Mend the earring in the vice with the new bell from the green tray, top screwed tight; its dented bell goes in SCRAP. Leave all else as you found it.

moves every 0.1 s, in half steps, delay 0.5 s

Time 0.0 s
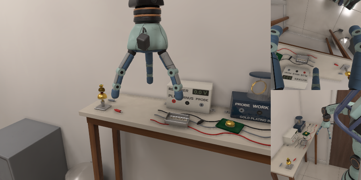C518 R504537354501600501421500562142t500418647i571541647m429541647e428445321

hold
B505498500
B516493500
B530486500
B541481499
B547479499
B544480499
B535484500
B522490500
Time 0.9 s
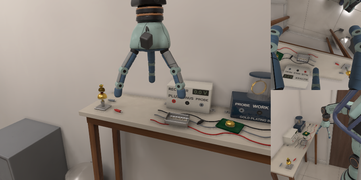C518 R509536356501600501421500562142t500418647i571541647m429541647e434445325

hold
hold
hold
hold
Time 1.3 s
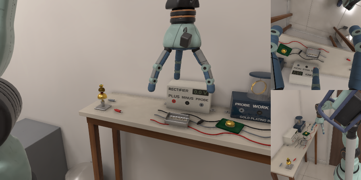C518 R528537366500600501421500562142t500418647i571541647m429541647e449445332

hold
hold
hold
R489500509500518500500t500502500i498499500m502499500
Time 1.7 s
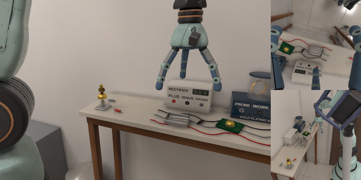C518 R530537367501600501421500562142t500418647i571541647m429541647e455445335

R479500523500538500500t500512500i490494500m510494500
R467502536500560500500i490494500m510494500
R457502543500576500500t500510499i491495499m509495499
R447502554500586500500t500507499i491495499m509495499
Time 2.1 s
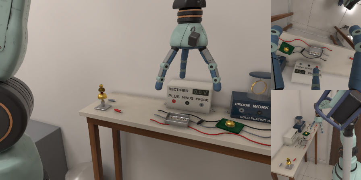C518 R530537367501600501421500562142t500418647i571541647m429541647e454445335

R439502564500588500500t500506500i490495500m510495500
R434502567500588500500t500506500i489494500m511494500
R432502571503590501500t500506500i489494500m511494500
R434502570503588501500t500507500i490494500m510494500
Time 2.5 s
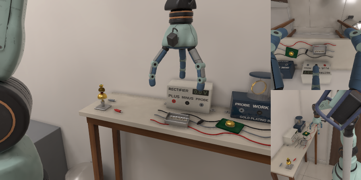C518 R524537374501600500454500589123t500430647i560535647m440535647e451444335

R434502567501586502500t500508500i490494500m510494500
R433502568501588502500t500508500i490494500m510494500
R432504571503588501500t500509500i490494500m510494500
R434504570503588501500t500509500i490494500m510494500
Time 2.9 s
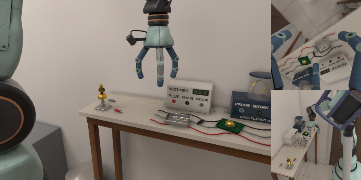C518 R510538389501600500519500598100t500438646i548528647m452528647e448444335

R434502570503588501500t500511500i490494500m510494500
R432502571503588501500t500512500i490494500m510494500
R433502573501590502500t500512500i496497500m504497500
R434504570501590502500t500512500i496498500m504498500
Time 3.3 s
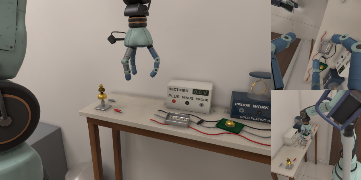C518 R495538405501600500575499566075t500448646i537521647m463521647e447444338

R434504570503588501500t500502500
R432504571503590501500t500507498i487493496m513493496
R434504570503588501500t500505500i499499500m501500500
R438512565503588501500t500504500
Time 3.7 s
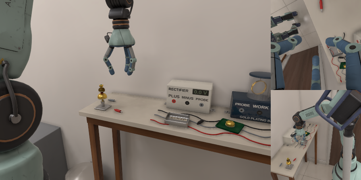C518 R482538418501600500599499514052t500460647i527515647m473515647e448445343

R445522558503588501500t500500501i504502501m496502501
R459532544501588502500t500501501i503502501m497501501
R474538529501584502500
R486536514502568499500t500501500
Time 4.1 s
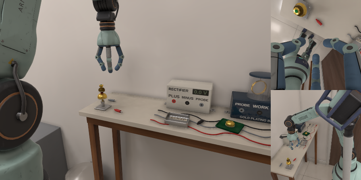C518 R468539434501600500586500449036t500468646i520512645m480512645e448448352

R496528505502548499500
R500514500501526502500
R500504500
hold
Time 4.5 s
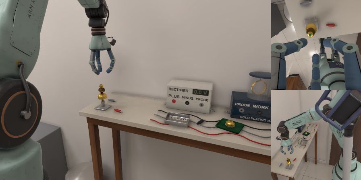C518 R457545446500600500537500407039t500471647i523513646m477513646e446453363

hold
R498514501t500505500i495497500m505497500
R495530503
R494542506499498498500t500505500
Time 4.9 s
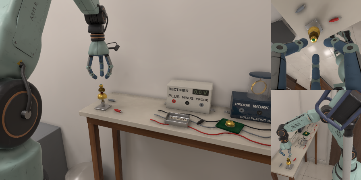C518 R456550447500600501507501400040t500472647i524514647m476514647e446455366

R496546505500496500500t500503499i496498498m504498498
R497536502t500508497i490494495m510494495
R498522501t500502499i497498499m504498499
R500510500t500505499i494496498m506497498
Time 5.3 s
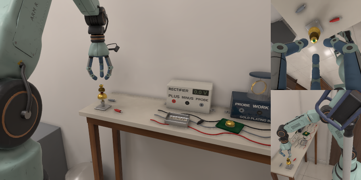C518 R455553447500600501507501400033t500475647i521512647m479512647e446455368

Rt500497502i505503503m495503503
Ri505503503m494503503
Ri506504503m493504503
Rt500504501i497499501m503499501
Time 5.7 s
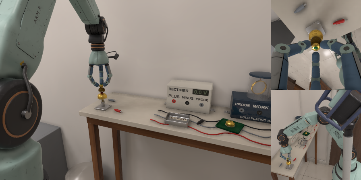C518 R455560448500600500509500400019t500481645i515509644m485508644e446457371

Rt500505500i495497500m505497500
Rt500505500i494496499m506497499
Rt500506499i494496499m506496499
Rt500505500i495497500m505497500
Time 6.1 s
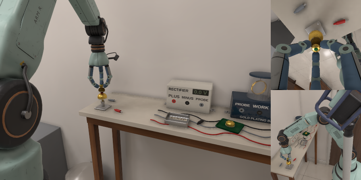C518 R455561448500600501509501400027t500479646i519511647m481511647e446458371

Rt500501499i498499499m502499499
Rt500504498i494497496m506496496
Rt500507495i490494493m510494493
R500500500500496500500t500509496i488493493m512493493
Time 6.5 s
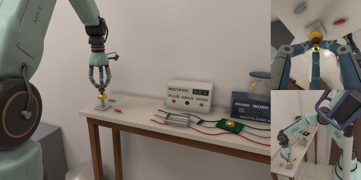C518 R455561448500600501509501400017t500484647i514508647m485508647e446458371

R500498500500476500500
R500498500499450498500i489494494m511494494
R500496500499422498500
R500496500500400500500
R500496500500390500500
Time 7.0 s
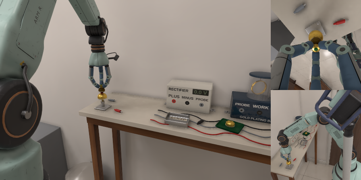C518 R455561448500600501510501400013t500486646i513507646m487507646e446458371

R500496500500390500500
R500496500498390501500
R500496500498390501500
R500498500500390500500
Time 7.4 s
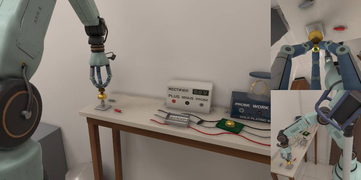C518 R455561448501600500552500415013t500486646i512507646m487507646e446458371

R500496500500388500500
R500496500498390501500
R500498500498390501500
R500496500500390500500
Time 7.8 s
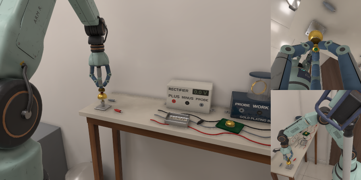C518 R455561448501600501598500481013t500486646i512507646m487507646e446458371

R500496500499388498500
R500496500499388498500
R501496502500390500500
R501496502498388501500
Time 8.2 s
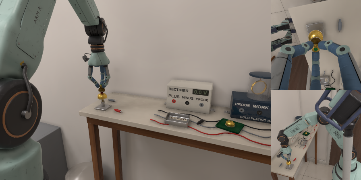C518 R455561448500600501585499552013t500486646i512507646m487507646e446458371

R500496500498388501500
R500496500500390500500
R501496502500390500500
R501496502500390500500
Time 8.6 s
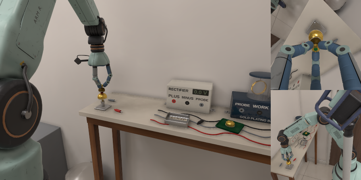C518 R455561448501600501508499600013t500485647i512507646m487507646e446457371

R501496502500388500500
R500496500499388498500
R500496500499388498500
R500496500500388500500
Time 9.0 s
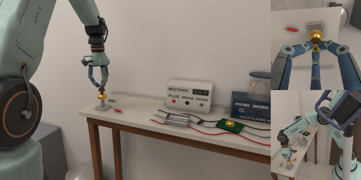C518 R455561448500600501439500579013t500485647i513507646m487507646e446457371

R500496500498390501500
R500496500498388501500
R500496500500394500500
R500496500500410500500
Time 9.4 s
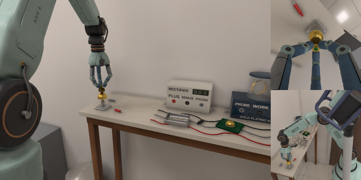C518 R455561448501600501400501508013t500486647i513507646m487507646e446458371

R500496500500436500500
R500496500500466500500
hold
R500496500500498500500
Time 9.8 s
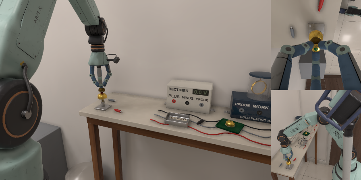C518 R455561448500600500427500431013t500486647i513507646m487507646e446458371

hold
hold
Rt500506497i492495496m508496496
Rt500502499i497498499m503498499
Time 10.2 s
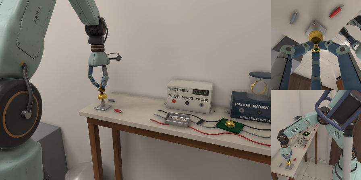C518 R455561448501600501470501405013t500486647i513507646m487508646e446458371

Rt500499500i501501500m499500500
Rt500497500i503502500m497501500
Rt500495500i504502499m496502499
Rt500494500i505503499m495503499
Ri503502500m497502500
hold
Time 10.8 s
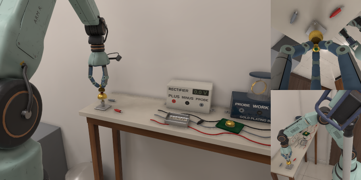C518 R455560448500600501470501405015t500485647i513508647m486508647e446458371

R500502500500502500500
R500502500500504500500
R500502500500510500500
R500500500500524500500
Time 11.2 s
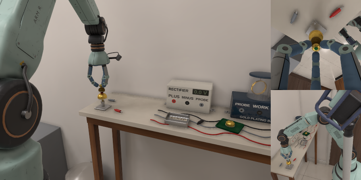C518 R455560448500600501470501405026t500479647i518510646m482510646e446457371

R500500500500544500500
R500502500500572500500
R500502500500596500500
R500500500502608499500
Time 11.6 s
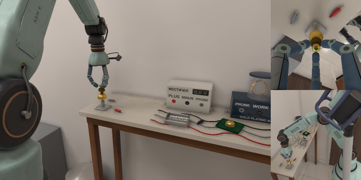C518 R455560448500600501468501405027t500478647i518511647m481511647e446457371

R500500500502608499500
R499500498500610500500
R500500500500610500500
R500500500502612499500
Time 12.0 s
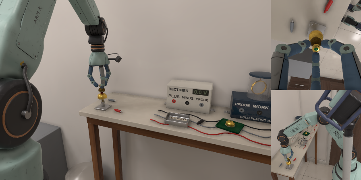C518 R455561448500600501424501435027t500478647i518511647m481511647e446458371

R500500500503610501500
R500498500501610502500
R500500500500612500500
R500500500500610500500
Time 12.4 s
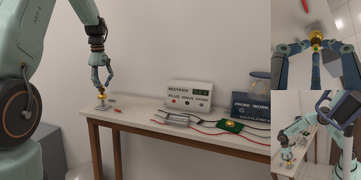C518 R455561448501600500401501512027t500478647i518511647m481511647e446458371

R500500500502608499500
R500500500502608499500
R500500500501610502500
R500500500501610502500
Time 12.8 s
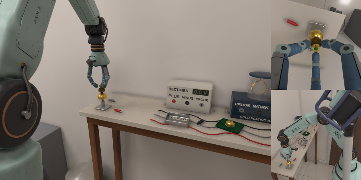C518 R455560448500600501434500575027t500478647i518511647m481511647e446457371

R500500500500610500500
R500500500502612499500
R500500500502610499500
R500500500502610499500
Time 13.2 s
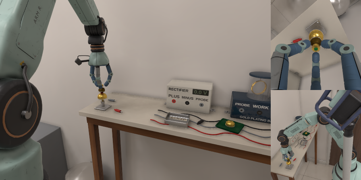C518 R455561448501600501521499598027t500478647i518511647m481511647e446458371

R500500500501608502500
R500500500501588502500
R500500500500564500500
R500500500500534500500
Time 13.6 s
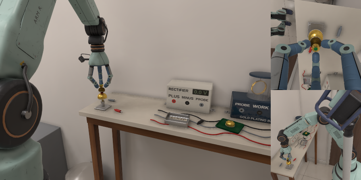C518 R455561448501600501581499559027t500478647i518511647m481511647e446458371

hold
hold
Rt500505500i496497500m505497500
hold
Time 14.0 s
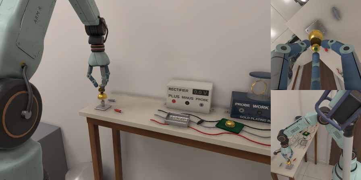C518 R455561448500600501600500491027t500478647i518511647m481511647e446458371

Rt500505500i495497500
Rt500505500i495498500m505497500
Rt500505500i495498500m505497500
Rt500501499i499499499m501499499
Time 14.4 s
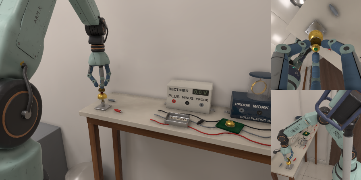C518 R455561448500600501598500482026t500479647i518510647m482510647e446458371

Rt500504498i495497497m505497497
Rt500507496i491494494m509495494
R500500500500496500500t500509495i488493493m512493493
R500498500500476500500i489494494m511494494
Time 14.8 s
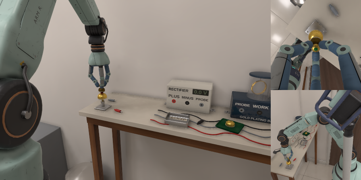C518 R455561448500600501598500482015t500485648i513508648m487508648e446458371

R500498500500452500500t500508496
R500496500500424500500
R500496500500402500500
R500496500500390500500
R500496500500390500500
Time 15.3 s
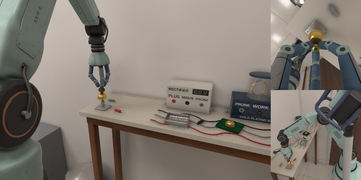C518 R455561448500600501599500483013t500485646i513507646m487507646e446458371

R500496500499392498500
R500496500499390498500
R500496500498390501500
R500496500498390501500
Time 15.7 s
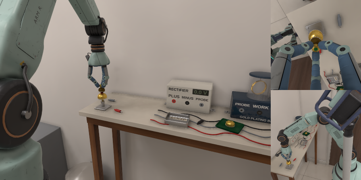C518 R455561448500600501589499546013t500485646i513507646m487507646e446457371

R500496500500390500500
R500496500500388500500
R500496500499390498500
R500496500499390498500
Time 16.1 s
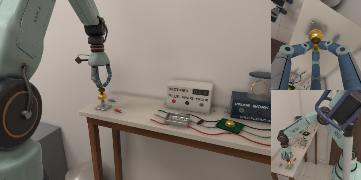C518 R455561448501600501536499593013t500485646i513507646m487507646e446457371

R500496500498390501500
R502496499498390501500
R500496500500388500500
R500496500500390500500
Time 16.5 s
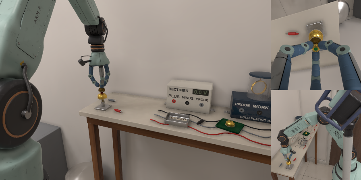C518 R455561448500600501455499589013t500485646i513507646m487507646e446457371

R500496500499390498500
R500496500499390498500
R500496500500390500500
R500496500498392501500
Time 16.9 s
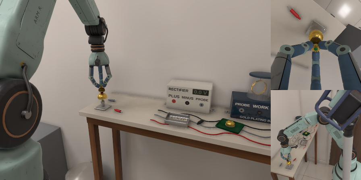C518 R455561448500600501404500527013t500485646i513507646m487507646e446457371

R500496500500414500500
R500496500500436500500
R500496500500466500500
hold
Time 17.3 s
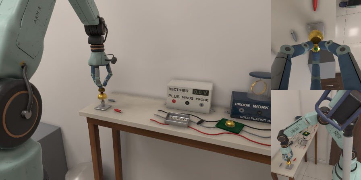C518 R455561448501600501415501448013t500485646i513507646m487507646e446457371

hold
Rt500506498i492495496m508495496
Rt500502499i497498499m503498499
Rt500499500i501501500m499501500
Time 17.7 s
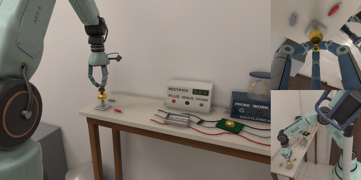C518 R455560448500600501465501406013t500485646i513507646m487507646e446457371

Rt500497500i503502500m497502500
Rt500495499i504502499m496502499
Rt500496500
Rt500497500m497502500
Ri502501500
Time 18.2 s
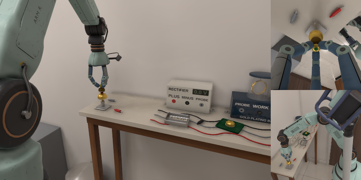C518 R455560448500600501470501405015t500485647i513508647m487508647e446457371

Rt500499500
R502502499500504500500t500499500
R502502499500510500500
R500502500500524500500
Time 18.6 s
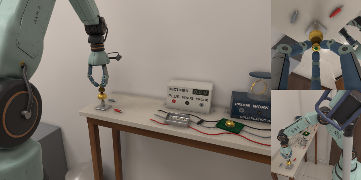C518 R455560448500600501470501405022t500481646i516510646m484510646e446457371

R500502500500544500500
R500500500500572500500
R500500500500596500500
R500500500502608499500
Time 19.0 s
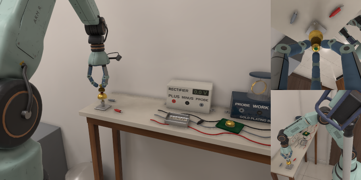C518 R455560448500600501467501405026t500479646i518510646m482511646e446457371

R500500500502608499500
R500500500500612500500
R500500500500612500500
R500500500500610500500
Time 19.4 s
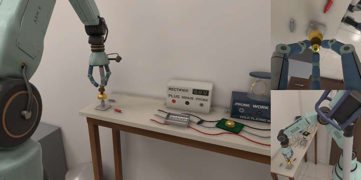C518 R455560448500600501424501435026t500479646i518511646m482511646e446458371

R500500500503608501500
R500500500503608501500
R500500500500610500500
R500500500500610500500
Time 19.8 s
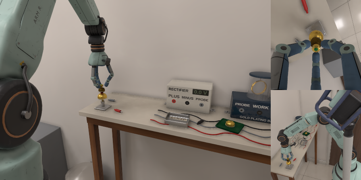C518 R455561448501600501400501502026t500479646i518511646m482511646e446458371

R500500500500610500500
R500500500500610500500
R500500500502610499500
R500500500502608499500
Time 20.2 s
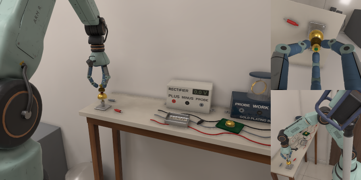C518 R455561448501600501442500582026t500479646i518511646m482511646e446457371

R500500500503610501500
R500500500503610501500
R500500500500610500500
R500500500500610500500
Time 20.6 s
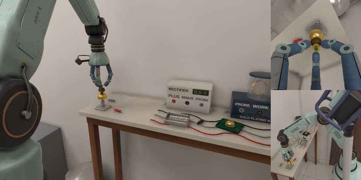C518 R455561448501600500511500599026t500479646i518511646m482511646e446458371

R500500500502606499500
R500500500502586499500
R500500500501564502500
R500500500501534502500
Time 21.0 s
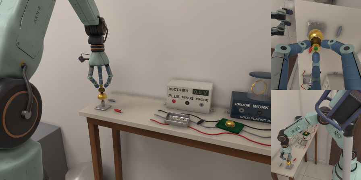C518 R455561448501600501581499559026t500479646i518511646m482511646e446457371

R500500500500512500500
hold
hold
Rt500504500i497498500m504497500
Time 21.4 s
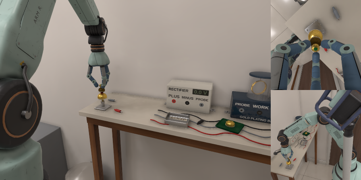C518 R455561448500600501599500487026t500479646i518511646m482511646e446458371

hold
Rt500504500i497498500
Rt500504500i496498500m504498500
Rt500504500m504498500
Rt500500501i496498500m504498500
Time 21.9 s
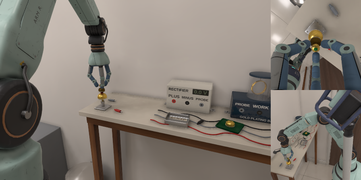C518 R455561448500600501598500482026t500479646i518511646m482511646e446458371

Rt500501500i499500500m501499500
Rt500504498i496498498m505497497
Rt500508496i492495495m509495494
Rt500510495i490494494m512493493
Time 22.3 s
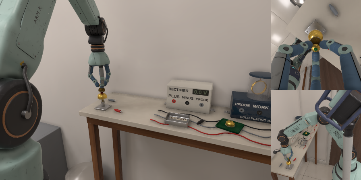C518 R455561448500600501598500482018t500483646i515509646m486508647e446458371

R500500500500496500500t500509496
R500498500500476500500
R500498500500452500500t500507497i492495496m509495495
R500498500500424500500t500506497i494496497m507495496
R500496500500402500500
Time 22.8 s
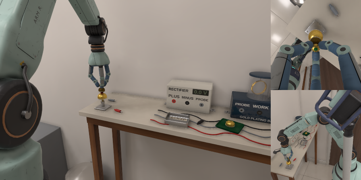C518 R455561448500600501598500482013t500485646i513507646m488507646e446458371

R500496500500390500500t500507497i492495496m509494496
R500498500498390501500t500508496i491494495m510494495
R500498500497390499500m511493494
R500498500499390498500
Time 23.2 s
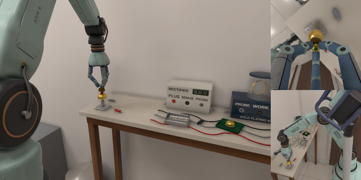C518 R455561448500600501600499508013t500485646i513507646m488507646e446457371

R499496498500390500500i490494495m510493494
R499496498498390501500
R500498500498390501500
R500498500500390500500
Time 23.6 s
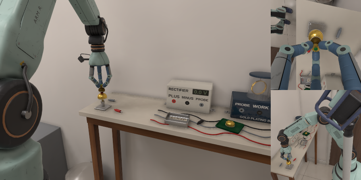C518 R455561448500600501563499578013t500485646i513507646m488507647e446457371

R501496497500388500500
R501496497499390498500
R502498499499390498500
R502498499497390499500
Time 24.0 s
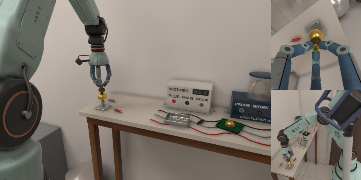C518 R455561448500600501475499597013t500485646i513507646m488507647e446458371

R502496499498388501500
R502496499500388500500
R502496499500390500500
R502496499499390498500
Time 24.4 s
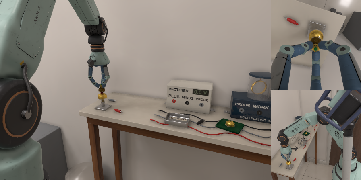C518 R455560448501600501417500556013t500485646i513508646m488507647e446457371

R502498499499390498500
R502496499500394500500
R502496499500412500500
R500498500500438500500
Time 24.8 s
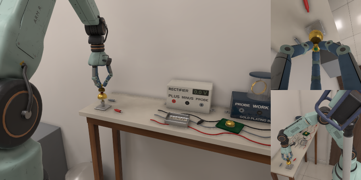C518 R455560448500600501403501475013t500485646i512508646m488507647e446457371

R500498500500466500500
R501496502500488500500
Rt500506498i495495497m508496496
Ri495494496m508495495
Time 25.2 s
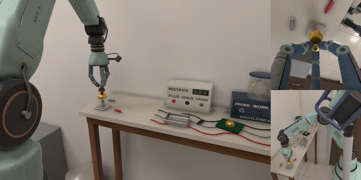C518 R455560448500600501456501410013t500485646i512507646m487507647e446457370

Rt500505498i495495497m507496496
R502498499t500502499i498499499m502498499
Rt500499500i500501500m499500500
Rt500497500i502502500m497501500
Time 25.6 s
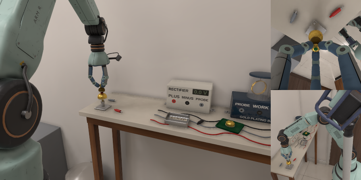C518 R455560448500600501470501405013t500485646i512508646m487507647e446457371

Rt500495500i504502500m496502500
Rt500494499i505502500m495503499
Rt500497500
Rm498501500
hold
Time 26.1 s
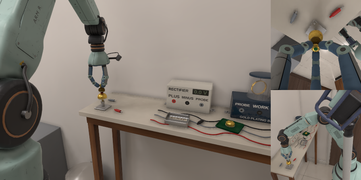C518 R455560448500600501470501405016t500484647i513508647m486508647e446457370

R500500500500504500500
R498500501500510500500
R498502501500524500500
R500502500500544500500
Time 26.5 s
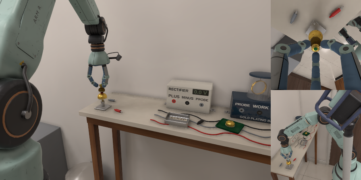C518 R455560448500600501470501405027t500479647i518510647m481511646e446457370

R500500500500572500500
R500500500500596500500
R500500500500606500500
R500500500502610499500
R500500500502610499500
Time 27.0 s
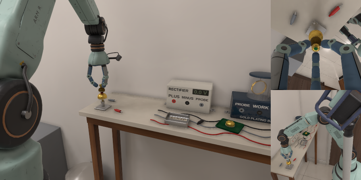C518 R455560448500600501461501408027t500479647i518511647m481511647e446457371

R500500500500608500500
R500500500501610502500
R500500500503610501500
R500500500500610500500
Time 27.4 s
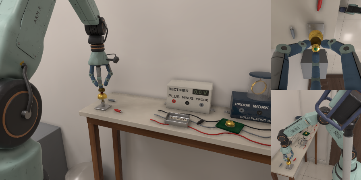C518 R455560448500600501413501451027t500479647i518511647m481511647e446457371

R500500500500610500500
R500500500500610500500
R500500500502610499500
R500500500502612499500
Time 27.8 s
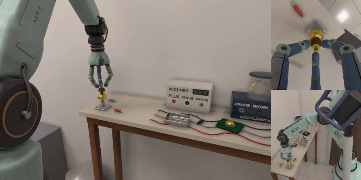C518 R455560448500600501409500541027t500479647i518511647m481511647e446457370

R500500500501612502500
R500500500501612502500
R500500500500610500500
R500500500502610499500
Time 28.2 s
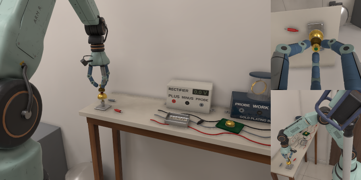C518 R455560448501600501459500591027t500479647i518511647m481511647e446457371

R500500500502612499500
R500500500500610500500
R500500500501606502500
R500500500502586499500
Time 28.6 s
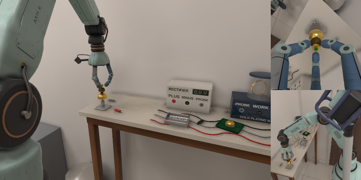C518 R455560448500600501541499591027t500479647i518511647m481511647e446457371

R500500500502564499500
R500500500500534500500
hold
R500500500500502500500
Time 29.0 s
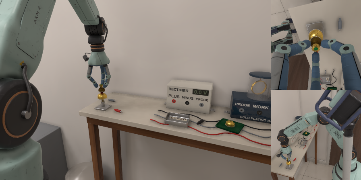C518 R455560448501600500595499531027t500479647i518511647m481511647e446458371

hold
hold
Rt500505500i496498500m505498500
hold
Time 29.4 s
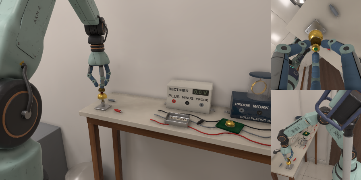C518 R455560448501600501599500483027t500479647i518511647m481511647e446457371

Rt500505500i496498500m505497500
Rt500505500i495497500m505497500
Rt500505500m505497500
Rt500500499i498499500m503498500
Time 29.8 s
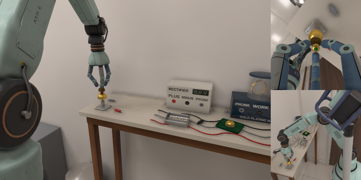C518 R455560448501600501598500482027t500479647i518511647m481510647e446457371

Rt500504498i496497497m505497497
Rt500507496i491495495m509495494
R500500500500496500500t500510495i489494493m512493492
R500498500500476500500m511494494
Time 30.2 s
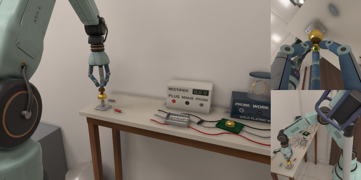C518 R455560448501600501598500482016t500484647i514508647m486508647e446457371

R500498500500452500500t500509496
R500498500500422500500
R500496500500400500500
R500496500498392501500
R500496500498390501500
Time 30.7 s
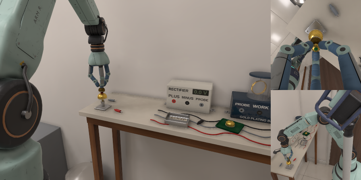C518 R455560448501600501599500486013t500485646i513507646m488507646e446457371

R500496500500388500500
R500496500500390500500
R500496500499390498500
R500498500499392498500
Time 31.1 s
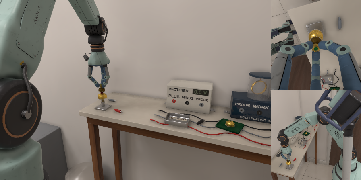C518 R455560448501600501589499546013t500485646i513508646m488507647e446457370

R500496500498390501500
R500496500498390501500
R500498500500392500500
R499496498500390500500
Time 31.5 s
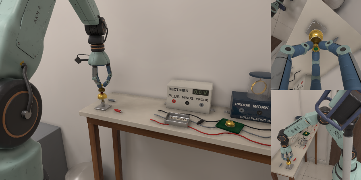C518 R455560448500600501525499597013t500485646i513508646m488507647e446457371

R500496500499388498500
R500498500499390498500i490493494m511493493
R499496498498392501500
R500496500498390501500
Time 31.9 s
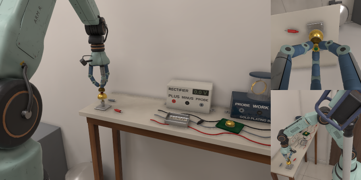C518 R455560448500600501446500584013t500485646i513508646m488507647e446457371

R500496500500388500500
R501496497500390500500
R502496499499390498500
R500496500499394498500
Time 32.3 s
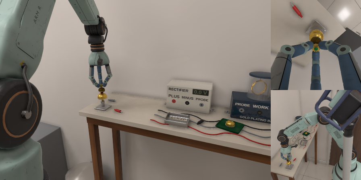C518 R455560448501600501401501517013t500485646i513508646m488507647e446457371

R500500500498414501500
R500502500498436501500
R500502500500466500500i491493495m511495494
hold
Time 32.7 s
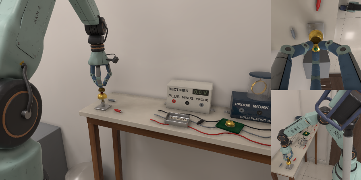C518 R455560448500600501422501438013t500485647i513507646m488507646e446457370

hold
R500492500500520500500
R502484499500542500500
R513478498500566500500
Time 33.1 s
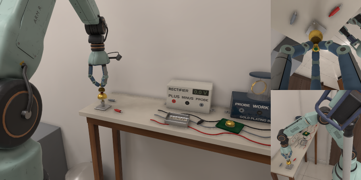C518 R455560448500600501470501405013t500485647i513507646m488507646e446457371

R531478496500586500500
R551484497502596499500
R565490498502598499500i489494495m510493495
R576500495500598500500
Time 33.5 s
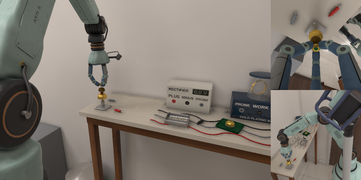C518 R455559448501600501461501408013t500485647i513507646m488507646e446457370

R582512494500598500500
R574532497500598500500
R560552496500598500500
R539570498502596499500
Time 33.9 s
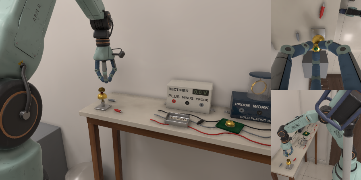C518 R463555447501600501413501450013t500485647i513507646m488507646e448456368

R523580499502594499500
R511578498500576500500
R504572499500552500500
R500560500501528497500
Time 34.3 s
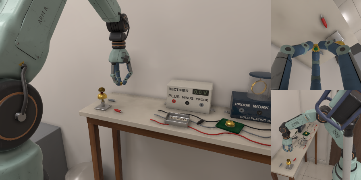C518 R481561446500600500405500531013t500485647i513507646m488507647e456460371

R500548500
R500532500
R500522500
R500514500
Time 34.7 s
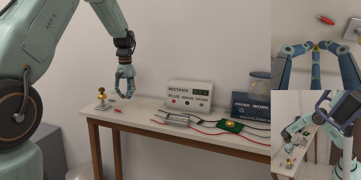C518 R484576446500600501434499575013t500485647i513507646m488507647e459465376

R500508500
hold
hold
Rt500505498i495497497m505497497
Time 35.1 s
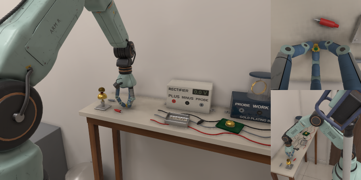C518 R484586446501600501440500580013t500485647i513507646m488507647e461469381

Rt500499500i500499500m501500500
Rt500498500i502501500m498501500
Rt500496500i504502500m497502500
Rt500490500i509505500m490506500
Rt500486500i512507500m487507500
Rt500490500i509505500m490506500
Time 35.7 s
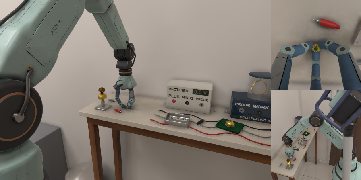C518 R484587446501600501440500580014t500485647i513508646m487507647e461470381

hold
hold
hold
hold
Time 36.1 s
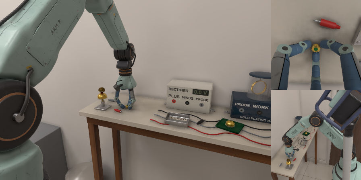C518 R484587446501600501440500580027t500478647i519510646m482510647e461470381

hold
R500490500
R500474500
R500454500
R500438500
R497418499
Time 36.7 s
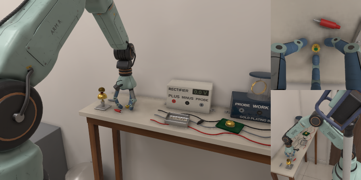C518 R484587446501600501440500580043t500470647i526514646m474515647e461470381

R496402501
R479402502
R450412504
R421440504
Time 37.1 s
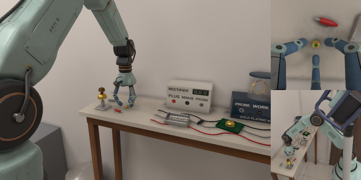C518 R484582446501600501440500580043t500470647i526514646m474515647e460467379

R401472506
R397500508
R413524507
R443540504
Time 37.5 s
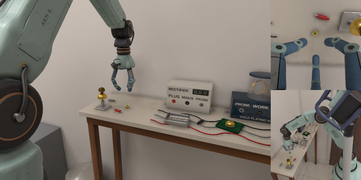C518 R481559446501600501440500580043t500470647i526514646m474515647e454458370

R475548502
R496544501
R500530500
R500518500
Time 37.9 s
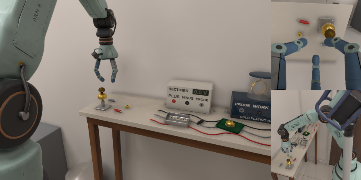C518 R462554447501600501440500580043t500470647i526514646m474515647e448456368

hold
hold
hold
Rt500505500i496498500m505497500
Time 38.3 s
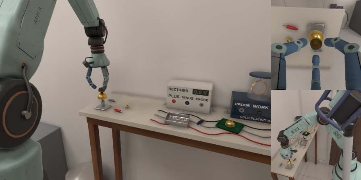C518 R455564448501600501440500580043t500470647i526514646m474515647e446459372

hold
Rt500505500i496498500
Rt500505500i496498500m505497500
Rt500505500i496498500m505497500
Rt500505500i496498500m505497500
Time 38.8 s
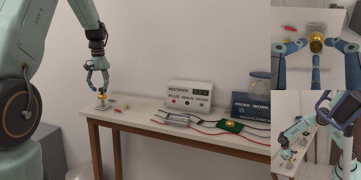C518 R455565448501600501440500580043t500470647i526514646m474515647e447459373

Rt500505500i496498500m505497500
Rt500502499i499499499m502499499
Rt500504498i495497498m506496497
Rt500507496i490494495m510494494
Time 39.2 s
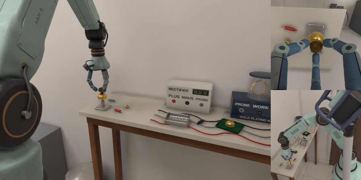C518 R455565448501600501440500580031t500477647i521512647m480512647e447459373

Rt500509496i489494495m512493494
hold
R500496500
R500486500
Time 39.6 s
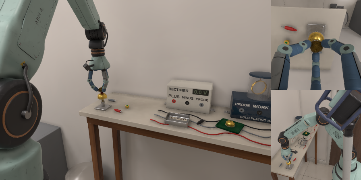C518 R455565448501600501440500580026t500480647i519511647m482510648e447459373

R500476500i490494495
R500470500t500505498i493496497m508496497
R500468500
R500468500
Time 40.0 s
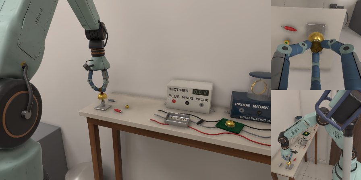C518 R455565448501600501440500580024t500481646i518510646m483509646e447459373

R507470496m509496496
R521470488
R543476479
R565482467
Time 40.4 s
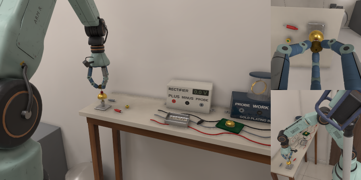C518 R455561448501600501440500580024t500481646i518510646m483510647e446458371

R584488457
R600492448500502500500
R610496445
R613498442t500507497i492495496m510495495
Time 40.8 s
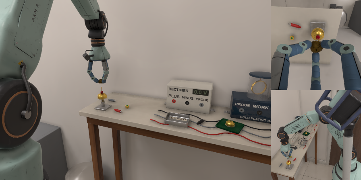C518 R458553446501600501440500580024t500481646i518510646m483510647e447455366

R611498443t500508497i491494496m511494495
R611500443i490494495m512494494
R610504445
R612508445
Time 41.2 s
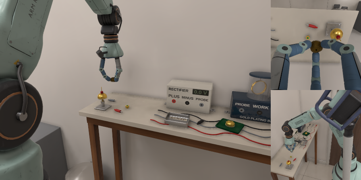C518 R477551436500600501440499580024t500481646i518510646m483510647e453452359

R607520448
R605540448497502499500
R590560455
R571578465
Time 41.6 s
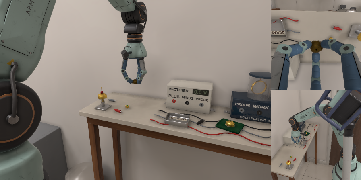C518 R499551425500600501440499580024t500481646i518510646m483510646e457452356

R545582477502500499500
R524578489
R509564496
R503546501
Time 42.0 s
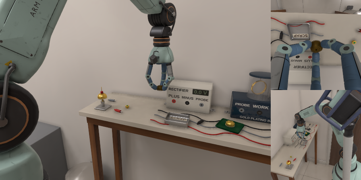C518 R522555412500600501441499581024t500481646i518510646m483510646e467455356

R500528500t500507497i491495496m509496496
Rt500505498i493496497m508497497
R500502500
hold
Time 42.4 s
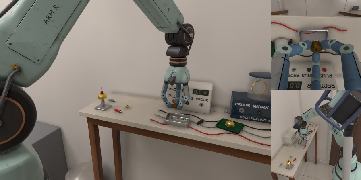C518 R533572407500600501441499581024t500481646i518510646m483510646e477462359

Rm508496496
R501502502
R502506503
R503508505
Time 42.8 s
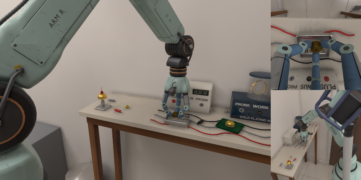C518 R534579406500600501441499581024t500481646i518510646m483510646e480465361

R505508504
R505508504
R503510505
R502512503
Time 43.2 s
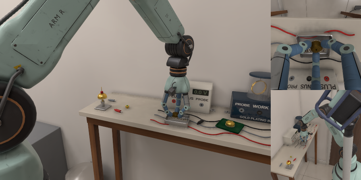C518 R534579407500600501441499581024t500481646i518510646m483510646e480465361

R501512502
R501510502
R501510502
R501510502
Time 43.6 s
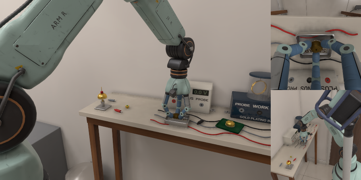C518 R535581408500600501441499581024t500481646i518510646m483510646e481466362

R500508500
R500506500
R500504500
R500502500
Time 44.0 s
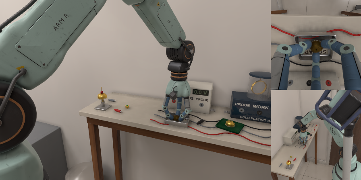C518 R535584408500600501441499581024t500481646i518510646m483510646e482468363

R500502500
hold
hold
Rt500504499i494497498m505497498
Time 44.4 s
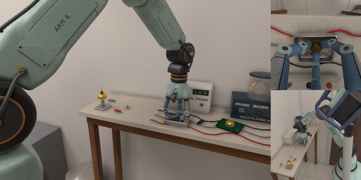C518 R536586408500600501441499581024t500481646i518510646m483510646e483469364

Rt500501499i498499499m502499499
Rt500499500i501501500m499501500
Rt500497500i502501500m498501500
Rt500498500i502501500
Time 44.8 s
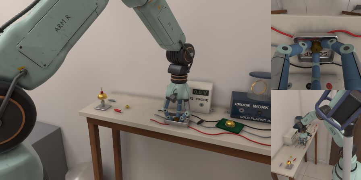C518 R536586408500600501441499581025t500480647i518510646m483510646e483469364

Rm499501500
Ri500500499
Ri499499500
R500498500
R500488500
R500476500t500499500m499500500
R500468500i500501500
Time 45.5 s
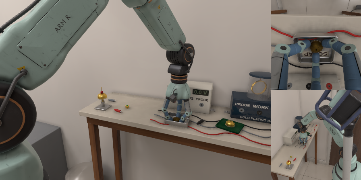C518 R536586408500600501441499581029t500478647i521512646m481511647e483469364

R503462498
R517462496500492500500
R534468494500484500500
R560478489500476500500
R581486485500468500500
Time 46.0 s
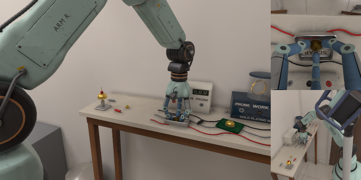C518 R536582408500600501441499581029t500477647i520511646m480512647e481467363

R602492481498464501500
R615496479499462498500
R615502479499462498500
R607506480500464500500
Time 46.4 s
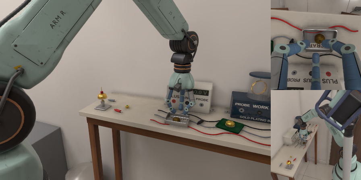C518 R539575407501600501436499577030t500477647i520512646m480512647e481466361

R590512484502464499500
R573516488501464497500
R544520495501472497500
R522524497502480499500
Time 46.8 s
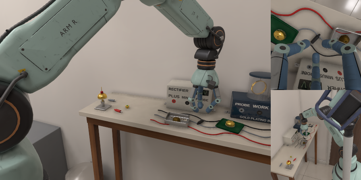C518 R560573403500600501418500558030t500477647i520512646m480512647e493475361

R509516499
R502506499499498498500
hold
R498500501500500500500
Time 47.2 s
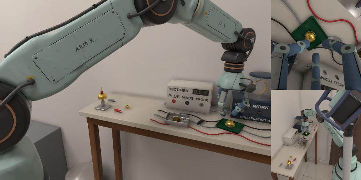C518 R582576399500600500405500530030t500477647i520512646m480512647e507493360

Rt500496500i504502500m496502500
R500506500
R498512501
R498522501
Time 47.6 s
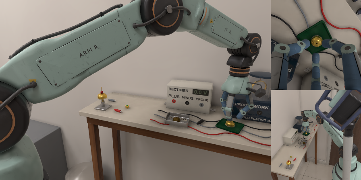C518 R583579398501600501403500524030t500477647i520512646m480512647e508494360

R498528501t500499500
R500522500
R500512500
R499510498
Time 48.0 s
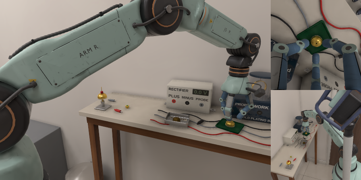C518 R583580398500600501403500524037t500474647i523513646m477513647e508495360

R500508500
R500504500
hold
hold
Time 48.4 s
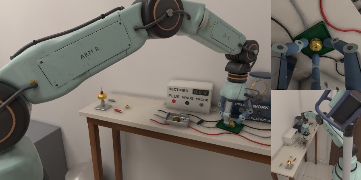C518 R583584399500600501403500524039t500473647i524514646m476514647e508496361

Rt500505500i496497500m505498500
hold
Rt500505500m505498500
Rt500505500i496498500m505497500
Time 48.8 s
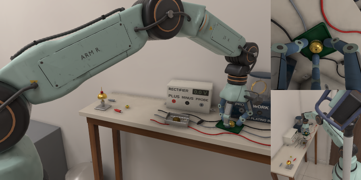C518 R583586398500600501403500524039t500472647i524514646m476514647e509497361

Rt500505500i496498500m504497500
Rt500505500i496498500m504497500
Rt500502498i497498498m503498498
Rt500505497i493496496m508495496
Rt500508496i489493494m511493494
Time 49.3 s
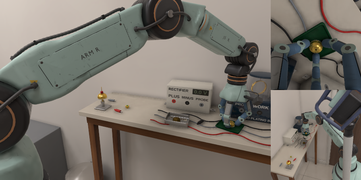C518 R583586398500600501403500524030t500477647i520511647m480512647e509497361

hold
R500498500
R500486500m511495495
R500470500
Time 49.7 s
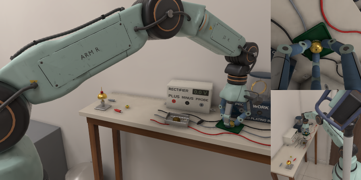C518 R583586398500600501403500524026t500479647i519511647m482511647e509497361

R498452501
R496436501
R484418505
R471406510
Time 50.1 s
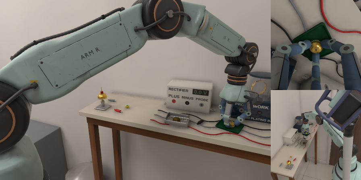C518 R583586398500600501403500524024t500480646i518510646m483510646e509497361

R447408518
R427420527
R404444537
R394472539
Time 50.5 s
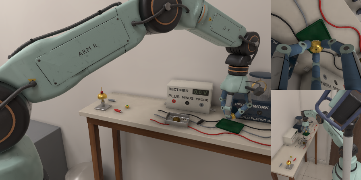C518 R582574399501600501403500524024t500480646i518510646m484510646e505490360

R386488542
R386496542
R386500542
R389502542
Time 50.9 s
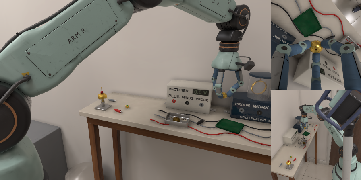C518 R572556403501600501403501524024t500480646i518510646m484510646e497478359

R387500543
R384500543
R388500540500500500500
R389500542
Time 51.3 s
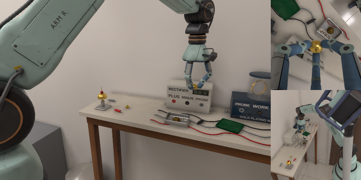C518 R547552412501600501403501524024t500480646i518510646m484510646e481465360

R389500542
R386500542
R386500542
R389500542t500508497m510493495
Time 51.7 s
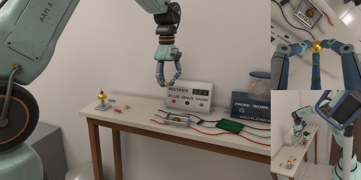C518 R519553423501600501403501524024t500480646i518510646m484510646e466457360

R387502543
R389502542
R398504538
R411508532
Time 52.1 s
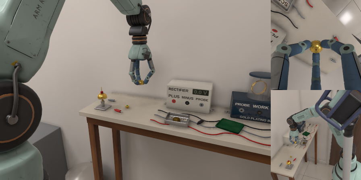C518 R497553432501600500403501524024t500480646i518510646m484510646e459455361

R429514527
R448518520
R470520513
R489518505
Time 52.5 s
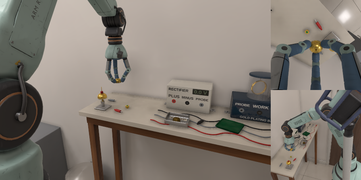C518 R472553441501600500403501524024t500480646i518510646m483509646e451455364

R498512501
hold
hold
Rm510495495
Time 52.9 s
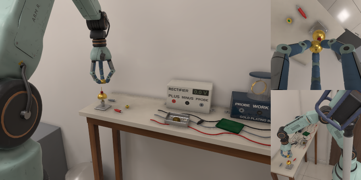C518 R456556448501600500403501524024t500480646i518510646m483509646e446456369

hold
R500504500
R500508500
R500510500
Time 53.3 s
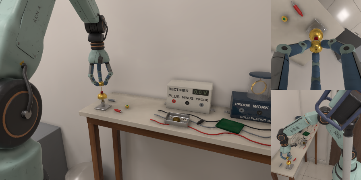C518 R455558448500600501403500524024t500480646i518510646m483509646e446457370

R501510502
R501510502
R500510500
R500512500
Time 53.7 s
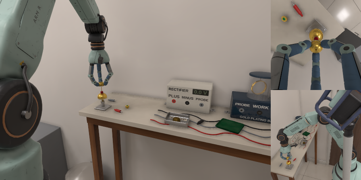C518 R455559448500600501403500524024t500480646i518510646m483510646e446457370

R500512500
R500512500
R500510500
R500510500
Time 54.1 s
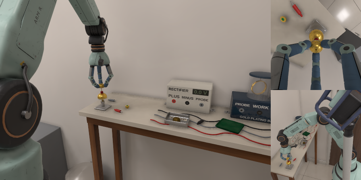C518 R455561448500600501403500524024t500480646i518510646m484510646e446458371

R500510500
R500508500
R500504500
R500502500
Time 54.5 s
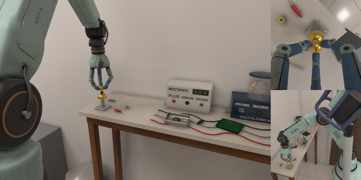C518 R455564448500600501403500524024t500480646i518510646m484510646e447458372

R500504500
hold
hold
R500500500
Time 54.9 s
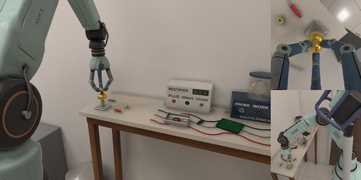C518 R455565448500600501403500524024t500480646i518510646m484510646e447459373

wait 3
Ri492494496m508496496
R500502500t500503499i496498499m503498499
Rt500499500i501500500m499500500
Rt500497500i502502500m498501500
Rt500495500i504502500m496502500
hold
Ri502501500m497502500
Rm498501500
Rt500499500i500501500m498501500
hold
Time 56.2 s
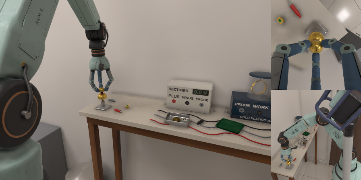C518 R455565448500600501403500524027t500478647i520511646m482511646e447459373

hold
R500490500
R500478500
R500468500
R500460500
R512460500500504500500
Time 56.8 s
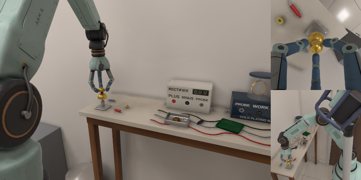C518 R455566448500600501403500524036t500474647i522513646m478513646e447459373

R528466498500512500500
R554476495500524500500
R577486493500532500500
R593508492500536500500
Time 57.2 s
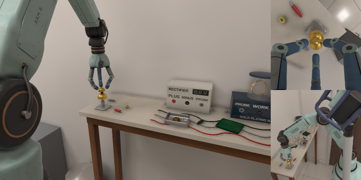C518 R455561448500600501403500524036t500474647i522513646m477513646e446458371

R598532493500536500500
R579562496500536500500
R550584496499536498500
R525588498501536497500
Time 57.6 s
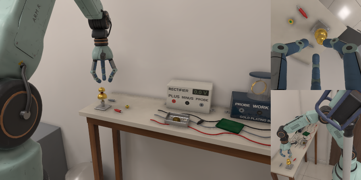C518 R464554447500600501407500537036t500474647i522513646m477513646e450456368

R509576499502534499500
R503558501502530499500
R500542500500522500500
R500520500500512500500
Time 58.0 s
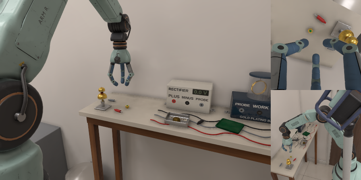C518 R481560446499600501418499558036t500474647i522513646m477513646e456460371

hold
R500500500
hold
Rt500503500i498498500m503498500
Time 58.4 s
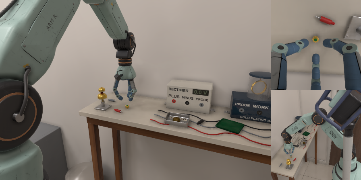C518 R484578446500600501437500578036t500474647i522513646m477513646e460467378

R499506498t500503499i497498499m504498499
R499514498t500502500i498499500m502499500
R500524500t500502499i497499499m503498499
R500528500t500501501i500500501m500500501
R500524500t500502499i497498499m503498499
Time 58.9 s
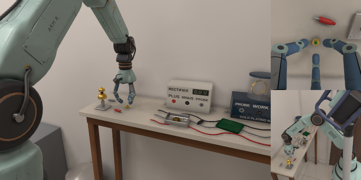C518 R484580446500600501440500580036t500474647i522513646m477513646e460467378

R500514500t500500501i501500501m499500501
R500506500
hold
hold
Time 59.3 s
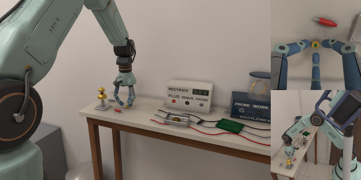C518 R484584446500600501440500580030t500477646i520511646m481511646e460468380

Rt500504500i497498500m504498500
Rt500506500i495498500m505497500
Rt500506500i495497500m505497500
Rt500506500i495497500m505497500
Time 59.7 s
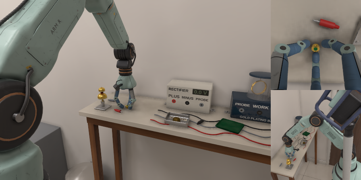C518 R484587446500600501440500580030t500477647i520511647m480511647e461470381

Rt500506500i495497500m505497500
Rt500506500i495497500m505497500
Rt500502499i498499499m503499499
Rt500505497i494496496m507496496
Rt500508495i490494493m511493493
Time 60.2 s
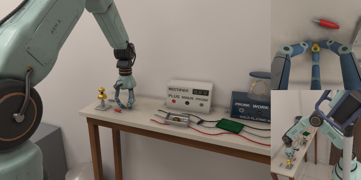C518 R484587446500600501440500580018t500484647i515509647m485508647e461470381

Rt500510495i488493493m512492492
Rm512493493
R500486500i489494494
R500468500500498500500
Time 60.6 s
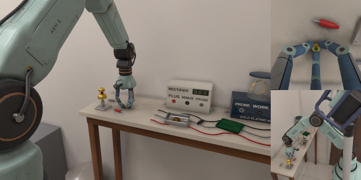C518 R484586446500600501440499580015t500485647i514508647m487508648e461470381

R500448500500480500500
R498432501500458500500
R496410501500428500500
R490396499499402498500
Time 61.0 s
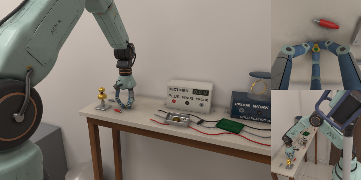C518 R484586445500600501440500580013t500486647i513507646m488507647e461470381

R462404501497390499500
R425424506498386501500
R405456508498384501500
R403486506498384501500
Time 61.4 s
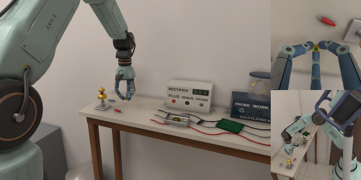C518 R484573446500600501423499564013t500486647i513507646m488507647e459465377

R418506506498386501500
R435514507500388500500
R459520503500406500500
R483520499498434501500
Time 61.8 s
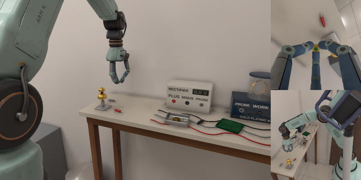C518 R472554446501600501401501487013t500486647i513507646m488507647e453458369

R496514501500460500500
R498506501501486502500
hold
hold
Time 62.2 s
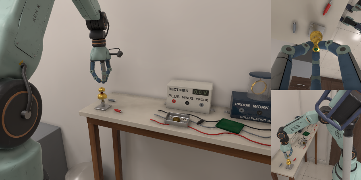C518 R456556448501600501444501417013t500486647i513507646m488507647e447456369

Ri489495495m511492494
R503502501
R503506501
R501508502
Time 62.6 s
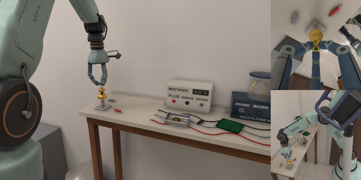C518 R454558448500600501466501406013t500486647i513507646m488507647e446457370

R500508500
R500506500
R500504500
R500504500
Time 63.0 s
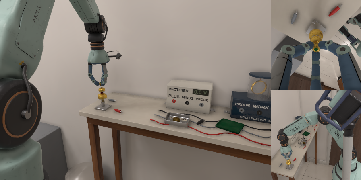C518 R455558448500600501466501406013t500486647i513508646m487507647e446457370

R500506500
hold
hold
R500500500
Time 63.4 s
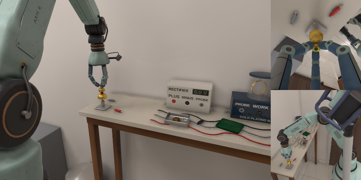C518 R455560448500600501466501406013t500486647i513508646m487507647e446457371

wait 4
Ri489493494m512494493
R500502500500510500500
R500502500500532500500
R500500500500560500500
R500500500500586500500
R500502500500602500500
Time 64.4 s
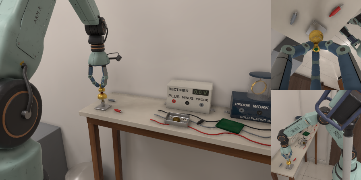C518 R455560448500600501466501406013t500486647i513508647m487507647e446457371

R500502500502608499500
R500500500502610499500
R500500500500610500500
R501502502500610500500
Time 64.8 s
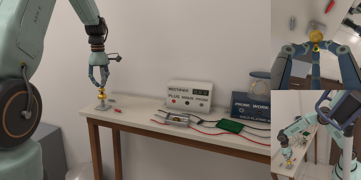C518 R455560448500600501430501429013t500486647i513507647m488507646e446458371

R500502500500612500500
R500500500501610502500
R502502499503610501500
R500502500502608499500i488495494m511492494
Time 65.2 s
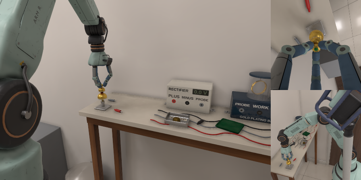C518 R455560448501600501400501492013t500486647i513507647m488507646e446457371

R500500500500610500500
R501502502500610500500
R501502502500612500500
R500502500502610499500
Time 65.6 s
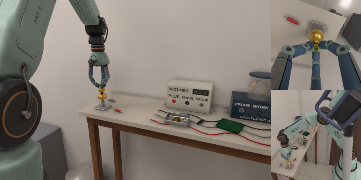C518 R455561448500600501435499576013t500486647i513507647m488508646e446457371

R500502500502610499500
R500502500503610501500
R503502501503610501500
R502502499500610500500
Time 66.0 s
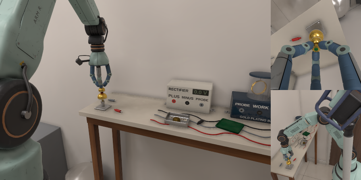C518 R455561448501600500502500600013t500486647i513507646m487507646e446458371

R500502500500610500500
R500502500500610500500
R500502500502610499500
R500502500502610499500
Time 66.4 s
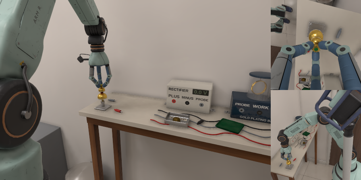C518 R455561448501600501581499558013t500486647i513507646m487507647e446457371

R500500500502608499500
R500500500500610500500
R500500500501610502500
R500500500502600499500
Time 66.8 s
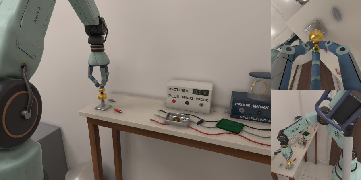C518 R455561448501600501598500478013t500486647i513507646m487507647e446458371

R500498500502576499500
R500498500500550500500i489494494m512494494
R500498500500524500500
R500498500500506500500
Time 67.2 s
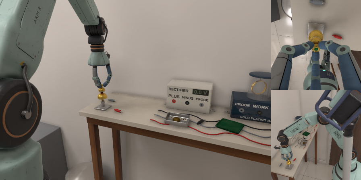C518 R455561448500600501550501413013t500486647i513508646m487507647e446458371

hold
hold
Rt500505498i494496497m507496497
Rt500501500i499500500m501500500
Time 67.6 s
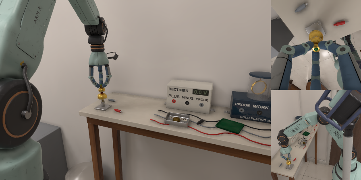C518 R455560448500600501512501401013t500486647i513508646m487507647e446457371

Rt500498500i502501500m498501500
Rt500496500i503502500m497502500
Rt500493499i505503499m494503499
hold
Rm497502500
Rt500499500i501501500
hold
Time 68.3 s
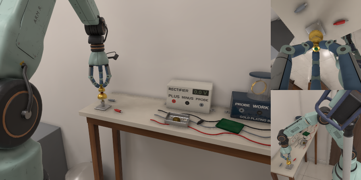C518 R455560448500600501511501401017t500484647i515508647m486508647e446457371

R500502500500496500500
R502502499500484500500
R502502499500468500500
R500502500500444500500
R500502500500414500500
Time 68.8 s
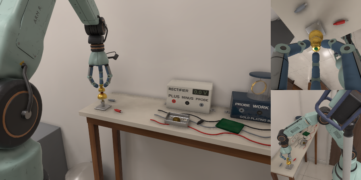C518 R455560448500600501511501401028t500478646i519511646m481511647e446457371

R500502500498392501500
R500500500497388499500
R501500502500386500500
R500500500500386500500
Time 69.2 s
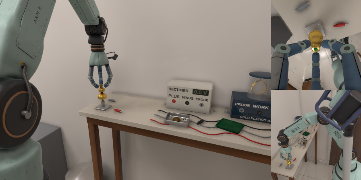C518 R455561448501600501529501404028t500478646i519511646m481511647e446457371

R502500499500386500500
R500500500498386501500
R500500500498386501500
R500500500500388500500
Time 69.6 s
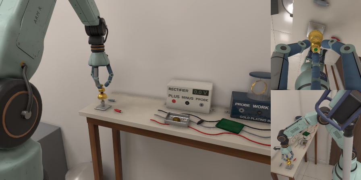C518 R455561448501600500583500444028t500478646i519511646m481511647e446458371

R500500500499388498500
R500500500499386498500
R500500500498386501500
R500500500498386501500
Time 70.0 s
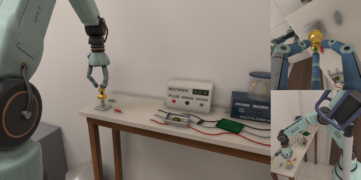C518 R455561448500600501593500537028t500478646i519511646m481511647e446458371

R500500500500386500500
R500500500500386500500
R500500500497386499500
R500500500497386499500
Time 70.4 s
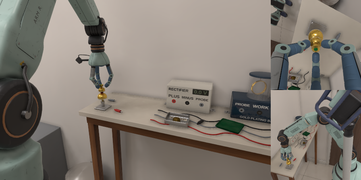C518 R455561448501600501543499590028t500478646i519511646m481511647e446458371

R500500500500386500500
R500500500500386500500
R500500500500386500500
R500500500500388500500
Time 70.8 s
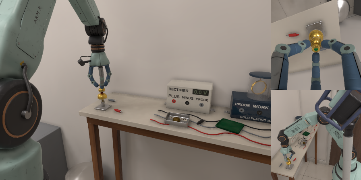C518 R455561448500600501450499587028t500478646i519511646m481511647e446458371

R500500500499396498500
R500500500499418498500
R500500500498446501500
R500500500500474500500
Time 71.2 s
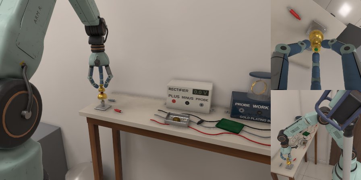C518 R455561448500600501404500529028t500478646i519511646m481511647e446458371

hold
R500500500500500500500
hold
hold
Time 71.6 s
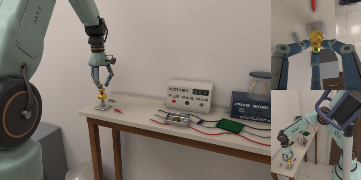C518 R455561448501600501410501457028t500478646i519511646m481511647e446458371

Rt500505500i497498500m505497499
hold
Rt500505500i497498500m505497500
Rt500505500i496498500m504498500
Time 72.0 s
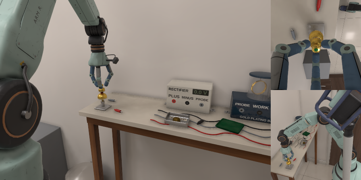C518 R455561448501600501415501447028t500478646i519511646m481511647e446458371

Rt500505500i496498500m504498500
Rt500505500i496498500m499500500
Rt500501499i500499499m502499499
Rt500504498i496497498m506496497
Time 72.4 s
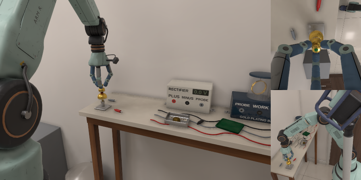C518 R455561448501600501415501447019t500483646i516510646m485509646e446458371

Rt500506497i493495496m510494495
Rt500506497
R500500500500512500500i493496497
R500500500500534500500
R500500500500562500500
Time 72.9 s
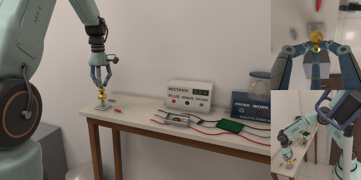C518 R455561448501600501415501447015t500486647i514508646m486508647e446458371

R500500500500590500500
R500500500502606499500t500507497i492496496
R500500500502612499500i491495495m510494495
R500500500501612502500t500508496i489495494m511493494
R500500500501614502500
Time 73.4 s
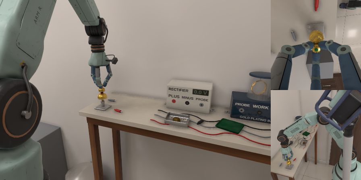C518 R455561448501600501410501457014t500486646i514508646m487508646e446458371

R500500500502612499500
R500500500502612499500
R498500501500616500500
R501500502501614502500
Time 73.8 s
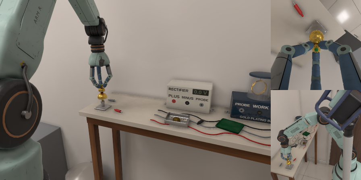C518 R455561448501600501409500541013t500486646i514507646m487507646e446458371

R501500502503614501500
R501500502502616499500
R501500502500614500500t500509496i490496495m510495495
R501500502500612500500
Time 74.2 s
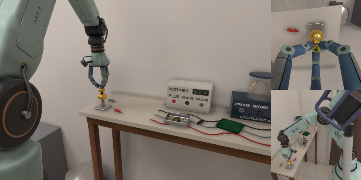C518 R455561448501600501470499595013t500486646i513507646m487507646e446458371

R501500502502614499500
R501500502502614499500
R501500502503614501500
R501500502503612501500
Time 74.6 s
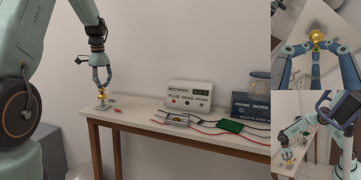C518 R455561448501600501553499585013t500486646i513507646m487507646e446458371

R503500501502612499500
R503500501500614500500
R503500501500614500500
R503500501502614499500
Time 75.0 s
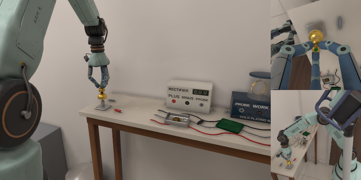C518 R455561448501600500599499515013t500486646i513507646m487507646e446458371

R502500499502602499500
R502500499500580500500
R502500499500554500500
hold
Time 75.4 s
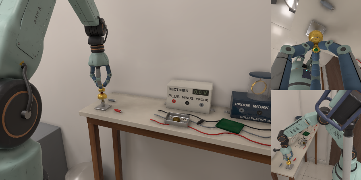C518 R455561448500600501583500444013t500486646i513507646m487507646e446458371

R502500499500506500500
hold
hold
Rt500505498i495497498m506497497
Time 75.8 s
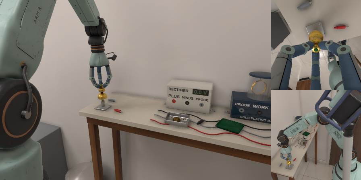C518 R455561448500600501522501403013t500486646i513508646m487507646e446458371

Rt500501500i499500500m501500500
Rt500498500i502501500m498501500
Rt500496500i503502500m497502500
Rt500494500i505503500m495503500
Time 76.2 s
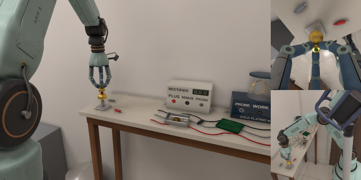C518 R455561448500600501511501401015t500485647i513508646m486507647e446458371

Rt500494500m496503500
Rt500496500
Rt500499500m499501500
R500500500500498500500
R500500500500494500500
R498500501500484500500
R498500501500468500500
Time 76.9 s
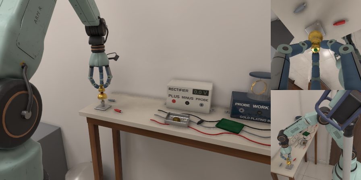C518 R455561448500600501511501401025t500480647i517510646m482510647e447458371

R500498500500444500500
R500498500500414500500
R500500500500394500500
R500500500499386498500
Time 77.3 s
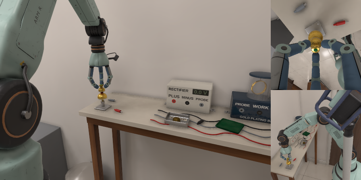C518 R455561448500600501515501401027t500479647i519511646m481511647e446458371

R500500500499388498500
R498500501498388501500
R500500500498386501500
R500500500498386501500
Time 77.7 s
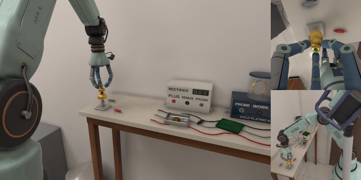C518 R455561448500600501562501421027t500479647i519511646m481511647e446458371

R500500500500386500500
R500500500500386500500
R500500500498388501500
R500500500497388499500
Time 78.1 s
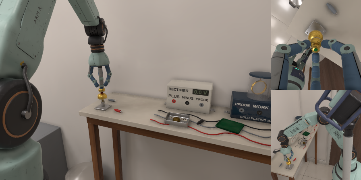C518 R455561448501600501599499484027t500479647i519511646m481511647e446458371

R500500500499386498500
R500500500500386500500
R500500500498386501500
R500500500498388501500
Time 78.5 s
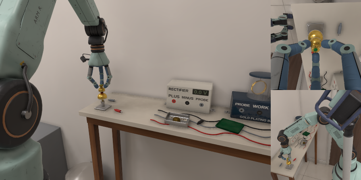C518 R455561448501600501576499565027t500479647i519511646m481511647e446458371

R500500500500388500500
R500500500500388500500
R500500500499386498500
R500500500499388498500
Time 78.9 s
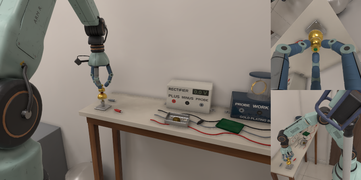C518 R455561448501600501501499600027t500479647i519511646m481511647e446458371

R500500500498386501500
R500500500498384501500
R500500500500398500500
R500500500500422500500
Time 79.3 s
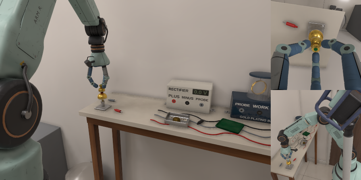C518 R455561448500600501419500558027t500479647i519511646m481511647e446458371

R500500500499446498500
R500500500499474498500
R499500498500494500500
hold
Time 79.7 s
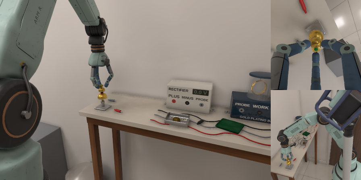C518 R455561448500600501403500477027t500479647i519511646m481511647e446458371

R500500500
Rt500505500i496498500m505497500
hold
Rt500506500m505497500
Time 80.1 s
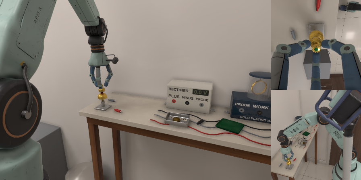C518 R455561448501600500415501447027t500479647i519511646m481511647e446458371

Rt500506500i496497500m505497500
Rt500506500m505497500
Rt500500499i496497500m503499499
Rt500504498i497498499m504498498
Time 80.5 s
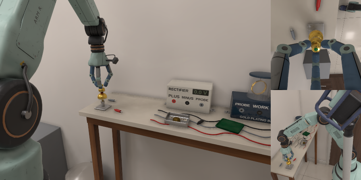C518 R455561448501600501415501447021t500482647i516510646m484509647e446458371

Rt500507496i493496496m508495495
Rt500511495i490494494m512493493
Rt500511495i490494494
R500500500500510500500
R500500500500534500500
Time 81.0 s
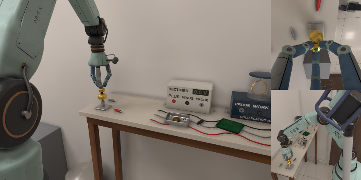C518 R455561448501600501415501447014t500485647i514508647m487507647e446458371

R500500500500562500500
R500500500502590499500
R500500500502608499500
R499500498501612502500
R500500500501614502500
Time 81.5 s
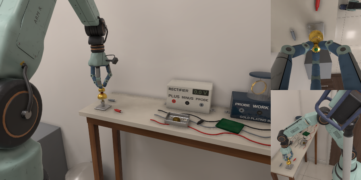C518 R455561448501600501412501453013t500486647i513508646m488507647e446458371

R500500500500612500500
R498500501502614499500
R498500501502612499500
R498500501500612500500
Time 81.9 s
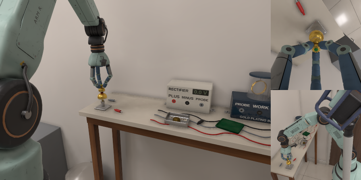C518 R455561448501600501402501521013t500486647i513508646m488507647e446458371

R498500501501614502500
R498500501503614501500
R498500501502616499500
R498500501500614500500
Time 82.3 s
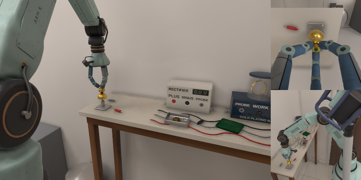C518 R455561448501600501451500587013t500486647i513507646m488507647e446458371

R499500503501614502500
R501500502503614501500
R500500500502614499500
R501500502502612499500i490495495m511492494
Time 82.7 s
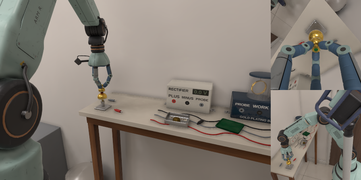C518 R455561448501600501534499594013t500486647i513508646m488507647e446458371

R501500502502612499500
R501500502500612500500
R501500502500612500500
R500500500502614499500
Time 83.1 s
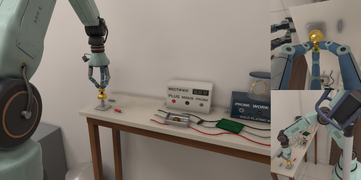C518 R455561448500600501594499535013t500486647i513508646m487507647e446458371

R500500500502616499500
R500500500502604499500t500509496i491493495m512493493
R500500500500580500500
R500500500500552500500
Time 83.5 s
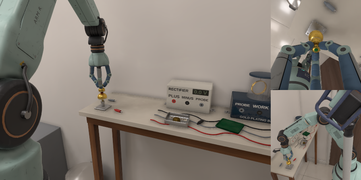C518 R455561448500600500589500453013t500486647i512508646m487506647e446458371

R500500500500524500500
hold
hold
Rt500508497i493494496m510495495
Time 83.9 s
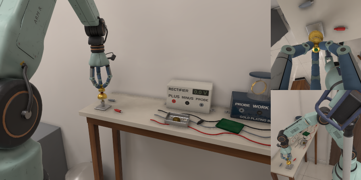C518 R455561448501600501528500404013t500486647i512508646m487506647e446458371

Rt500503499i497498499m504498499
Rt500499500i501500500m499500500
Rt500497500i502502500m497501500
Rt500495499i504502499m496502499
Rt500493499i506503499m494504499
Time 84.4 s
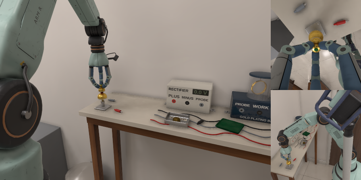C518 R455561448500600500511500401013t500486647i513508646m487506647e446458371

Rt500495500i504502500m496503500
Ri502501501m498502500
hold
R500500500500496500500
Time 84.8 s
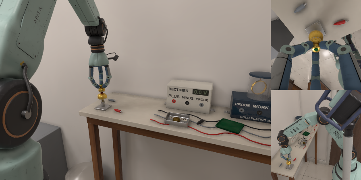C518 R455561448500600500512500401017t500484647i514509647m486507647e446458371

R500500500500492500500t500501500i500499500
R500500500500478500500
R500498500500458500500
R500498500500428500500
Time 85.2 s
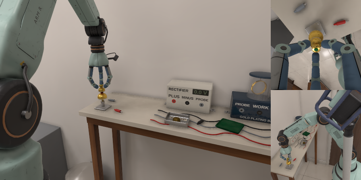C518 R455561448500600500512500401028t500478647i519511646m481510647e446458371

R501500502500402500500
R501500502500390500500
R500500500498386501500
R500500500498388501500
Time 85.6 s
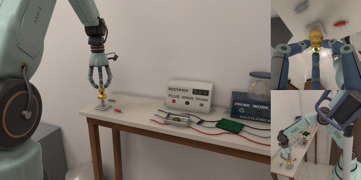C518 R455561448501600501525500403027t500479647i519511647m481510646e446458371

R500500500500388500500
R502500499500386500500
R502500499499386498500
R500500500497386499500
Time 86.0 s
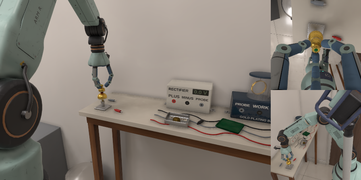C518 R455561448501600501577500436027t500479647i519511647m481510646e446458371

R498500501498386501500
R500500500498386501500
R500500500500386500500
R500500500500386500500
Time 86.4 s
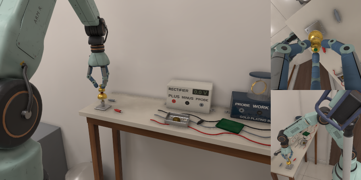C518 R455561448500600501599499516027t500479647i519511647m481510646e446458371

R500500500498386501500
R500500500497386499500
R500500500499384498500
R500500500500386500500
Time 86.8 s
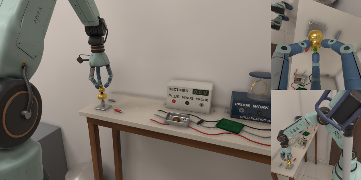C518 R455561448501600501553499585027t500479647i519511647m481510646e446458371

R500500500498388501500
R500500500498386501500
R500500500500388500500
R500500500500388500500
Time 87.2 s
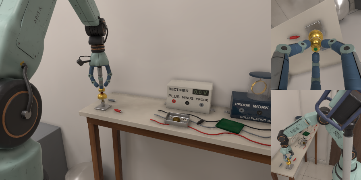C518 R455561448500600501470500595027t500479647i519511647m481510646e446458371

R500500500499390498500
R500500500499408498500
R500500500500432500500
R500500500500462500500
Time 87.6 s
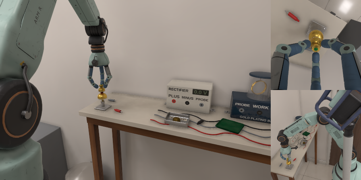C518 R455561448500600501404500529027t500479647i519511647m481510646e446458371

hold
hold
Rt500505500i496498500m504498500
Ri495498500
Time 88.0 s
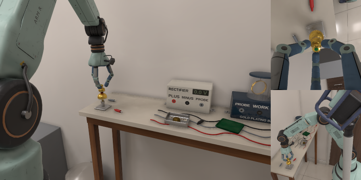C518 R455561448501600501407501462027t500479647i519511647m481510646e446458371

Rt500506500i495498500m504498500
Rt500506500i495497500m504498500
Rt500506500i495497500m504498500
Rt500501499i500499499m504498500
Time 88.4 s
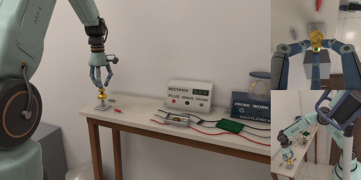C518 R455561448501600501415501447027t500479647i519511647m481510646e446458371

Rt500503498i496498498m502499499
Rt500507496i492495495m506496496
R500500500500502500500t500508496i490494495m508496495
R500500500500522500500t500508497m507496496
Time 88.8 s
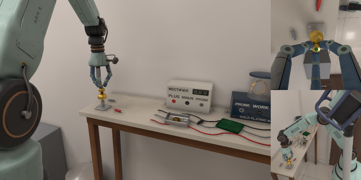C518 R455561448501600501415501448017t500485647i515509647m485508647e446458371

R500500500500548500500
R500500500500580500500
R499500498501604502500m507496496
R499500498503614501500t500508496i489494495m508495496
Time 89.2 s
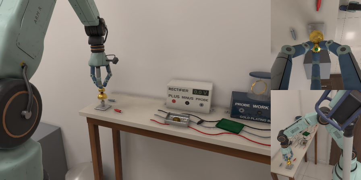C518 R455561448501600501415501448014t500486647i514508647m487507646e446458371

R498500501502616499500t500510495i488493494m510494495
R498500501500616500500
R498500501501618502500
R498500501501618502500
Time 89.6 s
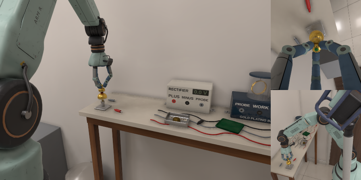C518 R455561448500600501400500502013t500486647i514508647m487507646e446458371

R498500501500620500500
R499500503502618499500
R499500503502618499500
R499500503503618501500
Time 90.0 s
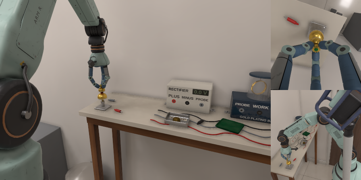C518 R455561448501600501429500570013t500486647i513508647m487507646e446458371

R499500503503618501500
R499500503500618500500
R501500502500618500500
R501500502502618499500
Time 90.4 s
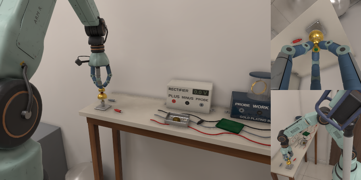C518 R455561448501600501521499598013t500486647i513507647m487507646e446458371

R501500502502618499500
R501500502502618499500
R501500502502616499500
R501500502502596499500
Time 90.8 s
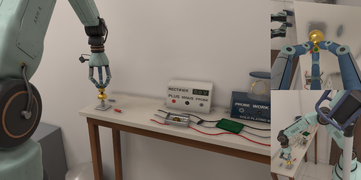C518 R455561448500600500589500545013t500486647i513508647m487507646e446458371

R501500502502572499500
R503500501500540500500
R503500501500514500500
hold
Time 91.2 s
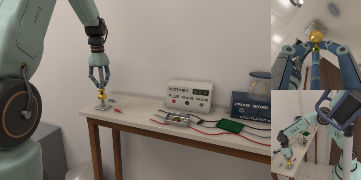C518 R455561448501600500595499470013t500486647i513507647m487507646e446458371

hold
Rt500506498i493497497m505496497
Rt500501500i499500500m501500500
Rt500498500i502501500m498501500
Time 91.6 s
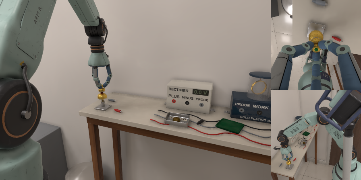C518 R455561448501600500573500431013t500487647i514506647m488508646e446458371

Rt500496500i504502500m497502500
Rt500490499i508505499m492504499
R500500500t500478499i517511500m481510500
Rt500480499i516511500
hold
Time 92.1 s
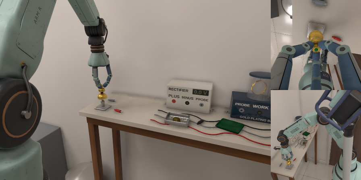C518 R455561448501600501573500431014t500486647i514506647m487509647e446458371

Rt500496500
hold
hold
hold
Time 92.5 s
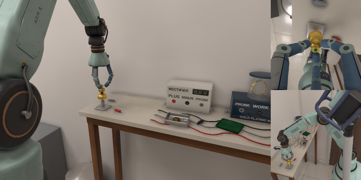C518 R455561448501600500573500431033t500475647i521511646m479513646e446458371

R500494500
R500480500
R499462498
R498448494
R496440479
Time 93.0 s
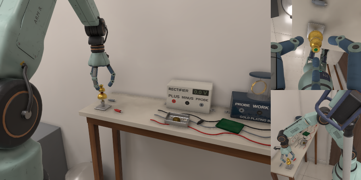C518 R455561448501600500573500431060t500462647i533519647m467519647e446458371

R491440453
R487448429
R485464416
R487476418
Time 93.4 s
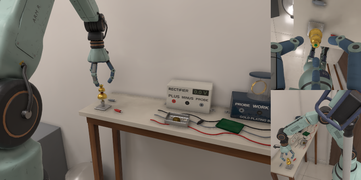C518 R455554448501600501573500432061t500462647i533519647m467520647e446456368

R488482427
R489486440
R494490454
R495494470
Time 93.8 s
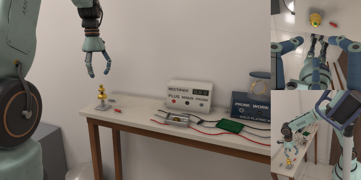C518 R452543434501600501573500432061t500462647i533519647m467520647e444448353

R498498487
hold
hold
hold
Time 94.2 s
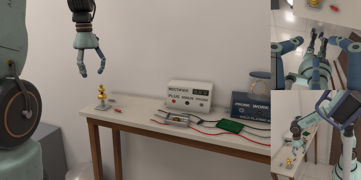C518 R450540421501600501573500432061t500462647i533519647m467520647e442444342

hold
hold
hold
hold
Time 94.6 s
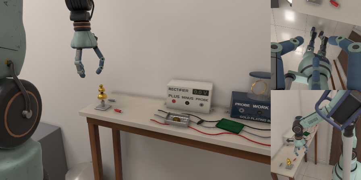C518 R449539419501600501573500432061t500462647i533519647m467520647e442443338

hold
hold
hold
hold
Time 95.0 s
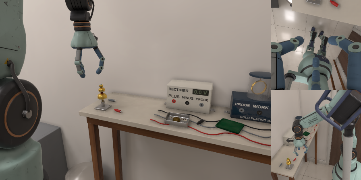C518 R449539419501600500573500432061t500462647i533519647m467520647e442443338

hold
hold
hold
hold
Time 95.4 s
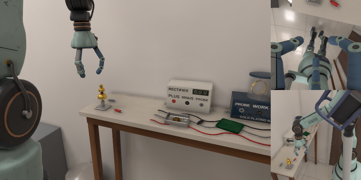C518 R449539419501600500573500432061t500462647i533519647m467520647e442443338

done
